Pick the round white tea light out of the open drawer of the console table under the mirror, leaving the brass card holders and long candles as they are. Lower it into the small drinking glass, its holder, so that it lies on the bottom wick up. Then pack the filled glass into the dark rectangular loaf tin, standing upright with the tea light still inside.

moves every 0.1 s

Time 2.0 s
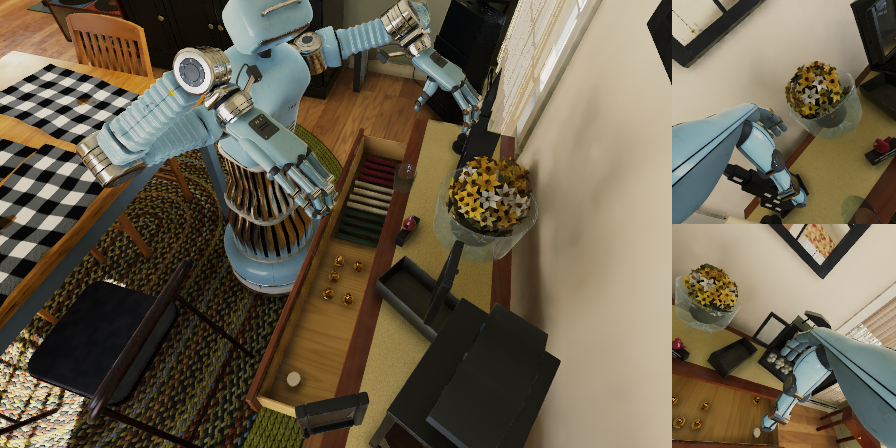C552 R483627369500600500581500442108t516523626i525655627m507655627r489656622l472656603e392628389 L567646448500600500419500558108t516477626i525345627m506345627r489344622l472344603e557631538

R499502500 L500501500
Ri499500500m500498500
Ri497500500m499478502r500488503l500497502
Ri494500500m498444491r499453501l502470515
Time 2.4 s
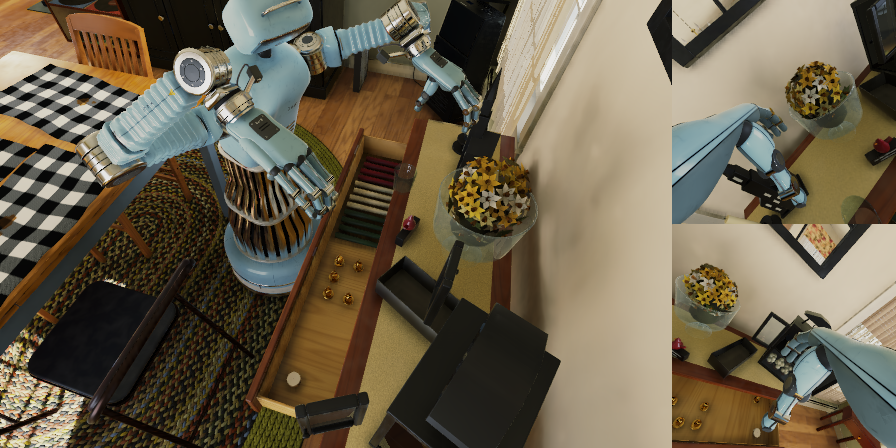C552 R483627369499600500581500442108t516523626i524655627m506650628r489654623l472655604e392628389 L567646448500600500419500558108t516477626i525345627m506345627r489344622l472344603e557631538

Ri493500500m500427472r500421478l507429508
Ri494500500m502440455r501424450l509413473
Ri497500500r501456452l505440449
Rr502486472l502476457
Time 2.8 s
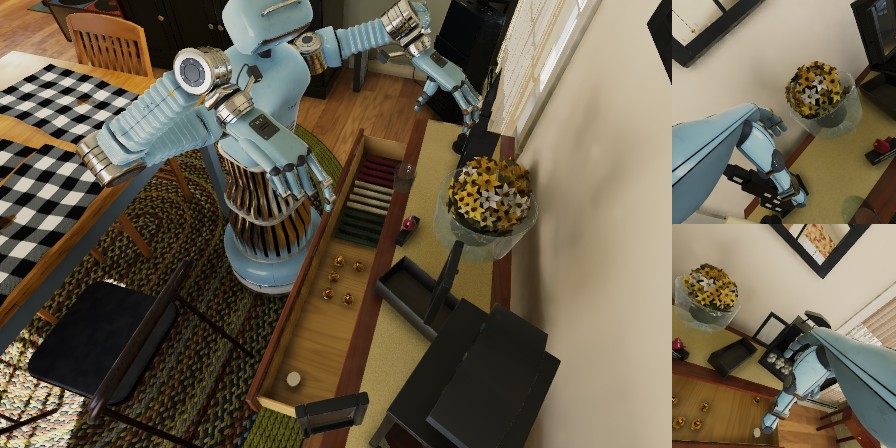C552 R483627369499600500581500442074t516522626i516655627m507571585r489565577l479562577e392628389 L567646448500600500419500558108t516477626i525345627m506345627r489344622l472344603e557631538

Rt500500499m500497494r501498495l501496481
Rt500499499r501499497l502499496
Rt500499500l502500497
R498505499500501500500t500505501i500488500l501500495 L499503501499500501500t500492501i500511500m500511500r500511500l500506503
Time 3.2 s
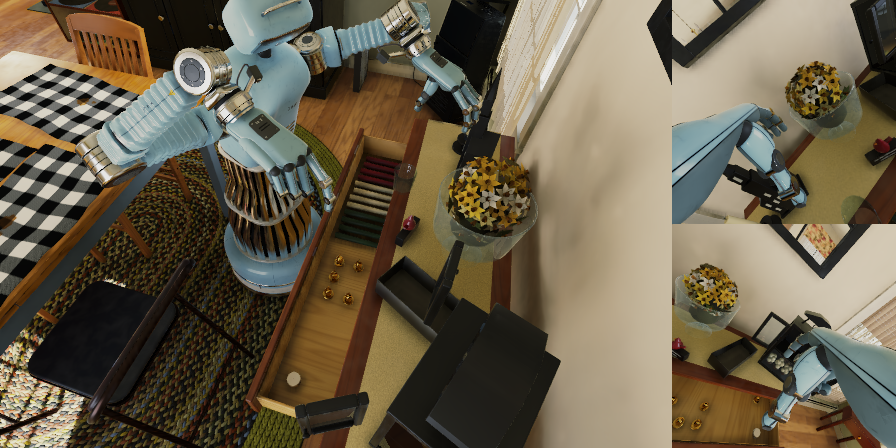C552 R483627369499600500581500442072t516523627i516655627m507569582r491563573l480561567e392628389 L567646448500600500419500558108t516477626i525345627m506345627r489344622l472344603e557631538

R498512496499503501500t500510500 L499506502497500502500t500491502l500508503
R498521491499505502500t500517500i500488500 L499509504496499503500t500491500i500502500m500499500r500505500l500506502
R498528487499507502500t500510500i500488500 L499513506494499504500t500494502i500504501m500502500r500503500l500503500
R497536484499509503500t500508500i500488500 L497517506492500505500t500500501i500502500m500503500l500501500
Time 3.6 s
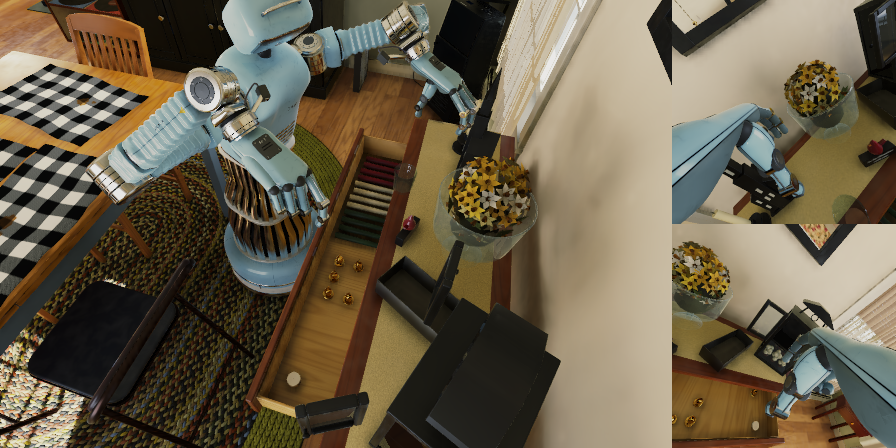C552 R482635365498600499577501436050t516538627i516640627m507569582r491563572l479560564e394636385 L566649450496600493418500558099t516467628i525352628m506350628r489353623l472352606e557634543

R497543481498511504500i500488500 L497521508490499506500t500499500m500505500
R497547478497512505500t500505499i500489500 L497523509489499507500t500497500m500501500
R497548477498512505500t500505499i500495500 L497524509489499507500t500490499i500505501m500502500
R497547478498512504500t500508500i500495500 L497524509489499508500t500498500i500502500m500501500
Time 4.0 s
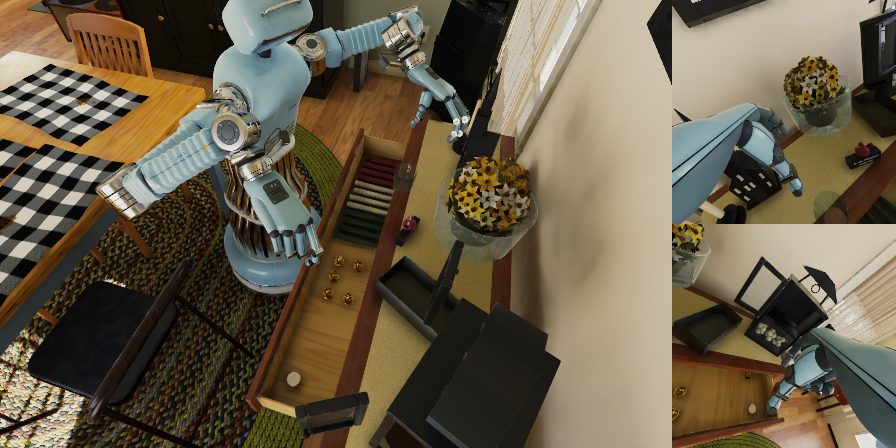C552 R481657355490599497562504422038t516543628i516626627m507569582r491563572l479560564e394646383 L564660453485596475417501556089t516463628i525358628m506356627r489356622l472353607e555641556

R497547478497512504500t500511500i500498500 L497524509489499508500t500496501i500505501m500503500
R498547478497512504500t500504500i500499500 L497524509489499507500t500504498i500497499m500499500
R498547477498512504500i500496500m500499498r500500498l501500497 L497523509489499507500t500503498m500499500
R498547476498512504500t500504500i500499500m500499500r500500499l501500499 L497523509489499508500m500499500
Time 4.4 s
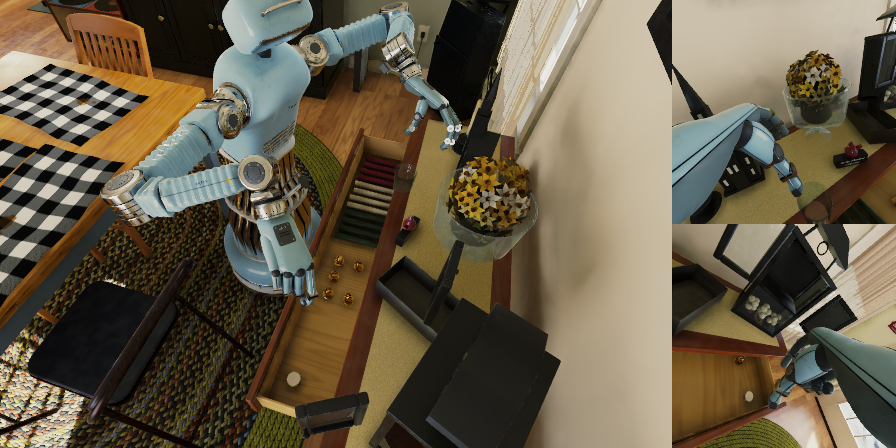C552 R479678344483598497547505412031t517549628i516623627m507569581r491563571l479560562e395650382 L562670456475588459416502555092t516466627i525357627m506356627r489356622l472353607e549644569

R498547477497512504500t500502500i500498500m500499499l501500499 L497523509489499508500
R498547477497513504500t499503500i500499500m500499496r500500497l501500498 L497523509489498507500
R498547477497513504500t499500500i500501500m501500500r500500501l501500500 L496524509489498507500e484492519
R498547477497512505500t499502500i500499500m500500498r500500499l501500499 L497525508489499507500
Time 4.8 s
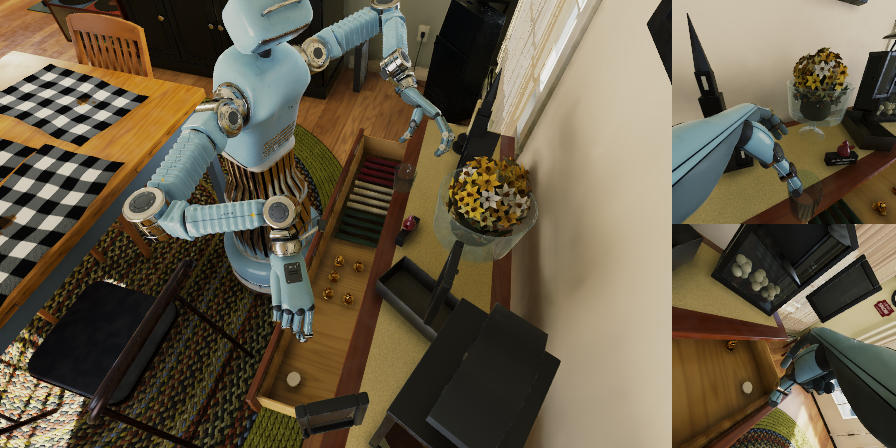C552 R478696335477597497530504405027t517551628i516622627m507569581r491563569l480560561e402661380 L561678459468578446415501553093t516466627i525356627m506356627r489356622l472353607e541643580

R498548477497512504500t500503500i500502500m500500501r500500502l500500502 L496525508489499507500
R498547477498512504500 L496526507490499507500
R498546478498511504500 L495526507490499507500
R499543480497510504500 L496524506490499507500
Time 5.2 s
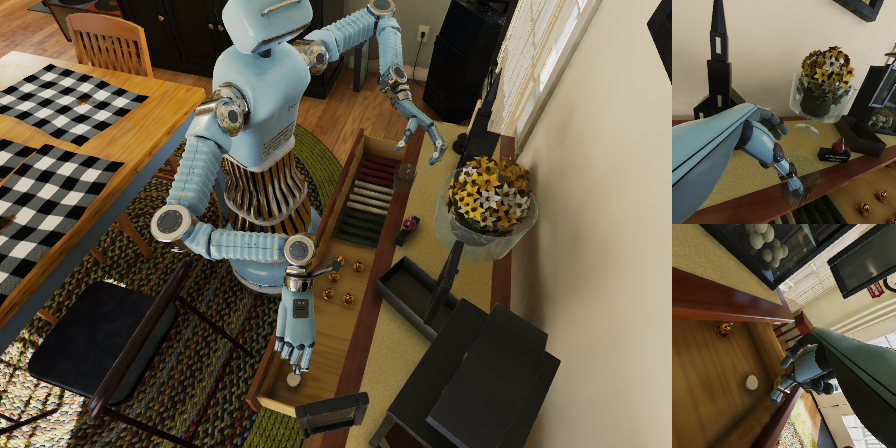C552 R477716325470595499513503401026t517553628i516623627m507569581r491563571l479560563e411674380 L558688461461564434415501552093t516466627i525356627m506356627r489356622l472353607e537648585

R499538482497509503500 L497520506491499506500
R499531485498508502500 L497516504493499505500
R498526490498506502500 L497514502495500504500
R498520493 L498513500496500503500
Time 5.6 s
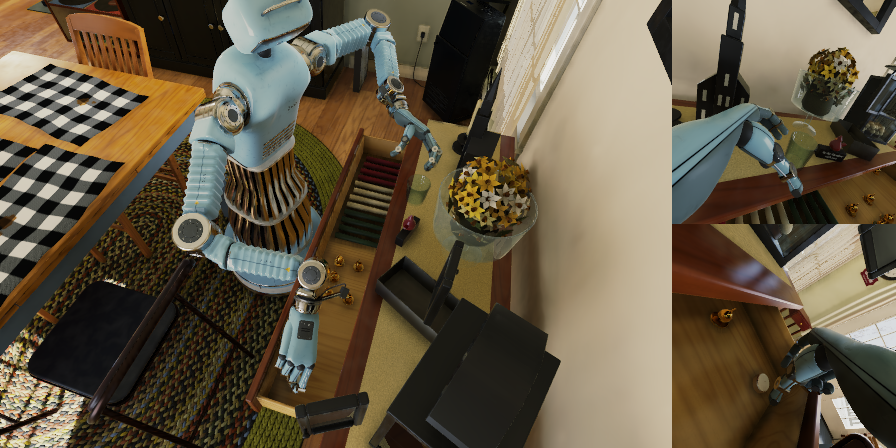C552 R476731319466594501500501400026t517554628i516624627m507569581r491563571l479560563e419683381 L557695463456552426414500551093t516466627i525356627m506356627r489356622l472353607e534660589

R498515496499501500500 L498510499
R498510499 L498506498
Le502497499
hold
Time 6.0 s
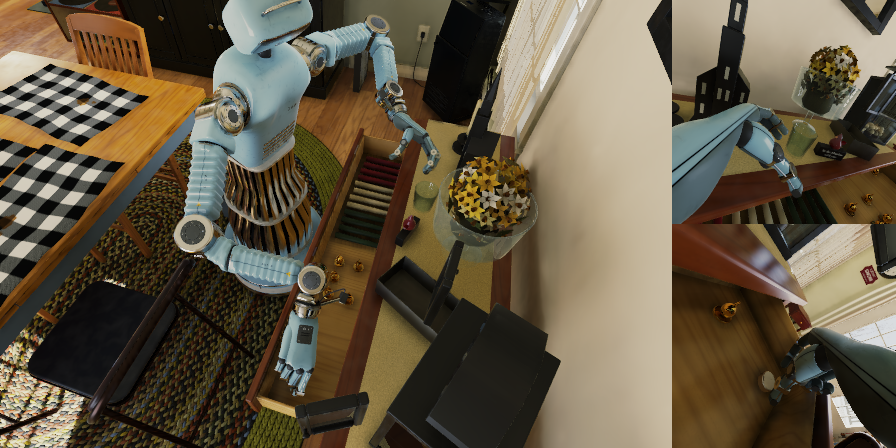C552 R475735318466594500499500400026t517554628i516624627m507569581r491563571l479560563e420685382 L556697462456551426414500551093t516466627i525356627m506356627r489356622l472353607e534665589

hold
R500500499 L499501500
L502501498499499500500r500499500l500499500
L506499494499497500500
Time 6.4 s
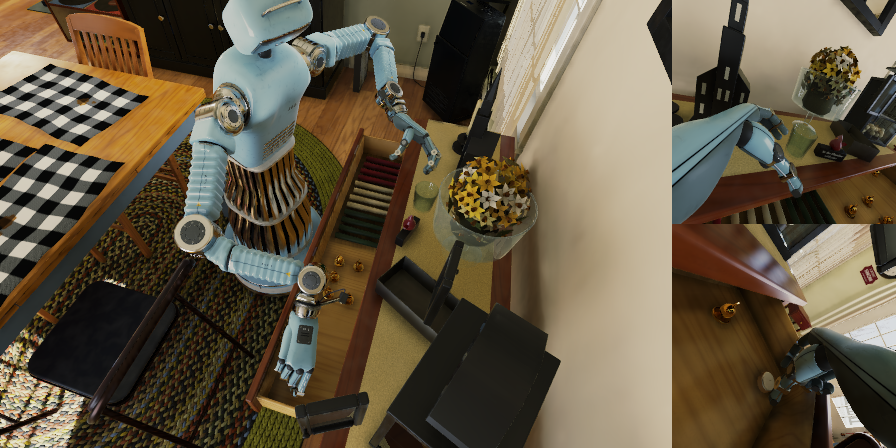C552 R475734318466594500499500400026t517554628i516624627m507569581r491563571l479560563e420685382 L557697462456550425414500550093t516466627i525356627m506356627r489356622l472353606e534665588

L511497488500495500500e511502488
L515495482500493500500e516505482
L516495478500492500500e517514476
L515498476500492500500e516521473
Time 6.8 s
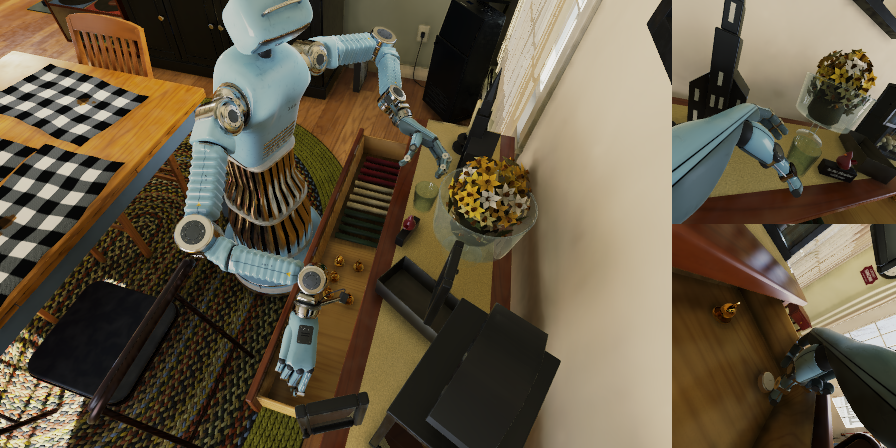C552 R476735318466594500499500400026t517554628i516624627m507569581r491563571l479560563e420685382 L564695453465550421409500540093t516466627i525356627m506356627r489355622l472352606e540671581

L511501477500493500500e513522473
L508507481500496500500e509517478
L505510487500498500500
L503509492
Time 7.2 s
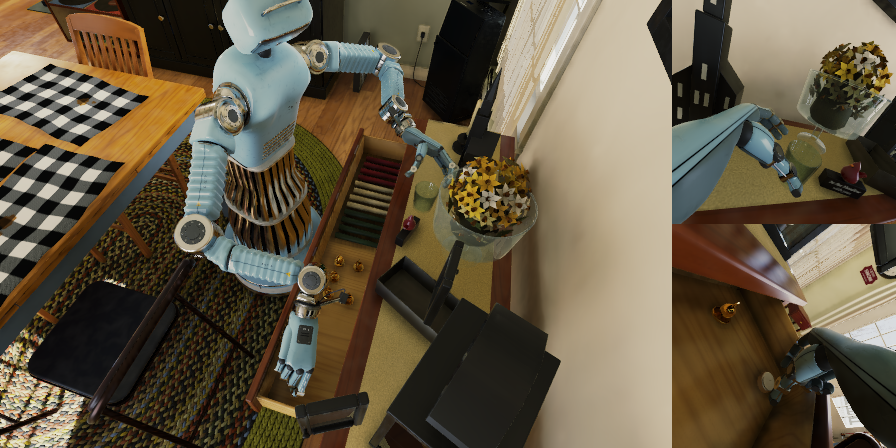C552 R475734318466594500499500400026t517554628i516624627m507569581r491563571l479560563e420684382 L567697445469550419406500535093t516466627i525356627m506356627r489355622l472352606e544680571

L501505496
hold
L500502500
hold
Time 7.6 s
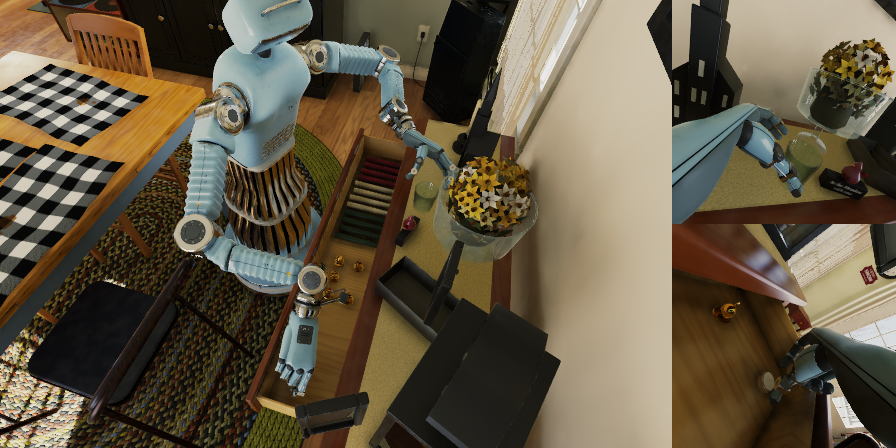C552 R476734318466594500499500400026t517554628i516624627m507569581r491563571l479560563e420684382 L568698444469550419406500535093t516466627i525356627m506356627r489355622l472352606e544681570

L500501500
hold
R500502500 L500502499
R499507499 L497508493
R498513497 L494514486
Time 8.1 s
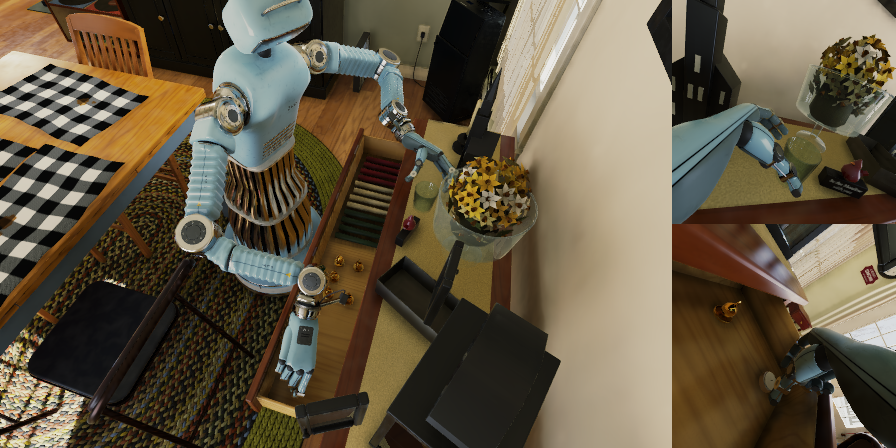C552 R476735318466594500500500400026t517554628i516624627m507569581r491563571l479560563e420685382 L567700443469550419406500535093t516466627i525356627m506356627r489355622l472352606e544683569

R498516498 L493516483
R498515499e501501500 L494514483
R499511500e500499499 L495510487
R499508500 L496507491
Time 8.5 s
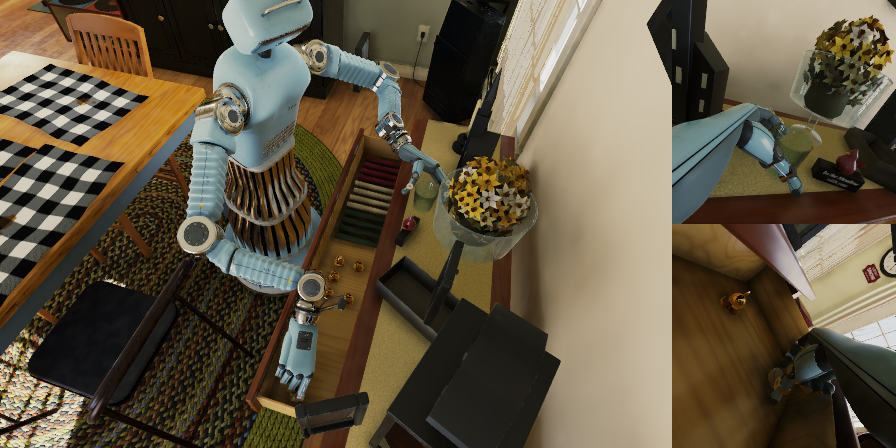C552 R475742317466594500499500400026t517554628i516624627m507569581r491563571l479560563e420687383 L565706435469550419406500535093t516466627i525356627m506356627r489355622l472352606e543691561

L498504496
hold
L500501500
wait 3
R499502500
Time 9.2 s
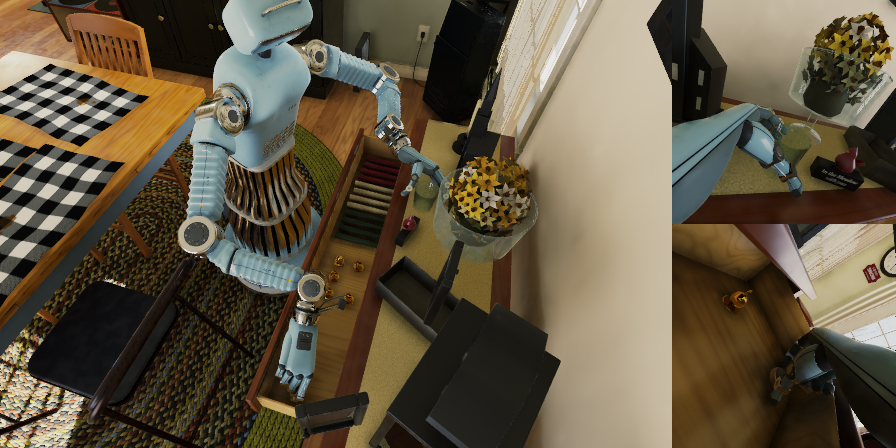C552 R475742317466594500499500400026t517554628i516624627m507569581r491563571l479560563e420687383 L564706435469550419406500535093t516466627i525356627m506356627r489355622l472352606e543693560

L500502501
hold
hold
hold
R501500500t499511499i500488500 Lt500488501i500512500m500512500r500512500l500511500
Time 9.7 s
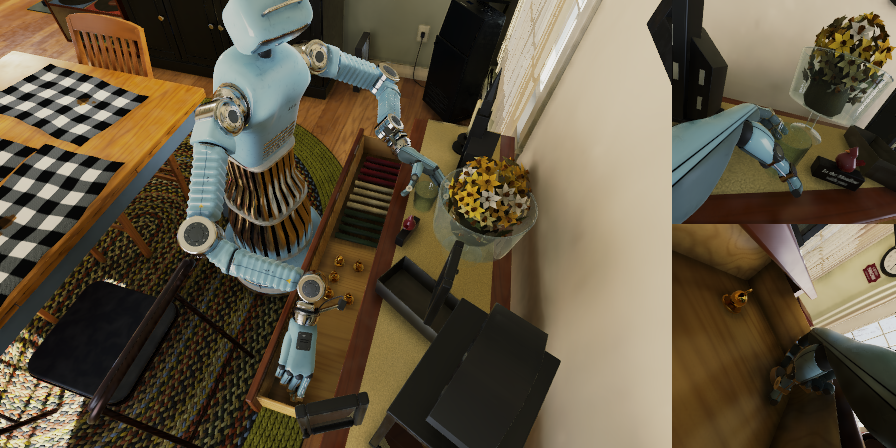C552 R475742317466594500499500400026t517554628i516623627m507569581r491563571l479560563e420687383 L564706435469550419406500535092t516466627i525357627m506356627r489355622l472352607e543693560

R502499500 Ll500512500
Rt499511499i500490500 Lt500488501i500512500m500512500r500512500l500511499
Rt499503499 Lt500488500i500511500m500511500r500512500l500510499
Rt499500500i500498500 Lt500498500i500502500m501500500r500506500l500505499
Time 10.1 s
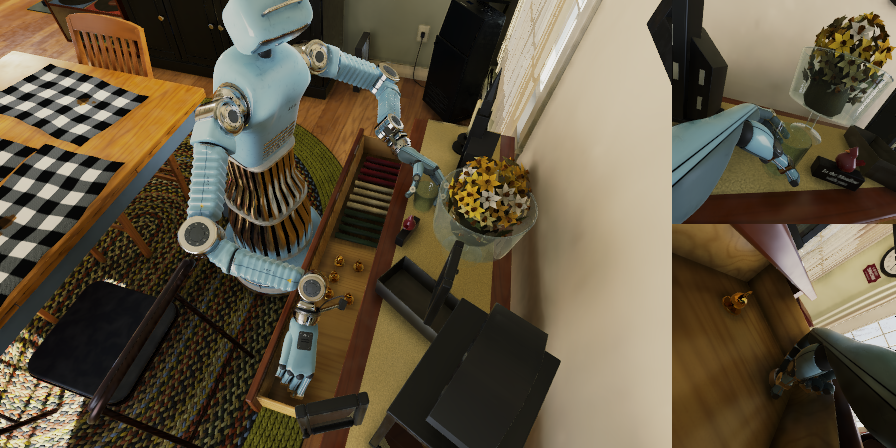C552 R475742317466594500499500400013t517562627i516613627m507570582r491563571l479560563e421687383 L564706435470550419406500535065t516452628i525369627m506370627r489372622l473369606e543693560

Rt500503500i501493499m501498497r499500498l501500497 Lt500496501i500504501m500499500
Rt500509499i502488498m501499496r499499496l501500496 Lt500493501i499507501m500502500r500501500
Rt500511499i502487498l502500496 Lt500491501
Rt499512499i501487498m500499496r500500496l502500496 Lt501491500i499509500m500505500r500502500l500502500
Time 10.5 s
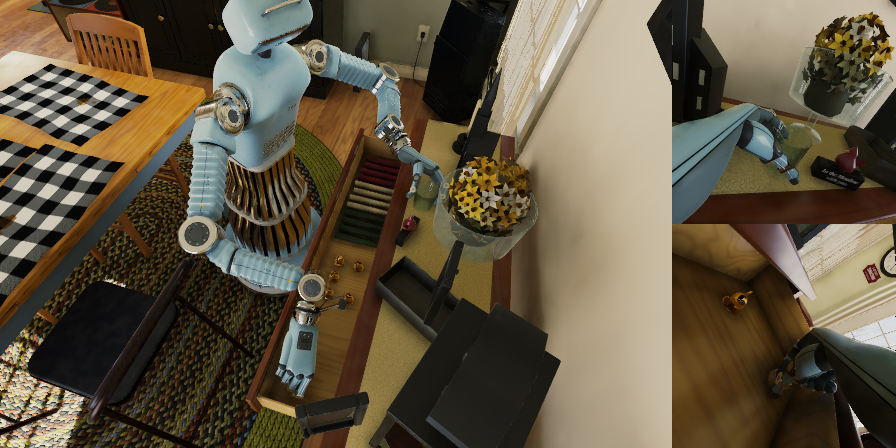C552 R475742317466594500499500400010t517563627i517610627m507570581r490562568l479560559e421687383 L564706435470550419406500535063t516449629i525370628m507370628r489373622l472369606e543693560

Rm500499496r500500496l501500496 Li500510500r500502500
R501499501t499511498r500500496 L500500500l500502500
R502493503501499499500r500500496l500500497 L500498500501500499500r500502500
R504486505501498498500t499507499i502490499m501499496r500500496l500500497 L499496500502500498500t500492500
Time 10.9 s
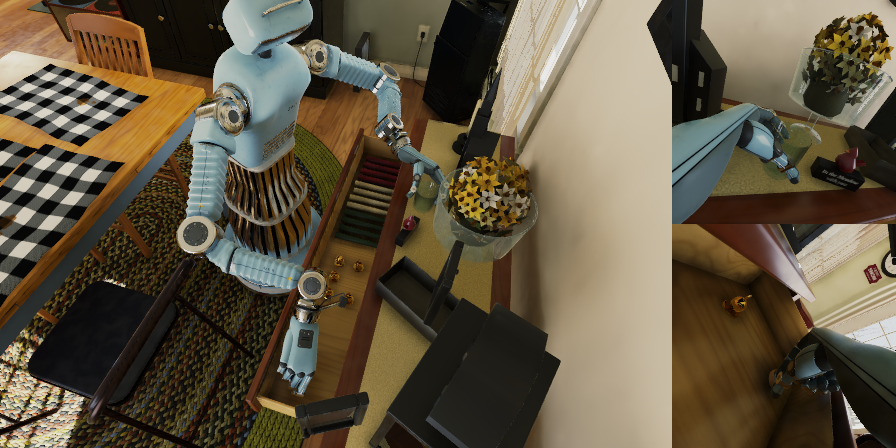C552 R476740318467594500501501400010t517564627i516610627m507570580r491561563l479561555e420686383 L564706435470551419406500535063t516449628i525370628m507370628r489373622l472372606e543692560

R508482513502497496500t499509499i502488498m501499496l500500497 L499495501504500497500
R514480522504495493500t499508499i502489498r499501497l501501497 L499494501506500496500e511481496
R518476529505493492500t499509499i502488498 L498492502509500494500e513478495
R520474536505492491500r499502498l500501498 L497491503511501493500e513479493
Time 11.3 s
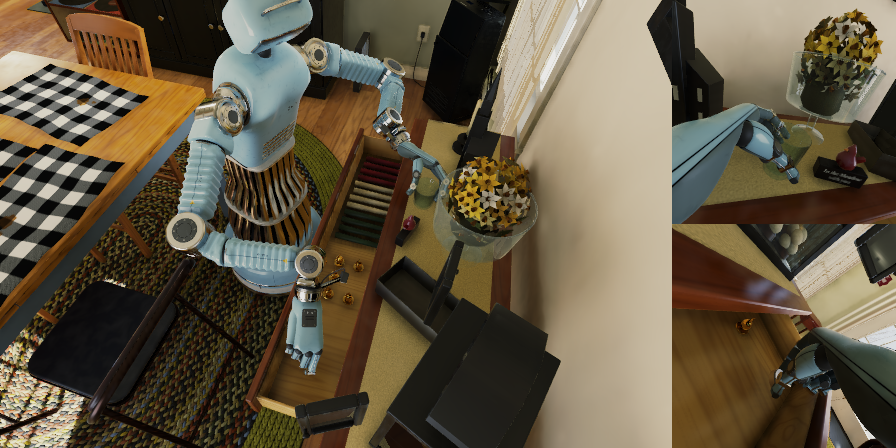C552 R483729329477597503510505401010t517564627i516610627m507569580r491562559l479562552e416683382 L564703436474562426407504535062t516449629i525370628m507370628r489373622l472372606e547687558

R521475539505491490500 L497492503511501492500e512480491
R521475540506491490500 L496492502512500492500e512480489
R521474540506492490500t499510499i502487498r500502499l501501499 L496492502512501492500e511481487
R521475540506492490500 L496492502512501492500e510482487
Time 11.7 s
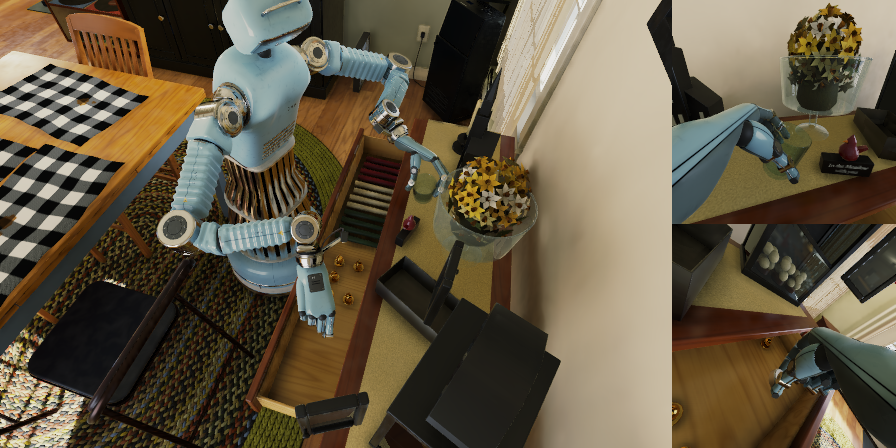C552 R493718347491599508524510403010t517564627i517610627m507569580r490564558l478562551e412680381 L563700437482577439408508537062t516449629i525370628m507370628r489373622l472372606e552680554

R522476540506491490500i502487497 L496494502512501492500e509484486
R522475540506491489500i501486497 L495493502512501491500e509485485
R523477540506491489500 L496495502512500492500e508486484
R524477539506491489500 L496494502512500492500e508485483
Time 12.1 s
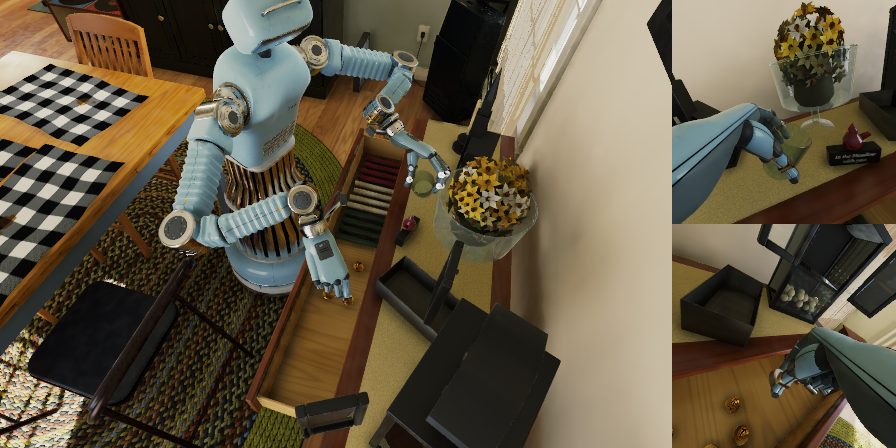C552 R504707365506599516539512409009t517564627i516610627m507569580r491564558l478563551e413680381 L562697439493589454409513539062t516449629i525370628m507370628r489373622l472372606e555674547

R524477539506491489500 L495494502512501492500
R524478540506491490500 L495495502512501492500
R525479540506491490500 L496495502512501492500
R526479539506491489500t498509499i502488498e520502499 L496495502511501492500
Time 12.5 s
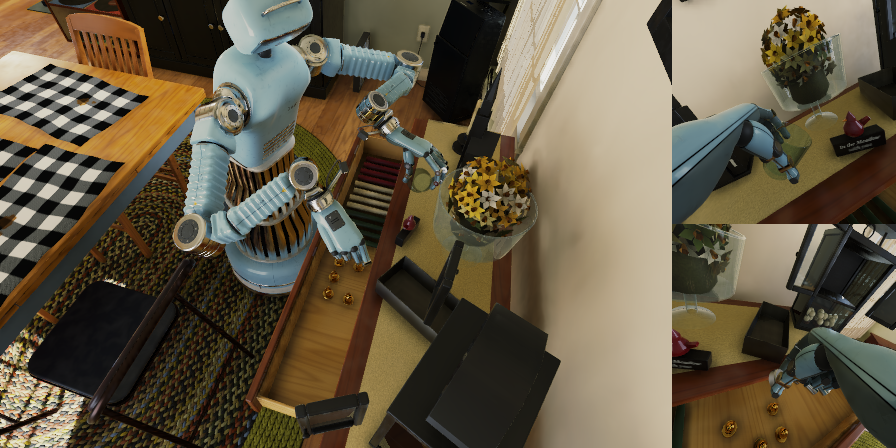C552 R515697383518595526553512416009t517564627i516610627m507569580r491564558l478563551e421683381 L560695441504596471411517543062t516449629i525370628m507370628r489374622l472372606e557670540

R526480538506491489500 L496495501510500493500
R526481539506491489500 L496495501509500494500
R526483539506491489500 L497497501507501495500
R527484540506491489500 L498497501506501496500
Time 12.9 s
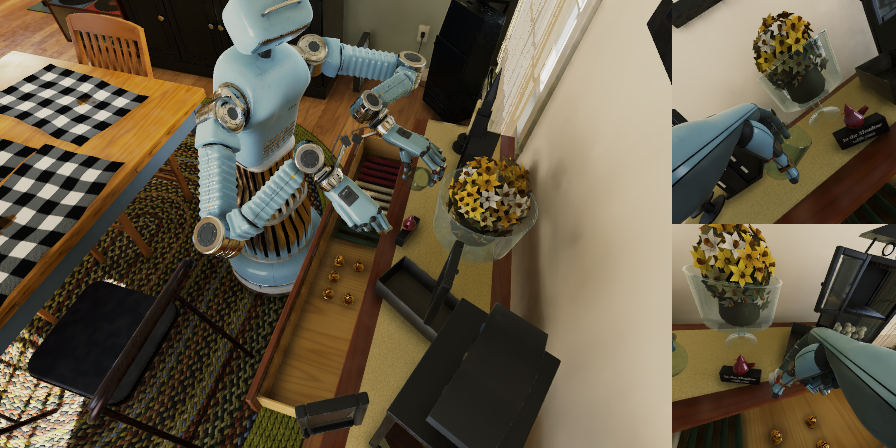C552 R528688401529588537566509425009t517564627i516610627m507569580r491564558l478563551e431686383 L559693442513598483413519546062t516449629i525370628m507370628r489374622l472372606e559667533

R528485540506491489500 L498498501504500498500
R528487539505491490500 L499499500503500499500
R529491538505492490500t498510498i502487497
R528496535505492490500
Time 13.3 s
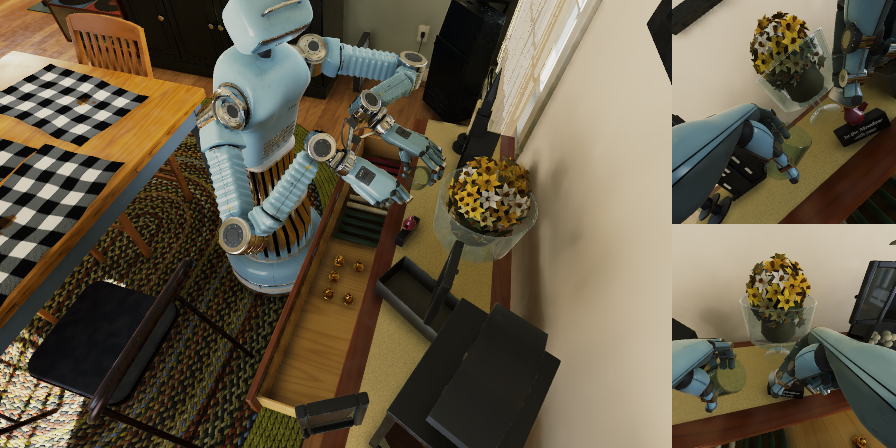C552 R541682419536580548576504435010t517564627i516610627m507569580r491564558l478563551e444691387 L559693442514598487414518547062t516449629i525370628m507370628r489374622l472372606e559665531

R526501530505493492500
R522505524504495493500
R517509519503496495500t499508499i502489498m500499496
R513512514502497497500t498507499i501491498e506506507
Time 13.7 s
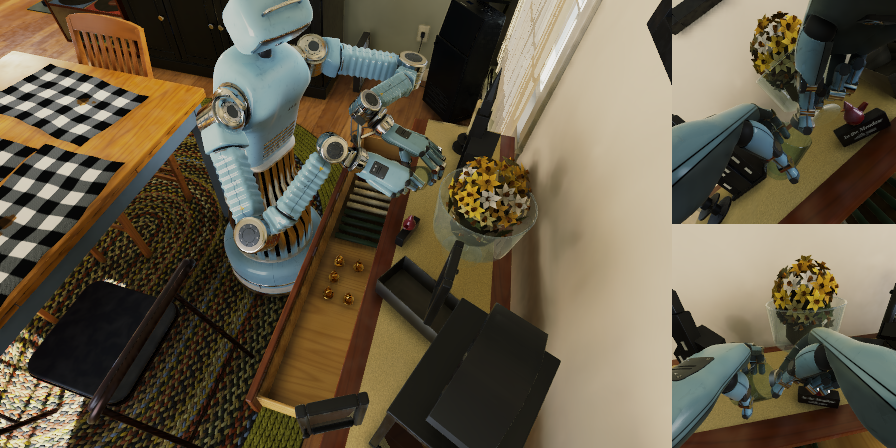C552 R550683429539574554581501441010t517564627i516610627m507569579r491564558l478563551e450697393 L559693442514598487414518547062t516449629i525370628m507370628r489374622l472372606e559665531

R508511508501499498500t498506500i501491499
R504508504i501491499m501499496
hold
Rt499508499i502489498m501499496
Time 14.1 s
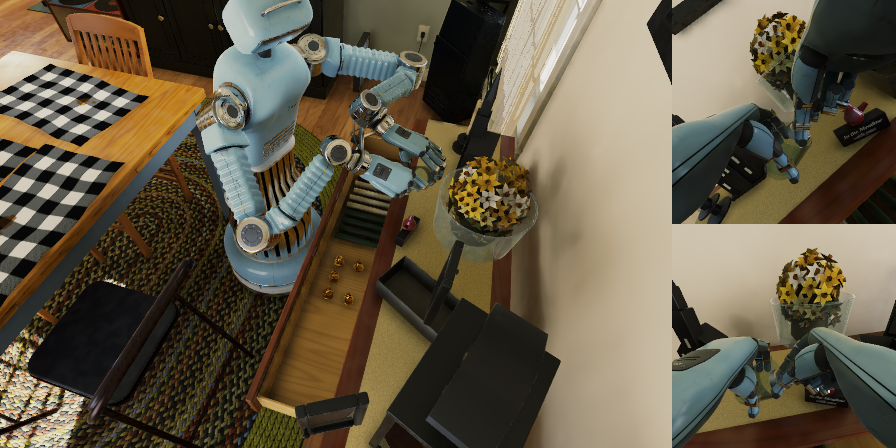C552 R552687432540573555581500442009t517564627i516611627m506568579r491564558l478563551e451699394 L559693442514598487414518547062t516449629i525370628m507370628r489374622l472372606e559665531

Rt499510498i502486497
L499500500500500499500
Rt499511498i502486497
Rt499510499i502487498m501499496
R500502500t499508499i502489498 L500501500
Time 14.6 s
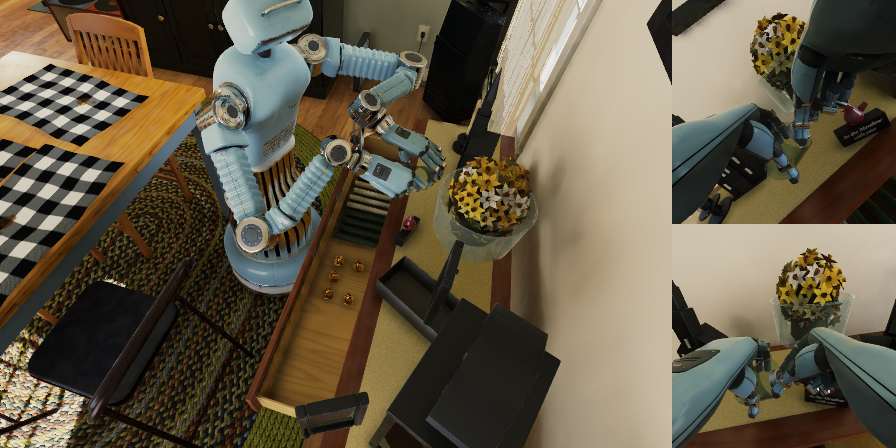C552 R552687432540573555581500442009t517564627i516610627m506568578r491564558l478563551e451699394 L559693442515598487414519547062t516449629i525370628m507370628r489374622l472372606e559665531

R502504499501500499500t499507499i502490498
R504505498t499506499i502491498m501499496
R502504498501500499500
R500503499t499507499
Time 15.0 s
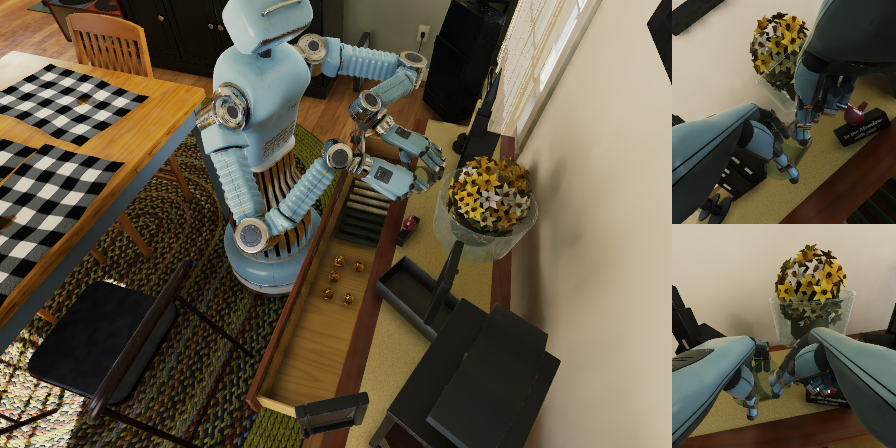C552 R554688431540572557581500442009t517563627i517610627m507568578r491564558l478563551e450700395 L559693442515598487414519547062t516449629i525370628m507370628r489374622l472372606e559665531

Rt499508499i501490498m501499496
R500501500i501489498
hold
hold
Rt499506500i501492499m501499497
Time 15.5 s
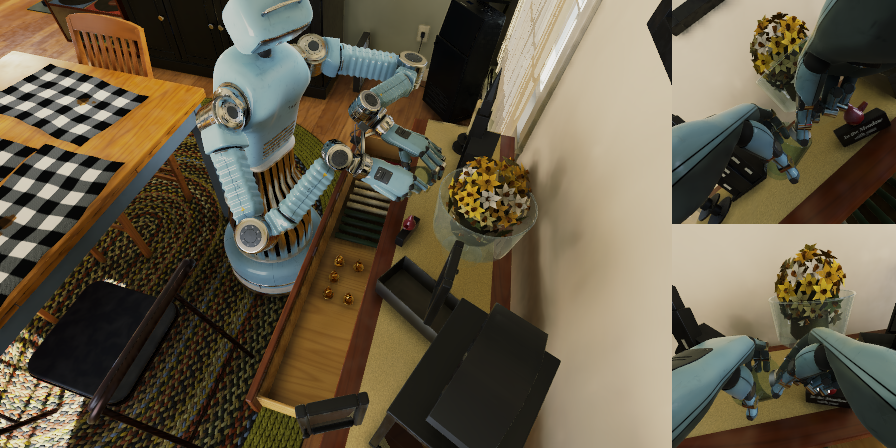C552 R554688431541572557581500442009t517563627i516610627m507567578r491564558l478563551e450700395 L559693442515598487414519547062t516449629i525370628m507370628r489374622l472372606e559665531

Rt500502500i501497500m500500499 Lt502493500i498510500r500502501
Rt500499500i500501500m500500499
Rt500497500i500503500m500500499
Rt500495501i500505500m500500499
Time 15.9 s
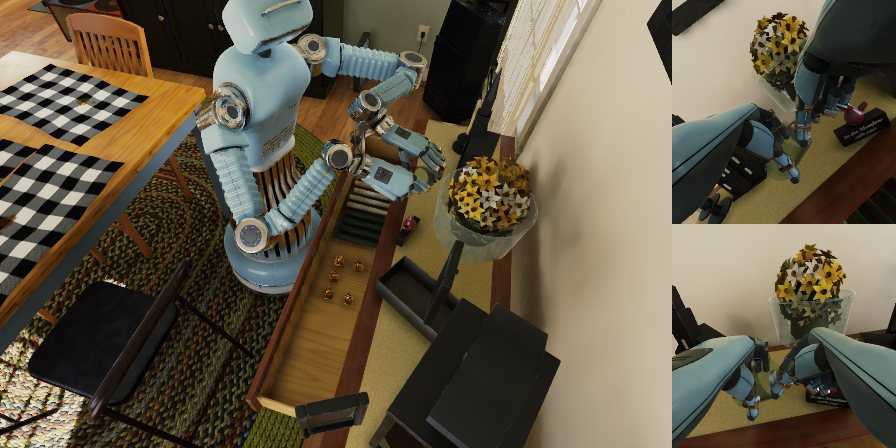C552 R554688431541572557581500442011t517562627i516612627m506567578r491564558l478563551e450700395 L559693442515598487414519547062t517449629i524370628m507370628r489374623l472372606e559665531

Rt499488501i500514500m500501501r500501504l501499505
Rt498487500m501501502r500499505l500499504
Rt498487500i500508500m501501502r500499510l501498507
Rt498493500i500501500m501501502r499500506l500500503
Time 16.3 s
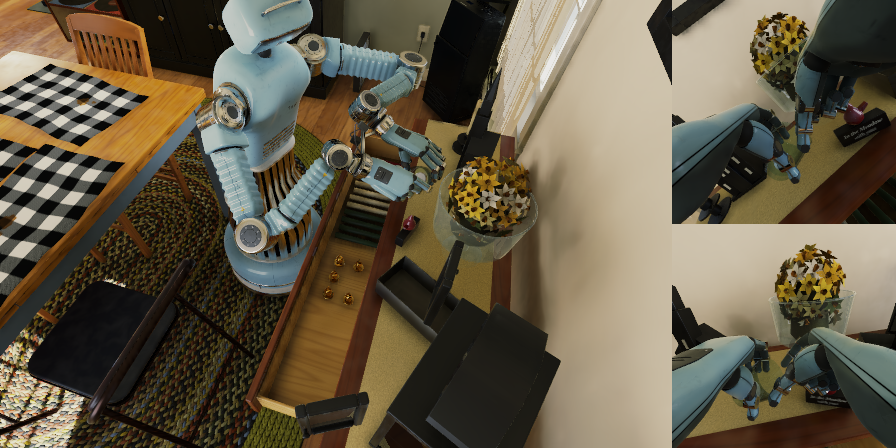C552 R554688431541572557581500442029t517550628i516625627m507567580r491563563l478561555e450700395 L559693442515598487414519547062t517449629i524370628m507370628r489375623l472372606e559665531

Rt499502500r499501505l502498505 Lt499492500
Rt499505500m500502501r500500503l501499504
Rr500500503
Rr500500502l501500502
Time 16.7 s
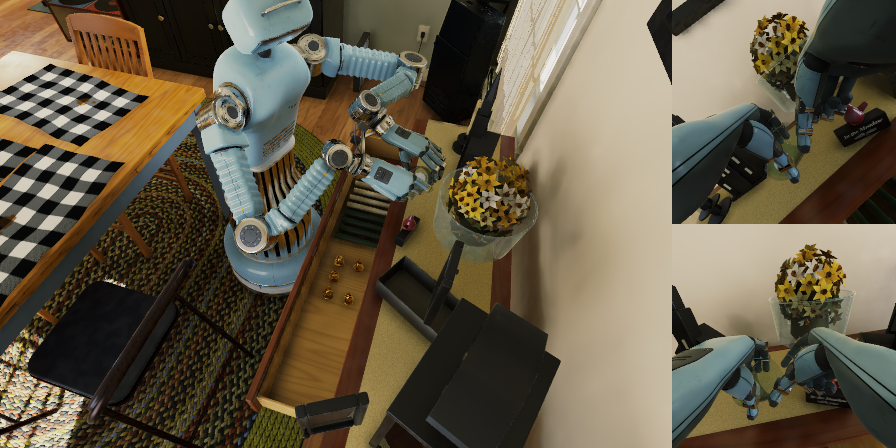C552 R554688431541572557581500442028t517552628i516625627m507569581r491564570l479560561e450700395 L559693442515598487414519547062t516448629i524370628m507370628r489374623l472372606e559665531

R499501500r500500502l501501502 L499500500499500500500
R497499498498500501500 L500501500498500502500
R496496496496500502500 L500503500496500504500
R496495498494499503500 L500505500493501505500
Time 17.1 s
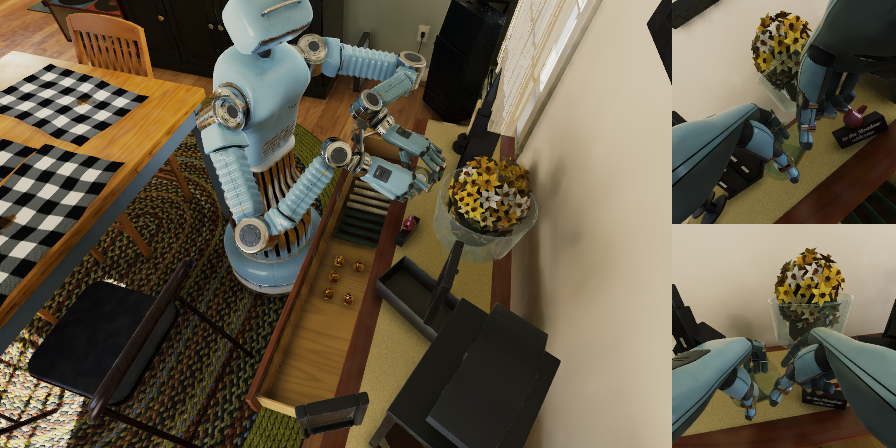C552 R552687430539575554581499442028t517553628i516625627m507569581r491564571l479561563e450699394 L559693442511598482413518546062t516448629i524370628m507370628r489374623l472372606e559666532

R496495499492499504500 L500506500490501507500e499502519
R495493500490499505500 L500507500488501509500
R493492501488499507500 L500509500486501511500
R493492503487499507500 L501509500485501511500
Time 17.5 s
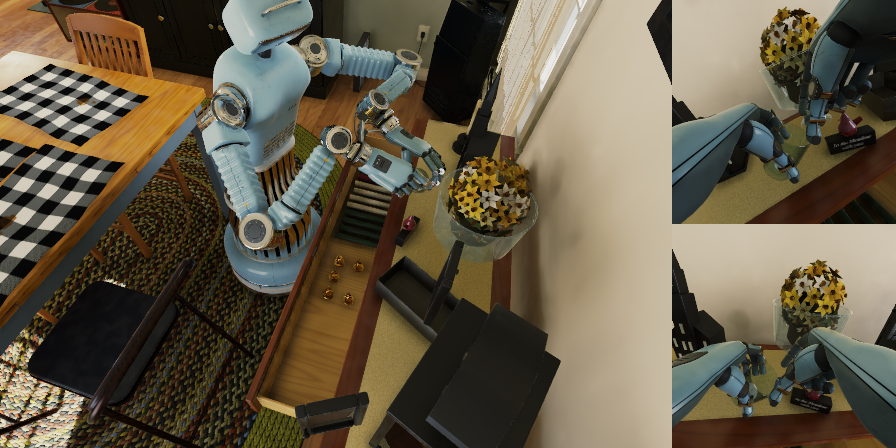C552 R550684429531586541583497444028t517553628i516625627m507569581r491564571l479561563e454691391 L558696441496593464412513545062t516448629i524370628m507370628r489374623l472372606e557670542

R494492504488499506500 L501509499485502511500
R495493505488499506500 L500509499486502511500
R495494506487499507500 L500509499486501511500
R495494507487499507500 L500509499485501511500e491508521
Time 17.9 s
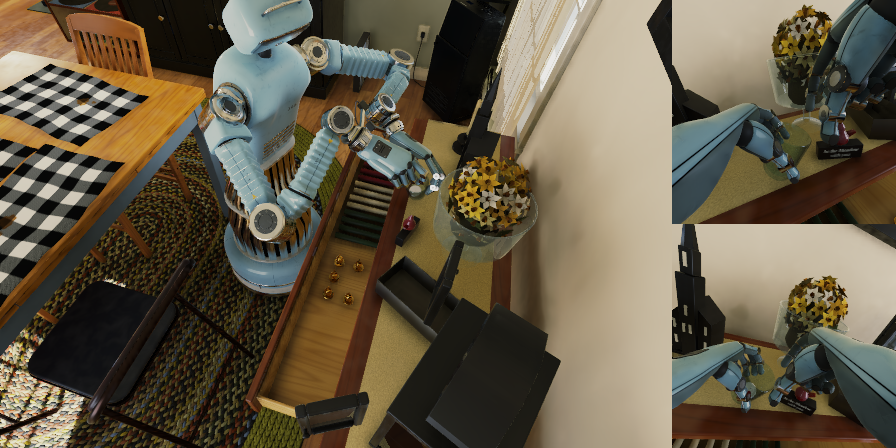C552 R547681431522595524584494446028t517553628i516625627m507569581r491564571l479561563e462682390 L558700439479581445411508545062t516448629i524370628m507370628r489374623l472372606e553676554

R495494506488499506500e519473501 L500510499485501511500
R495494506488499506500e517468499 L501510499486501511500
R495494505489499506500e515465499 L500511499487501510500
R496495504490499505500e512466499 L500511499489501509500
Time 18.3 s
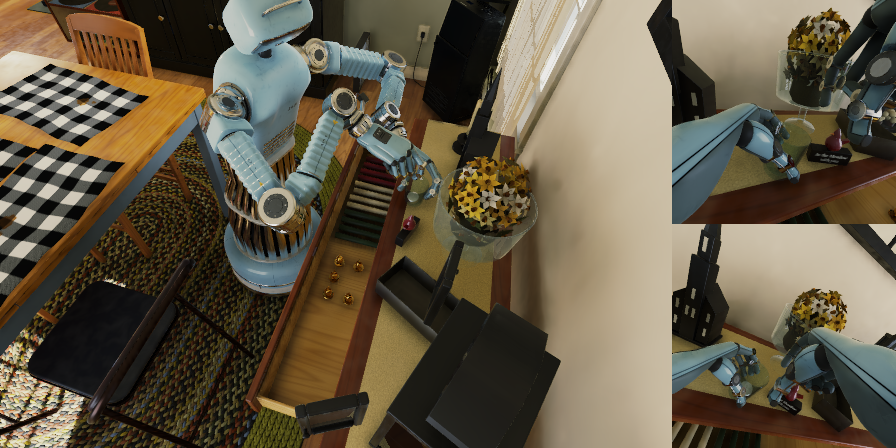C552 R544678432514599506585492448028t517553628i516625627m507569581r491564571l479561563e469670390 L557703438466563430411503546062t516448629i524370628m507370628r489374623l472372606e548682562

R496496503492499505500e509468500 L499510499490500508500
R497497503494500504500e507473500 L500507499492500506500
R498498502495500503500 L500505500494500504500
R498499501496500502500e504484501 L500506500496500503500
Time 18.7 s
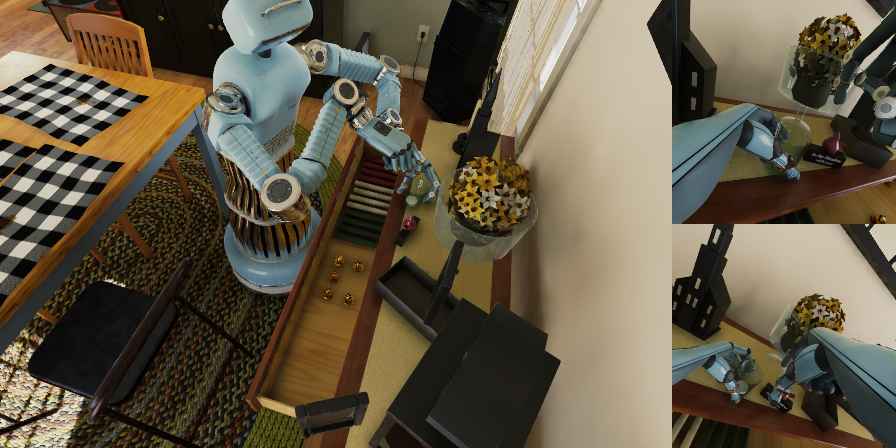C552 R543677433508600497586491449028t517553628i516625627m507569581r491564571l479561563e472660390 L557706437461552424411500546062t516448629i524370628m507370628r489374623l472372606e544688565

R499500501498499501500 L499505500
Re500490499 L499503500499500501500
Lt499493500i500510500
hold
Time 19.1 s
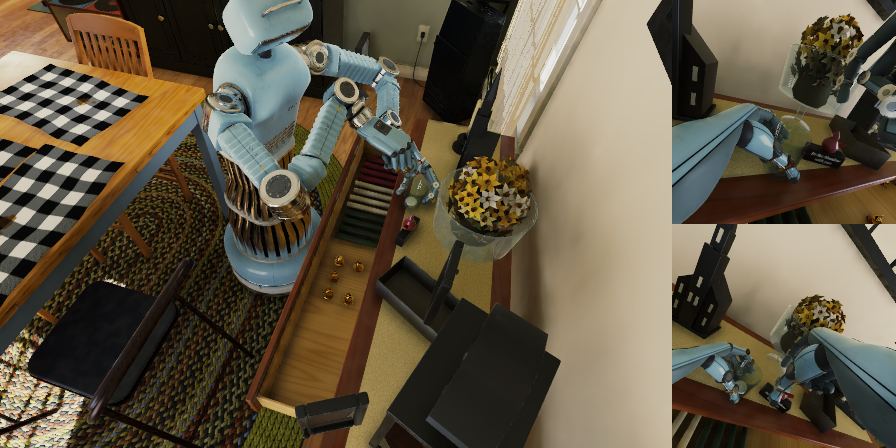C552 R543676433508600496586491450028t517553628i516625627m507569581r491564571l479561563e472657390 L557706437460550423411500546062t516448629i524370628m507370628r489374623l472372606e543689565

R500501501500500500500
hold
Rt499497501i501504501m500501505r500500501
Rt499488501i503514502m499508521r499502512l501499507
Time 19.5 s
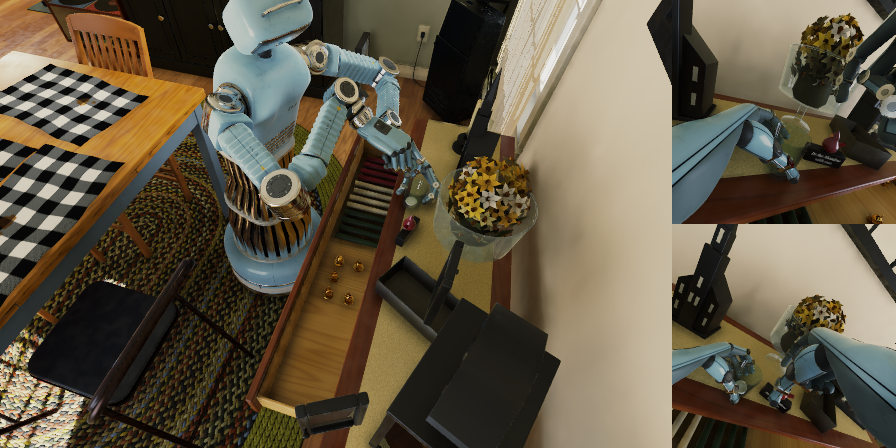C552 R543677433508600496586491450030t516551629i517627628m507570584r491563572l479561563e473657390 L557706437460550423411500546062t515448629i525370628m507370628r489374623l472372606e543689565

Rt500479500i505523501m498543543r497524542l502506533
R499501500t500477499i506524499m498565541r497566552l497541554
Rt501484498i506517498m501575522r496581536l490582539
Rt500488497r500560511l490581511
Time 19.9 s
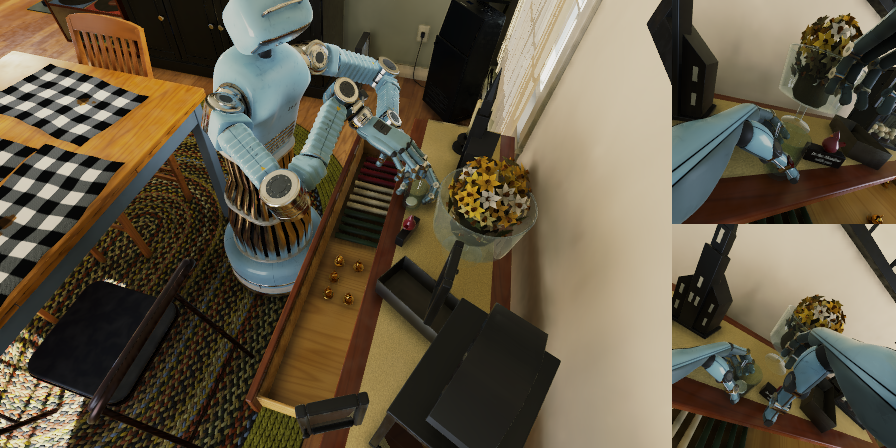C552 R543677433508600496586491450104t516528628i524654628m505641630r487633627l474619620e472657390 L557706437460550423411500546062t515448629i525370628m507370628r489374623l472372606e543689565

Rt500493498m502524497r502526498l496555486
Rr502515497l501518489
Rr501511497l501509493
Rm500501500
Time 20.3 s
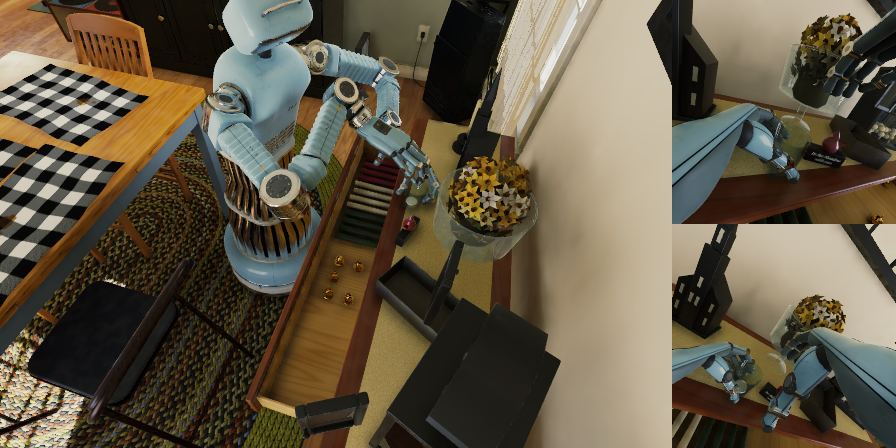C552 R543677433508600496586491450108t516523627i525655628m507655627r489654623l473652607e472657390 L557706437460550423411500546062t515448629i525370628m507370628r489374623l472372606e543689565

Rr500503499
hold
hold
R501502500t500508501i500490500m500490500r500490500l500494502e500494500 Lt500496500i500506500m500502500r500501500
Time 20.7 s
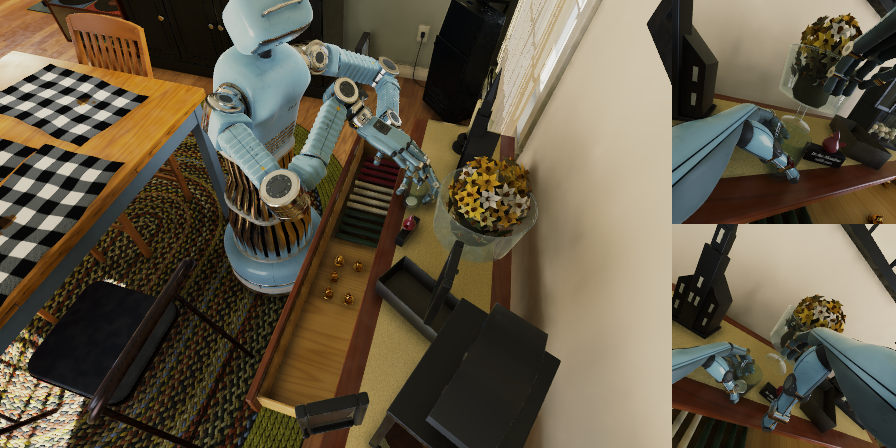C552 R543677433508600496586491450108t516523626i525655628m507655627r489656622l472655604e472657390 L557706437460550423411500546062t515448629i525370628m507370628r489374623l472372606e543689565

R502503500501501500500t500510502i500488500m500488500r500488500l500489502e500491500 Lt500499500i500501500m500501500r500501500
R504504501t500511500i500489500m500488500r500488500l500494501e501491500 Lt500502500i500498500m500498500r500498500l500498500
R506506501502501500500t500508499m500495500r500495500l500496499e502493501 Lt500504500i500496500m500496500r500496500l500496500
R508508501503501500500i500496500m500496500r500497500e503498503 Lt500508500i500492500m500491500r500489500l500488500
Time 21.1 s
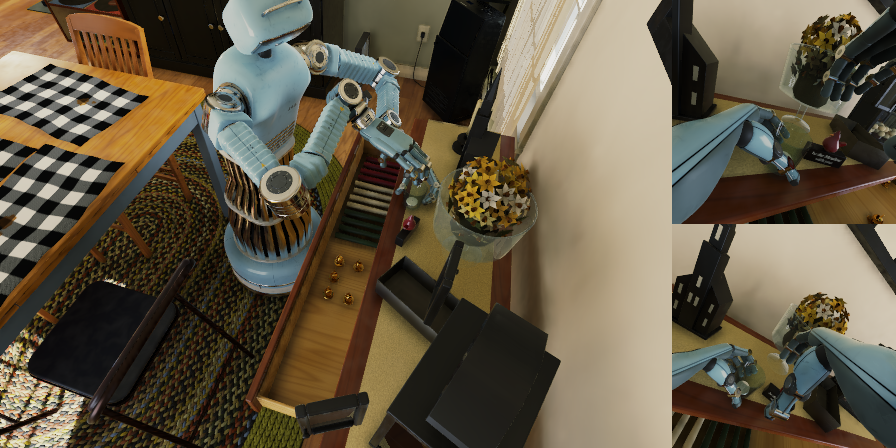C552 R545678434507600498585493448090t516535627i525642628m507642627r489643622l472645606e473655390 L557707437460550423411500546068t515452629i525367628m507367628r489371623l472369606e543689565

R510510502504502500500t500501500m500498500e504503503 L500500500t501516498i500487499m500486499r500484499l501485501
R511511503504502500500 L502497506t501513498i500490499m500490499r500486499
R511511503504502499500t500503499r500499500 L505494513
R511511503504502499500t500498500 L506491522i500499500l500497500
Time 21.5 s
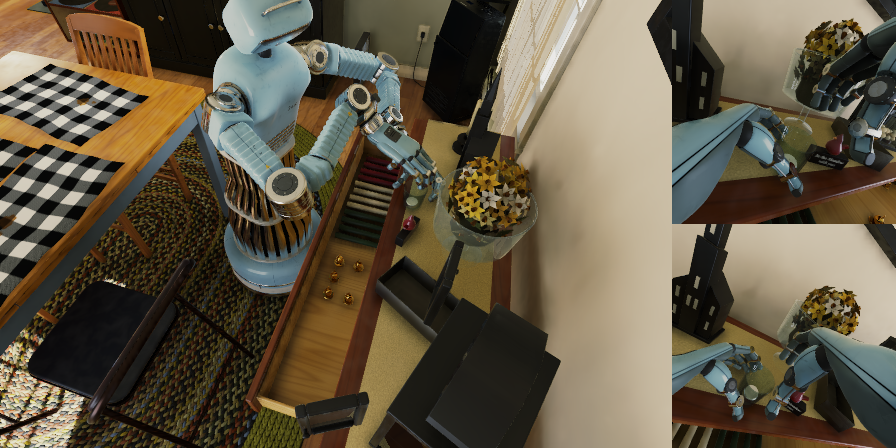C552 R550683435508600504584496445088t516536627i525640628m506641627r489641622l472644606e475658392 L558704441460550423411500546093t516466627i525356627m507356627r489356622l473355607e542687568

R511512503504502500500t500501500i500498500m500498500 L506490530
R510511503503502500500t500502500i500500499m500499500 L505490537
R509509502503501499500t500502500i500498500m500499500 L504489540
R507508502503501499500t500505501i500496501m500498501 L503490537
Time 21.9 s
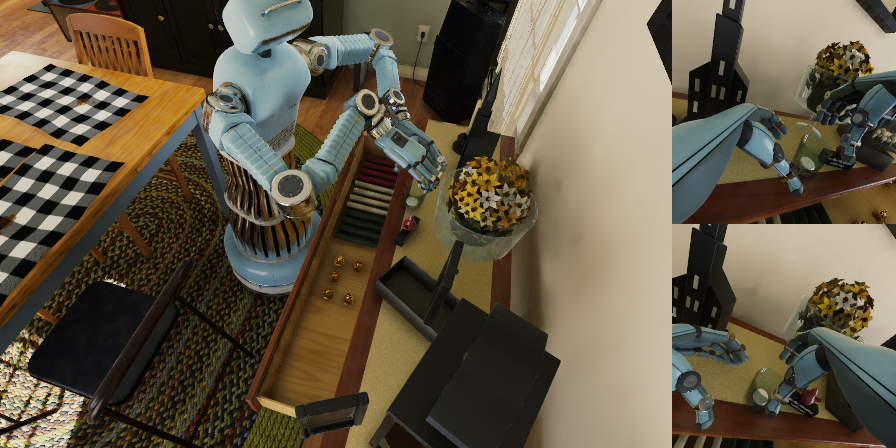C552 R555687437508599509582499443086t516537627i525639627m506639627r489641622l472644606e477661394 L561699458460550423411500546094t516466627i525355627m507356627r489355622l473352606e537673583

R506507501502501500500t500500499i500500501m500500501 L502492531e484464526
R505505501502501500500t500501500i500502500m500501500 L502494525e486470519
R503504501t500499499 L502496519e489476513
L501498510
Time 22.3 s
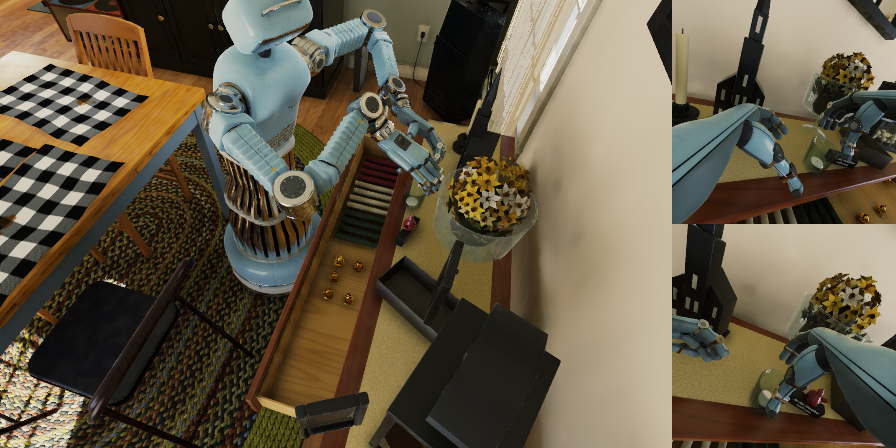C552 R557689437508599511582500442085t516538627i525639628m506640627r489641622l472644606e478663395 L562696468460550423411500546094t516466627i525355627m507356627r489355622l473352606e531662592

hold
hold
Rt500499500
R499502499
R500509498
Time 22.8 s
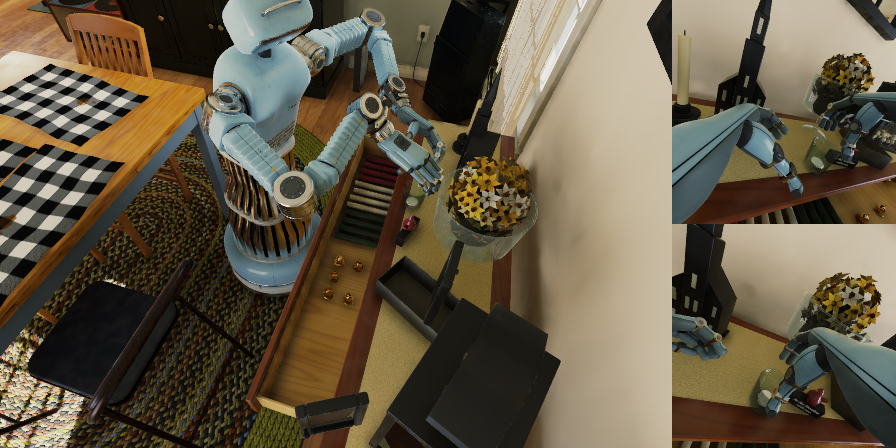C552 R557690437508599511582500442085t516538627i525640628m506640627r489641622l472644606e477663395 L562696468460550423411500546094t516466627i525355627m507356627r489355622l473352606e530661592

R500515498
R500518499
R499517499
R499513499
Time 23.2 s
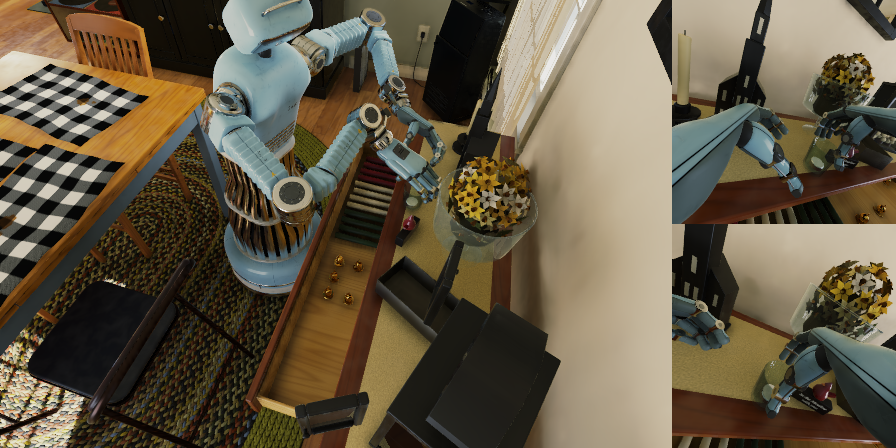C552 R557697436508599511582500442086t516538627i525640628m506640627r489641622l472644606e476667394 L562696468460550423411500546094t516466627i525355627m507356627r489355622l473352606e530661593

R500509499
R500505500
hold
hold
Rt500506501i500494500m500494500r500494500l500494500
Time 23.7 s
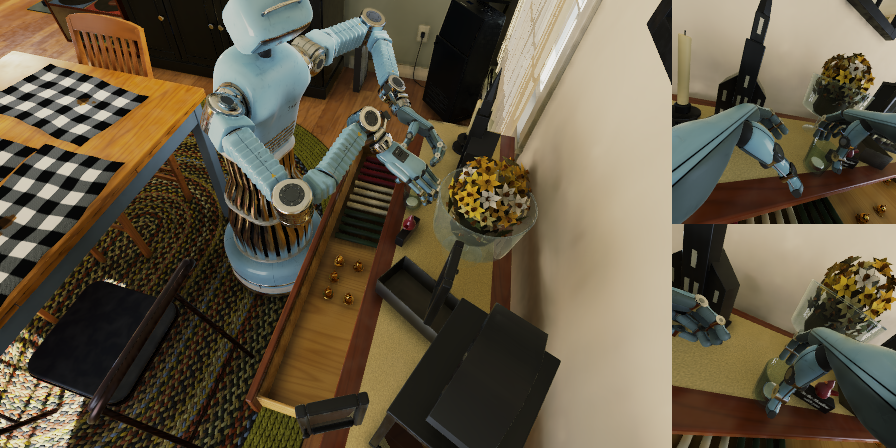C552 R557698436508599511582500442085t516538627i525640628m506640627r489641622l472644606e476668394 L562696468460550423411500546094t516466627i525355627m507356627r489355622l473352606e530661593

Rt500512501i500488500m500488500r500488500l500488500
Ri500488500m500488500r500488500l500488500
Rt500510500i500495500m500499500r500495500l500495500
Rt500499500m501500500r500494500l500495500
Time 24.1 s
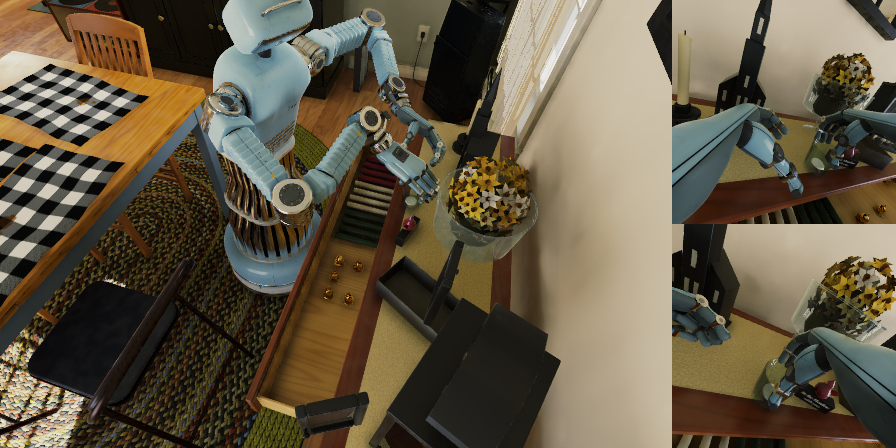C552 R557698436508599511582500442066t516548628i525630627m506631627r489629622l472632606e476668394 L562696468460550423411500546094t516466627i525355627m507356627r489355622l473352606e530661593

Rt500502500i500497500m500498500
Rt500505501i500493500m500494500
Rt500510501i499492500
hold
Rt500510500i499492500m500494500r500499500l500498500
Ri500491500
hold
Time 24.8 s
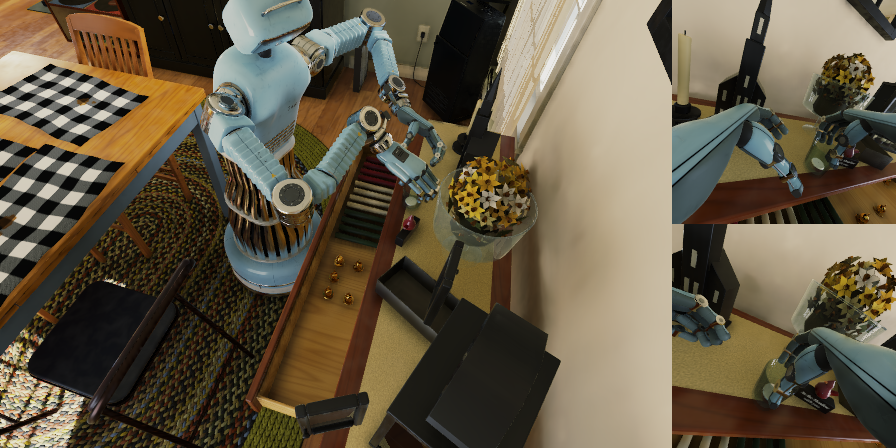C552 R557698436508599511582500442063t516549628i525629627m507630627r489624622l472626606e476668394 L562696468460550423411500546094t516466627i525355627m507356627r489355622l473352606e530661593

Rt501509500
R499500500
R499495500500501500500
R498488500500502500500e504487500
R494479500500503500500e505482500
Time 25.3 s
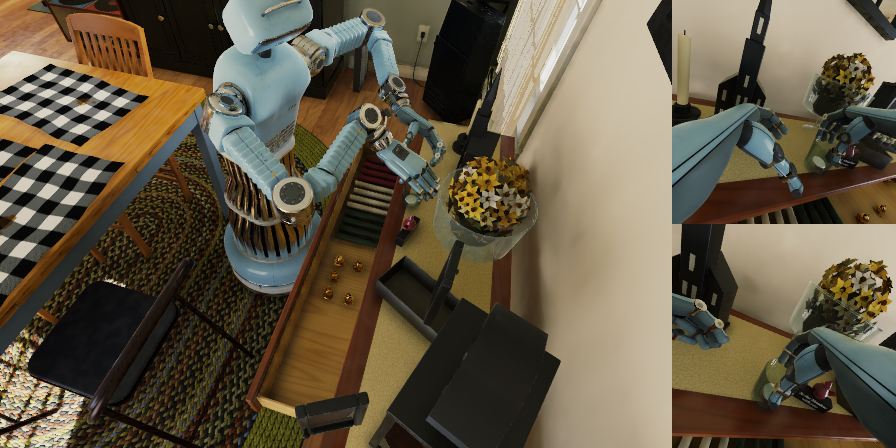C552 R557696436508599511581500441063t516549628i525628627m507630628r489624622l472626606e476666394 L562696468460550423411500546094t516466627i525355627m507356627r489355622l473352606e530661593

R490471498500504500500e505480500
R486463494500506501500e503468498
R482459489500509501500e497451494
R480459479500511501500e487442490
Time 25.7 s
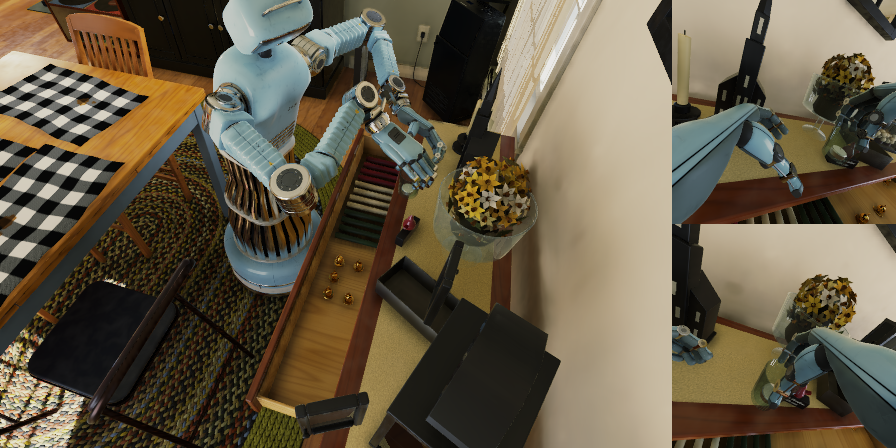C552 R551680434509599511575501433063t516549628i525628627m507630628r489624622l472626606e477653393 L562696468460550423411500546094t516466627i525355627m507356627r489355622l473352606e530661593

R480464469501512501500e477443488
R482474459501512501500e468449487
R485483452500512501500e467467487
R489493448499511500500e469485487
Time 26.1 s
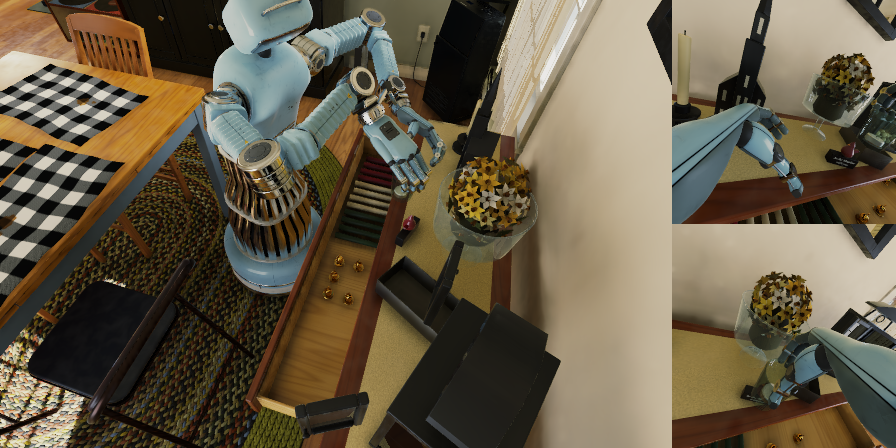C552 R543667416509599510561502421063t516549628i525628627m507630628r489624622l472626606e464634387 L562696468460550423411500546094t516466627i525355627m507356627r489355622l473352606e530661592

R493502447499511500500
R495507447499511500500
R496510448499510499500
R497512449499510499500
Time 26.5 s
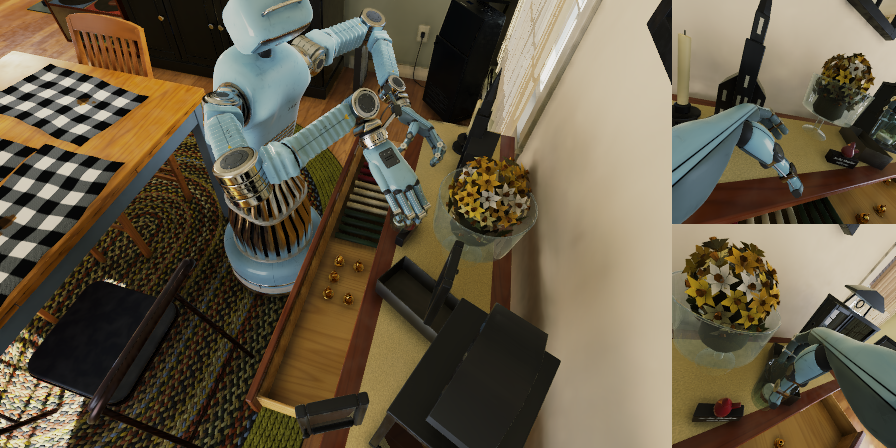C552 R541669396511599508549502413063t516549628i525628627m507630628r489624622l472626606e454635382 L562696468460550423411500546094t516466627i525355627m507356627r489355622l473352606e530661593

R498513451499510500500
R500514457499509500500
R501513464499508499500e496504498
R501512471499507499500e498502499
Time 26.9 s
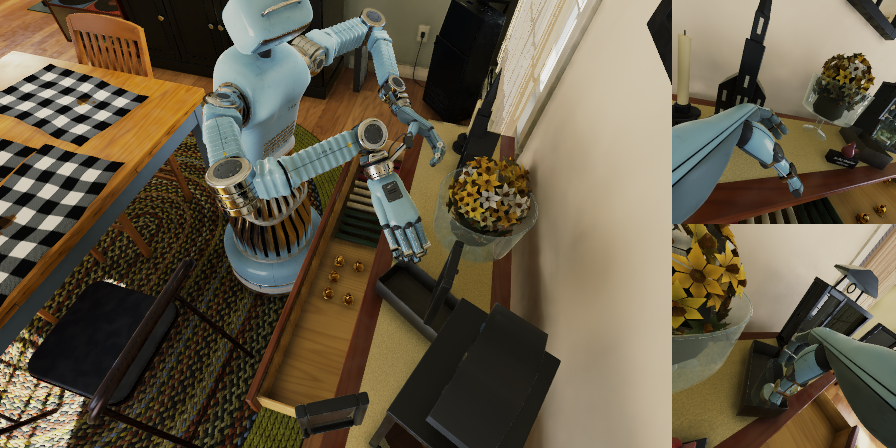C552 R540675373512599506535501406063t516549628i525628627m507630628r489624622l472626606e450639380 L562696468460550423411500546094t516466627i525355627m507356627r489355622l473352606e530661593

R502511478499506499500e501502500
R503510485499504499500
R502508491499502500500
R500505497
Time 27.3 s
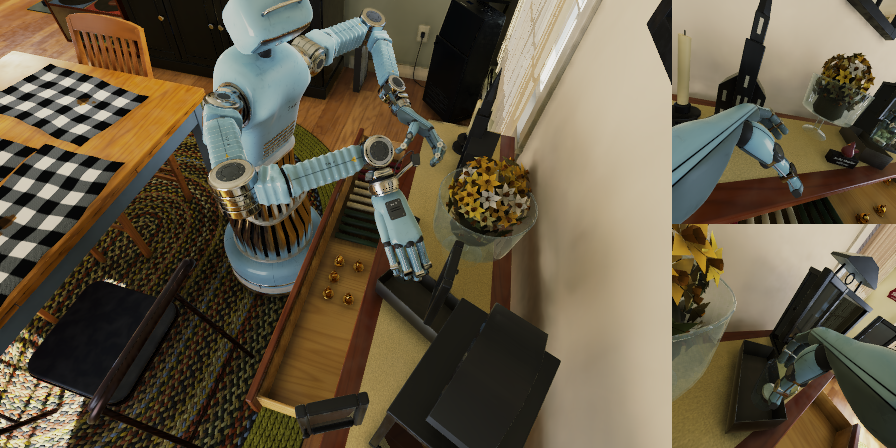C552 R541680365513599504529500404063t516549628i525628627m507630628r489624622l472626606e451641380 L562696468460550423411500546094t516466627i525355627m507356627r489355622l473352606e530661593

hold
R500500500
hold
R500502500
R500511500
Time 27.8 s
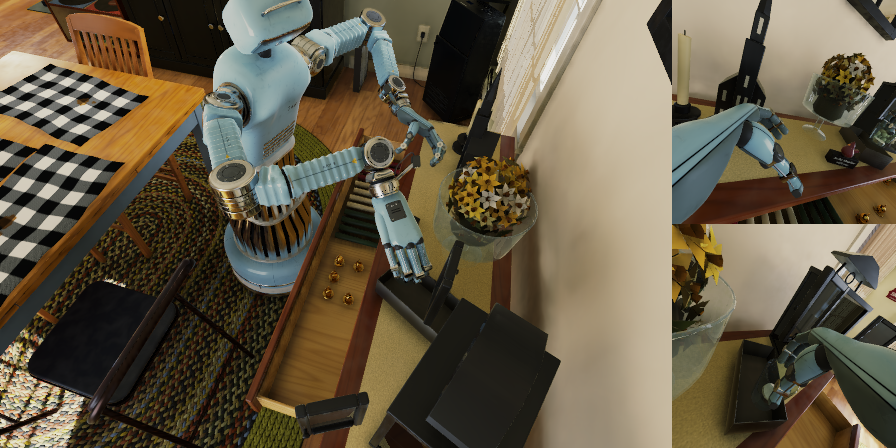C552 R541680365513599504529500404063t516549628i525628627m507630628r489624622l472626606e451641380 L562696468460550423411500546094t516466627i525355627m507356627r489355622l473352606e530661593

R501522499
R501529499
R500530499
R500526500
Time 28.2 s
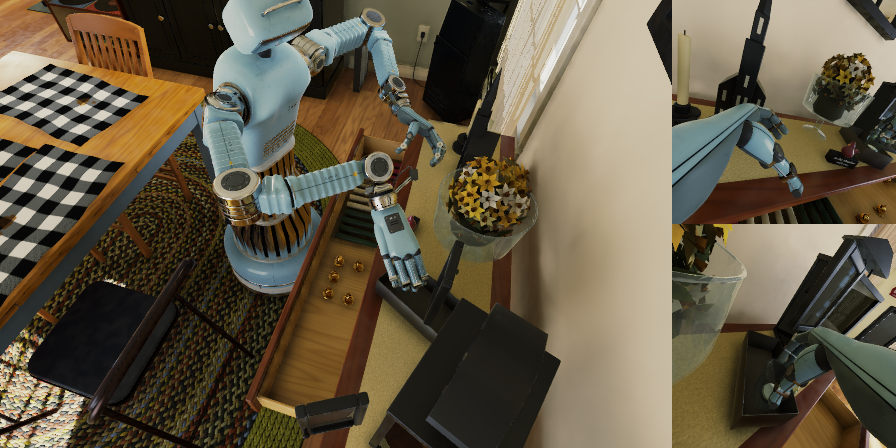C552 R542691365513599504529500404063t516549628i525628627m507630628r489624622l472626606e451647380 L562696468460550423411500546094t516466627i525355627m507356627r489355622l473352606e530661592

R500519501
R499511500
R499507500
Re500495500
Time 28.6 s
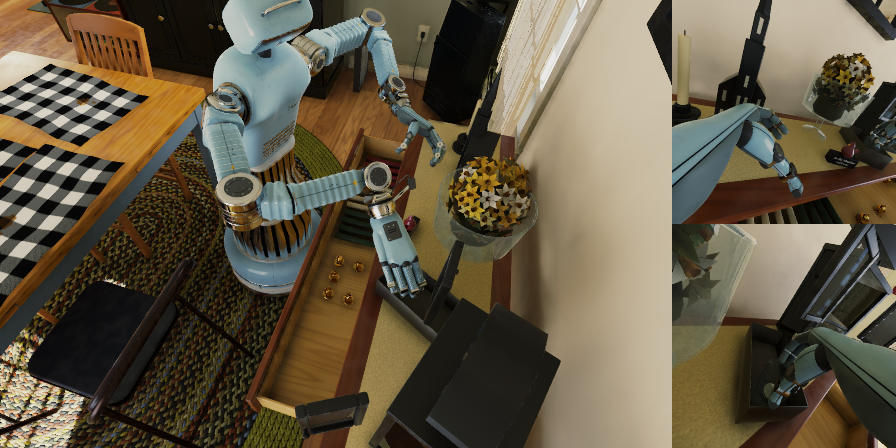C552 R542697365513599504529500404063t516549628i525628627m507630628r489624622l472626606e451650379 L562696468460550423411500546094t516466627i525355627m507356627r489355622l473352606e530661593

hold
hold
hold
Rt501504500i499496500m500497499
Rt499500500i500500501m500499500
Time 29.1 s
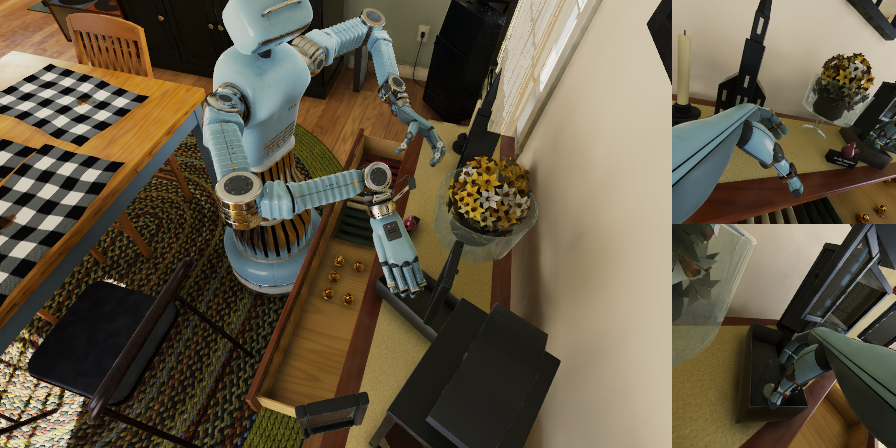C552 R542697365513599504529500404064t516549628i525629627m507630627r489624622l472626606e451649379 L562696468460550423411500546094t516466627i525355627m507356627r489355622l473352606e530661592

Rt500498500i500502500m500502500r500502500l500502500
Rt500496500i500504500m500504500r500505500l500505500
Rt500490499i500512499m500511500r500517500l500516500
Rt500488499m500510500r500514500l501513501
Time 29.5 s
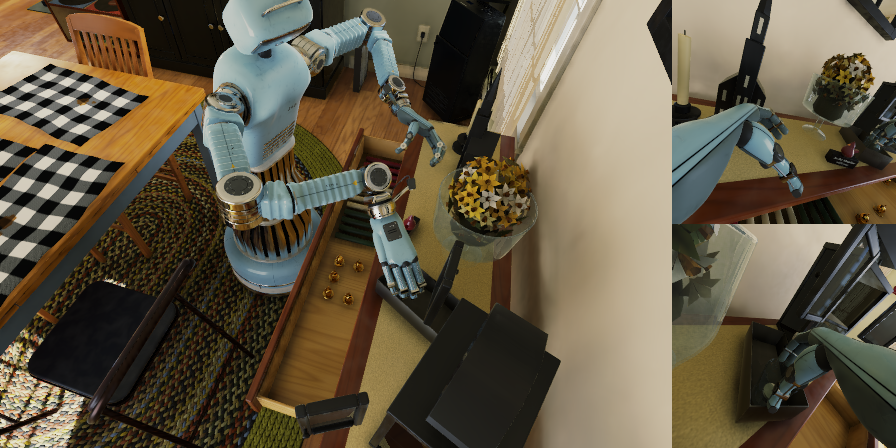C552 R542697365513599504529500404074t516544628i525634628m507635627r489631622l472633607e451649379 L562696468460550423411500546094t516466627i525355627m507356627r489355622l473352606e530661592

R500501500t500492499i500507500r500511500
Rt500498499m500501499l500504500
Rt500501500
Rt500501500
hold
Rm500500501
hold
R498497500
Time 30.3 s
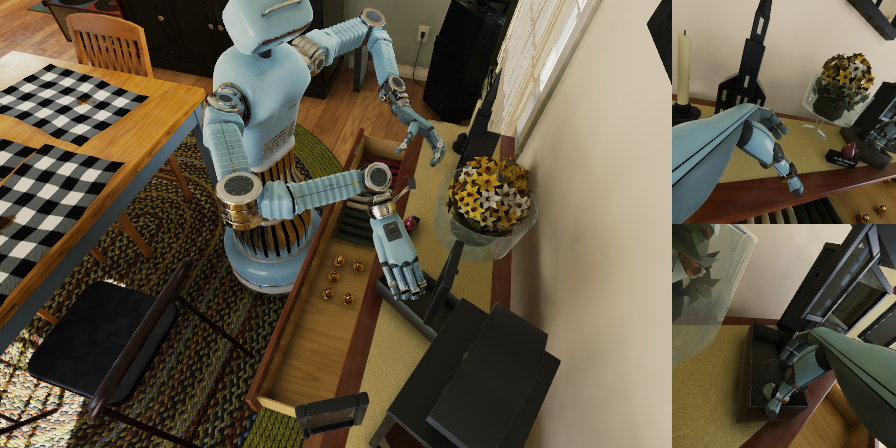C552 R542697365513599504529500404087t516537627i525641627m507641627r489641623l472644607e452649379 L562696468460550423411500546094t516466627i525355627m507356627r489355622l473352606e530661593

R496491501
R492485502
R485480504
R480474506
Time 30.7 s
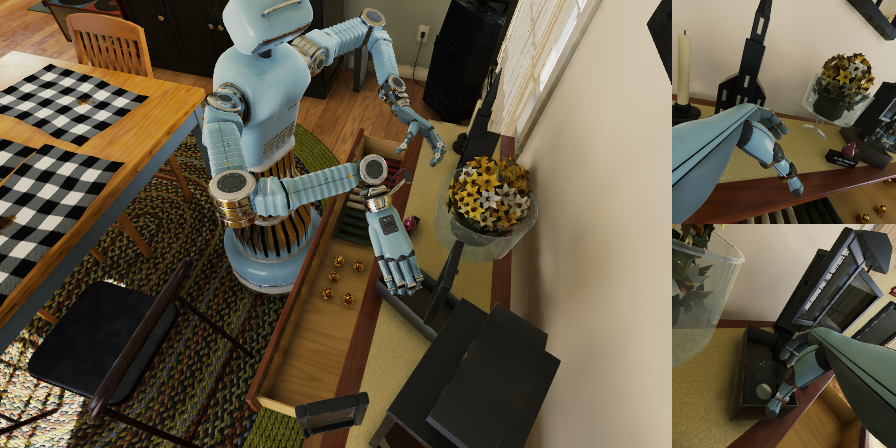C552 R538691366513599503529500404087t516537627i525641627m507640628r489641623l472644607e448646379 L562696468460550423411500546094t516466627i525355627m507356627r489355622l473352606e530661593

R478470507
R479471507
R481474507
R484478505e488483501
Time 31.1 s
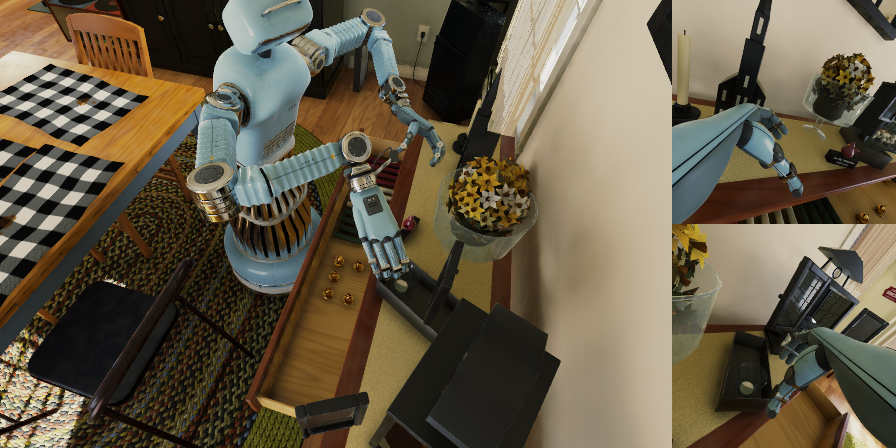C552 R529678369513599503529499404087t516537627i525641627m507640628r489641622l472644607e440640378 L562696468460550423411500546094t516466627i525355627m507356627r489355622l473352606e530661592

R487482504
R491489503
hold
R500500500
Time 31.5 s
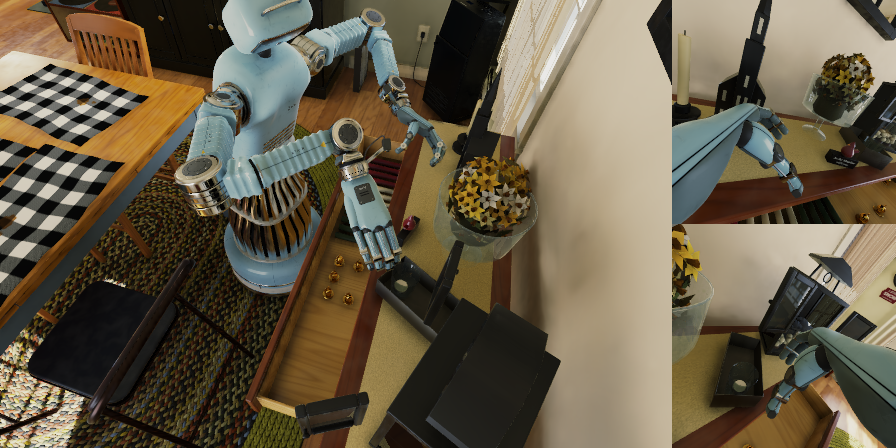C552 R525672370513599504529500404087t516537627i525641627m507640628r489641622l472644607e437636378 L562696468460550423411500546094t516466627i525355627m507356627r489355622l473352606e530661592

hold
hold
hold
hold
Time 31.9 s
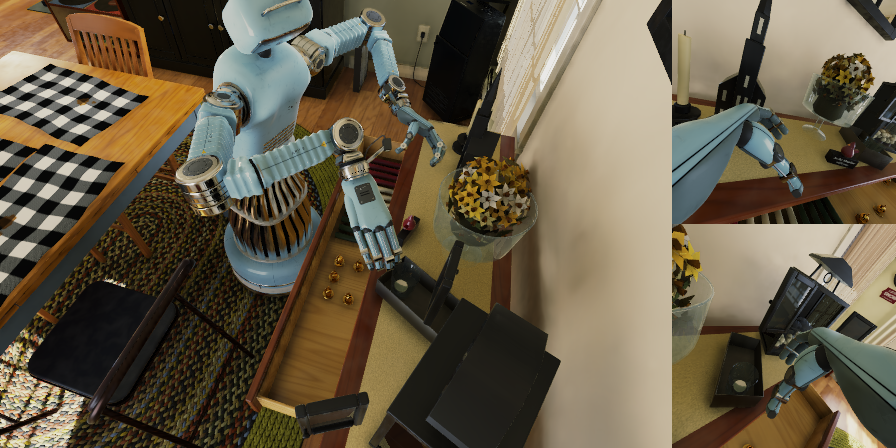C552 R525672370513599504529500404087t516537627i525641627m507640628r489641622l472644607e437636378 L562696468460550423411500546094t516466627i525355627m507356627r489355622l473352606e530661593

hold
hold
hold
hold
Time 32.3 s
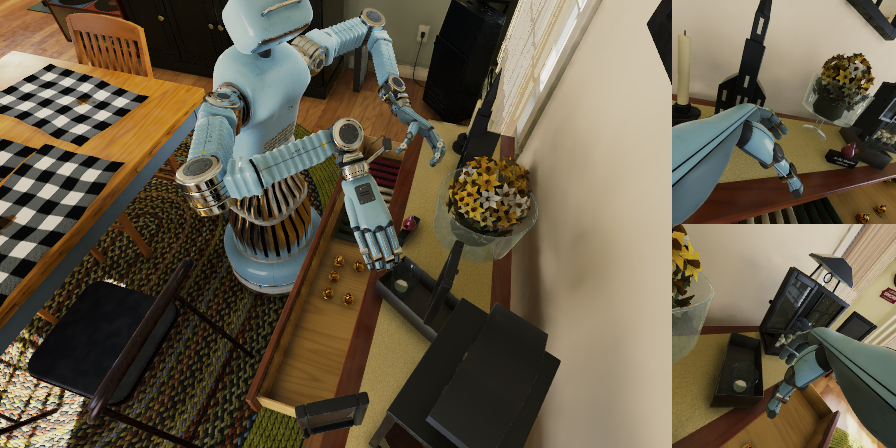C552 R525672370513599504529500404087t516537627i525641627m507640628r489641622l472644607e438636378 L562696468460550423411500546094t516466627i525355627m507356627r489355622l473352606e530661593

done
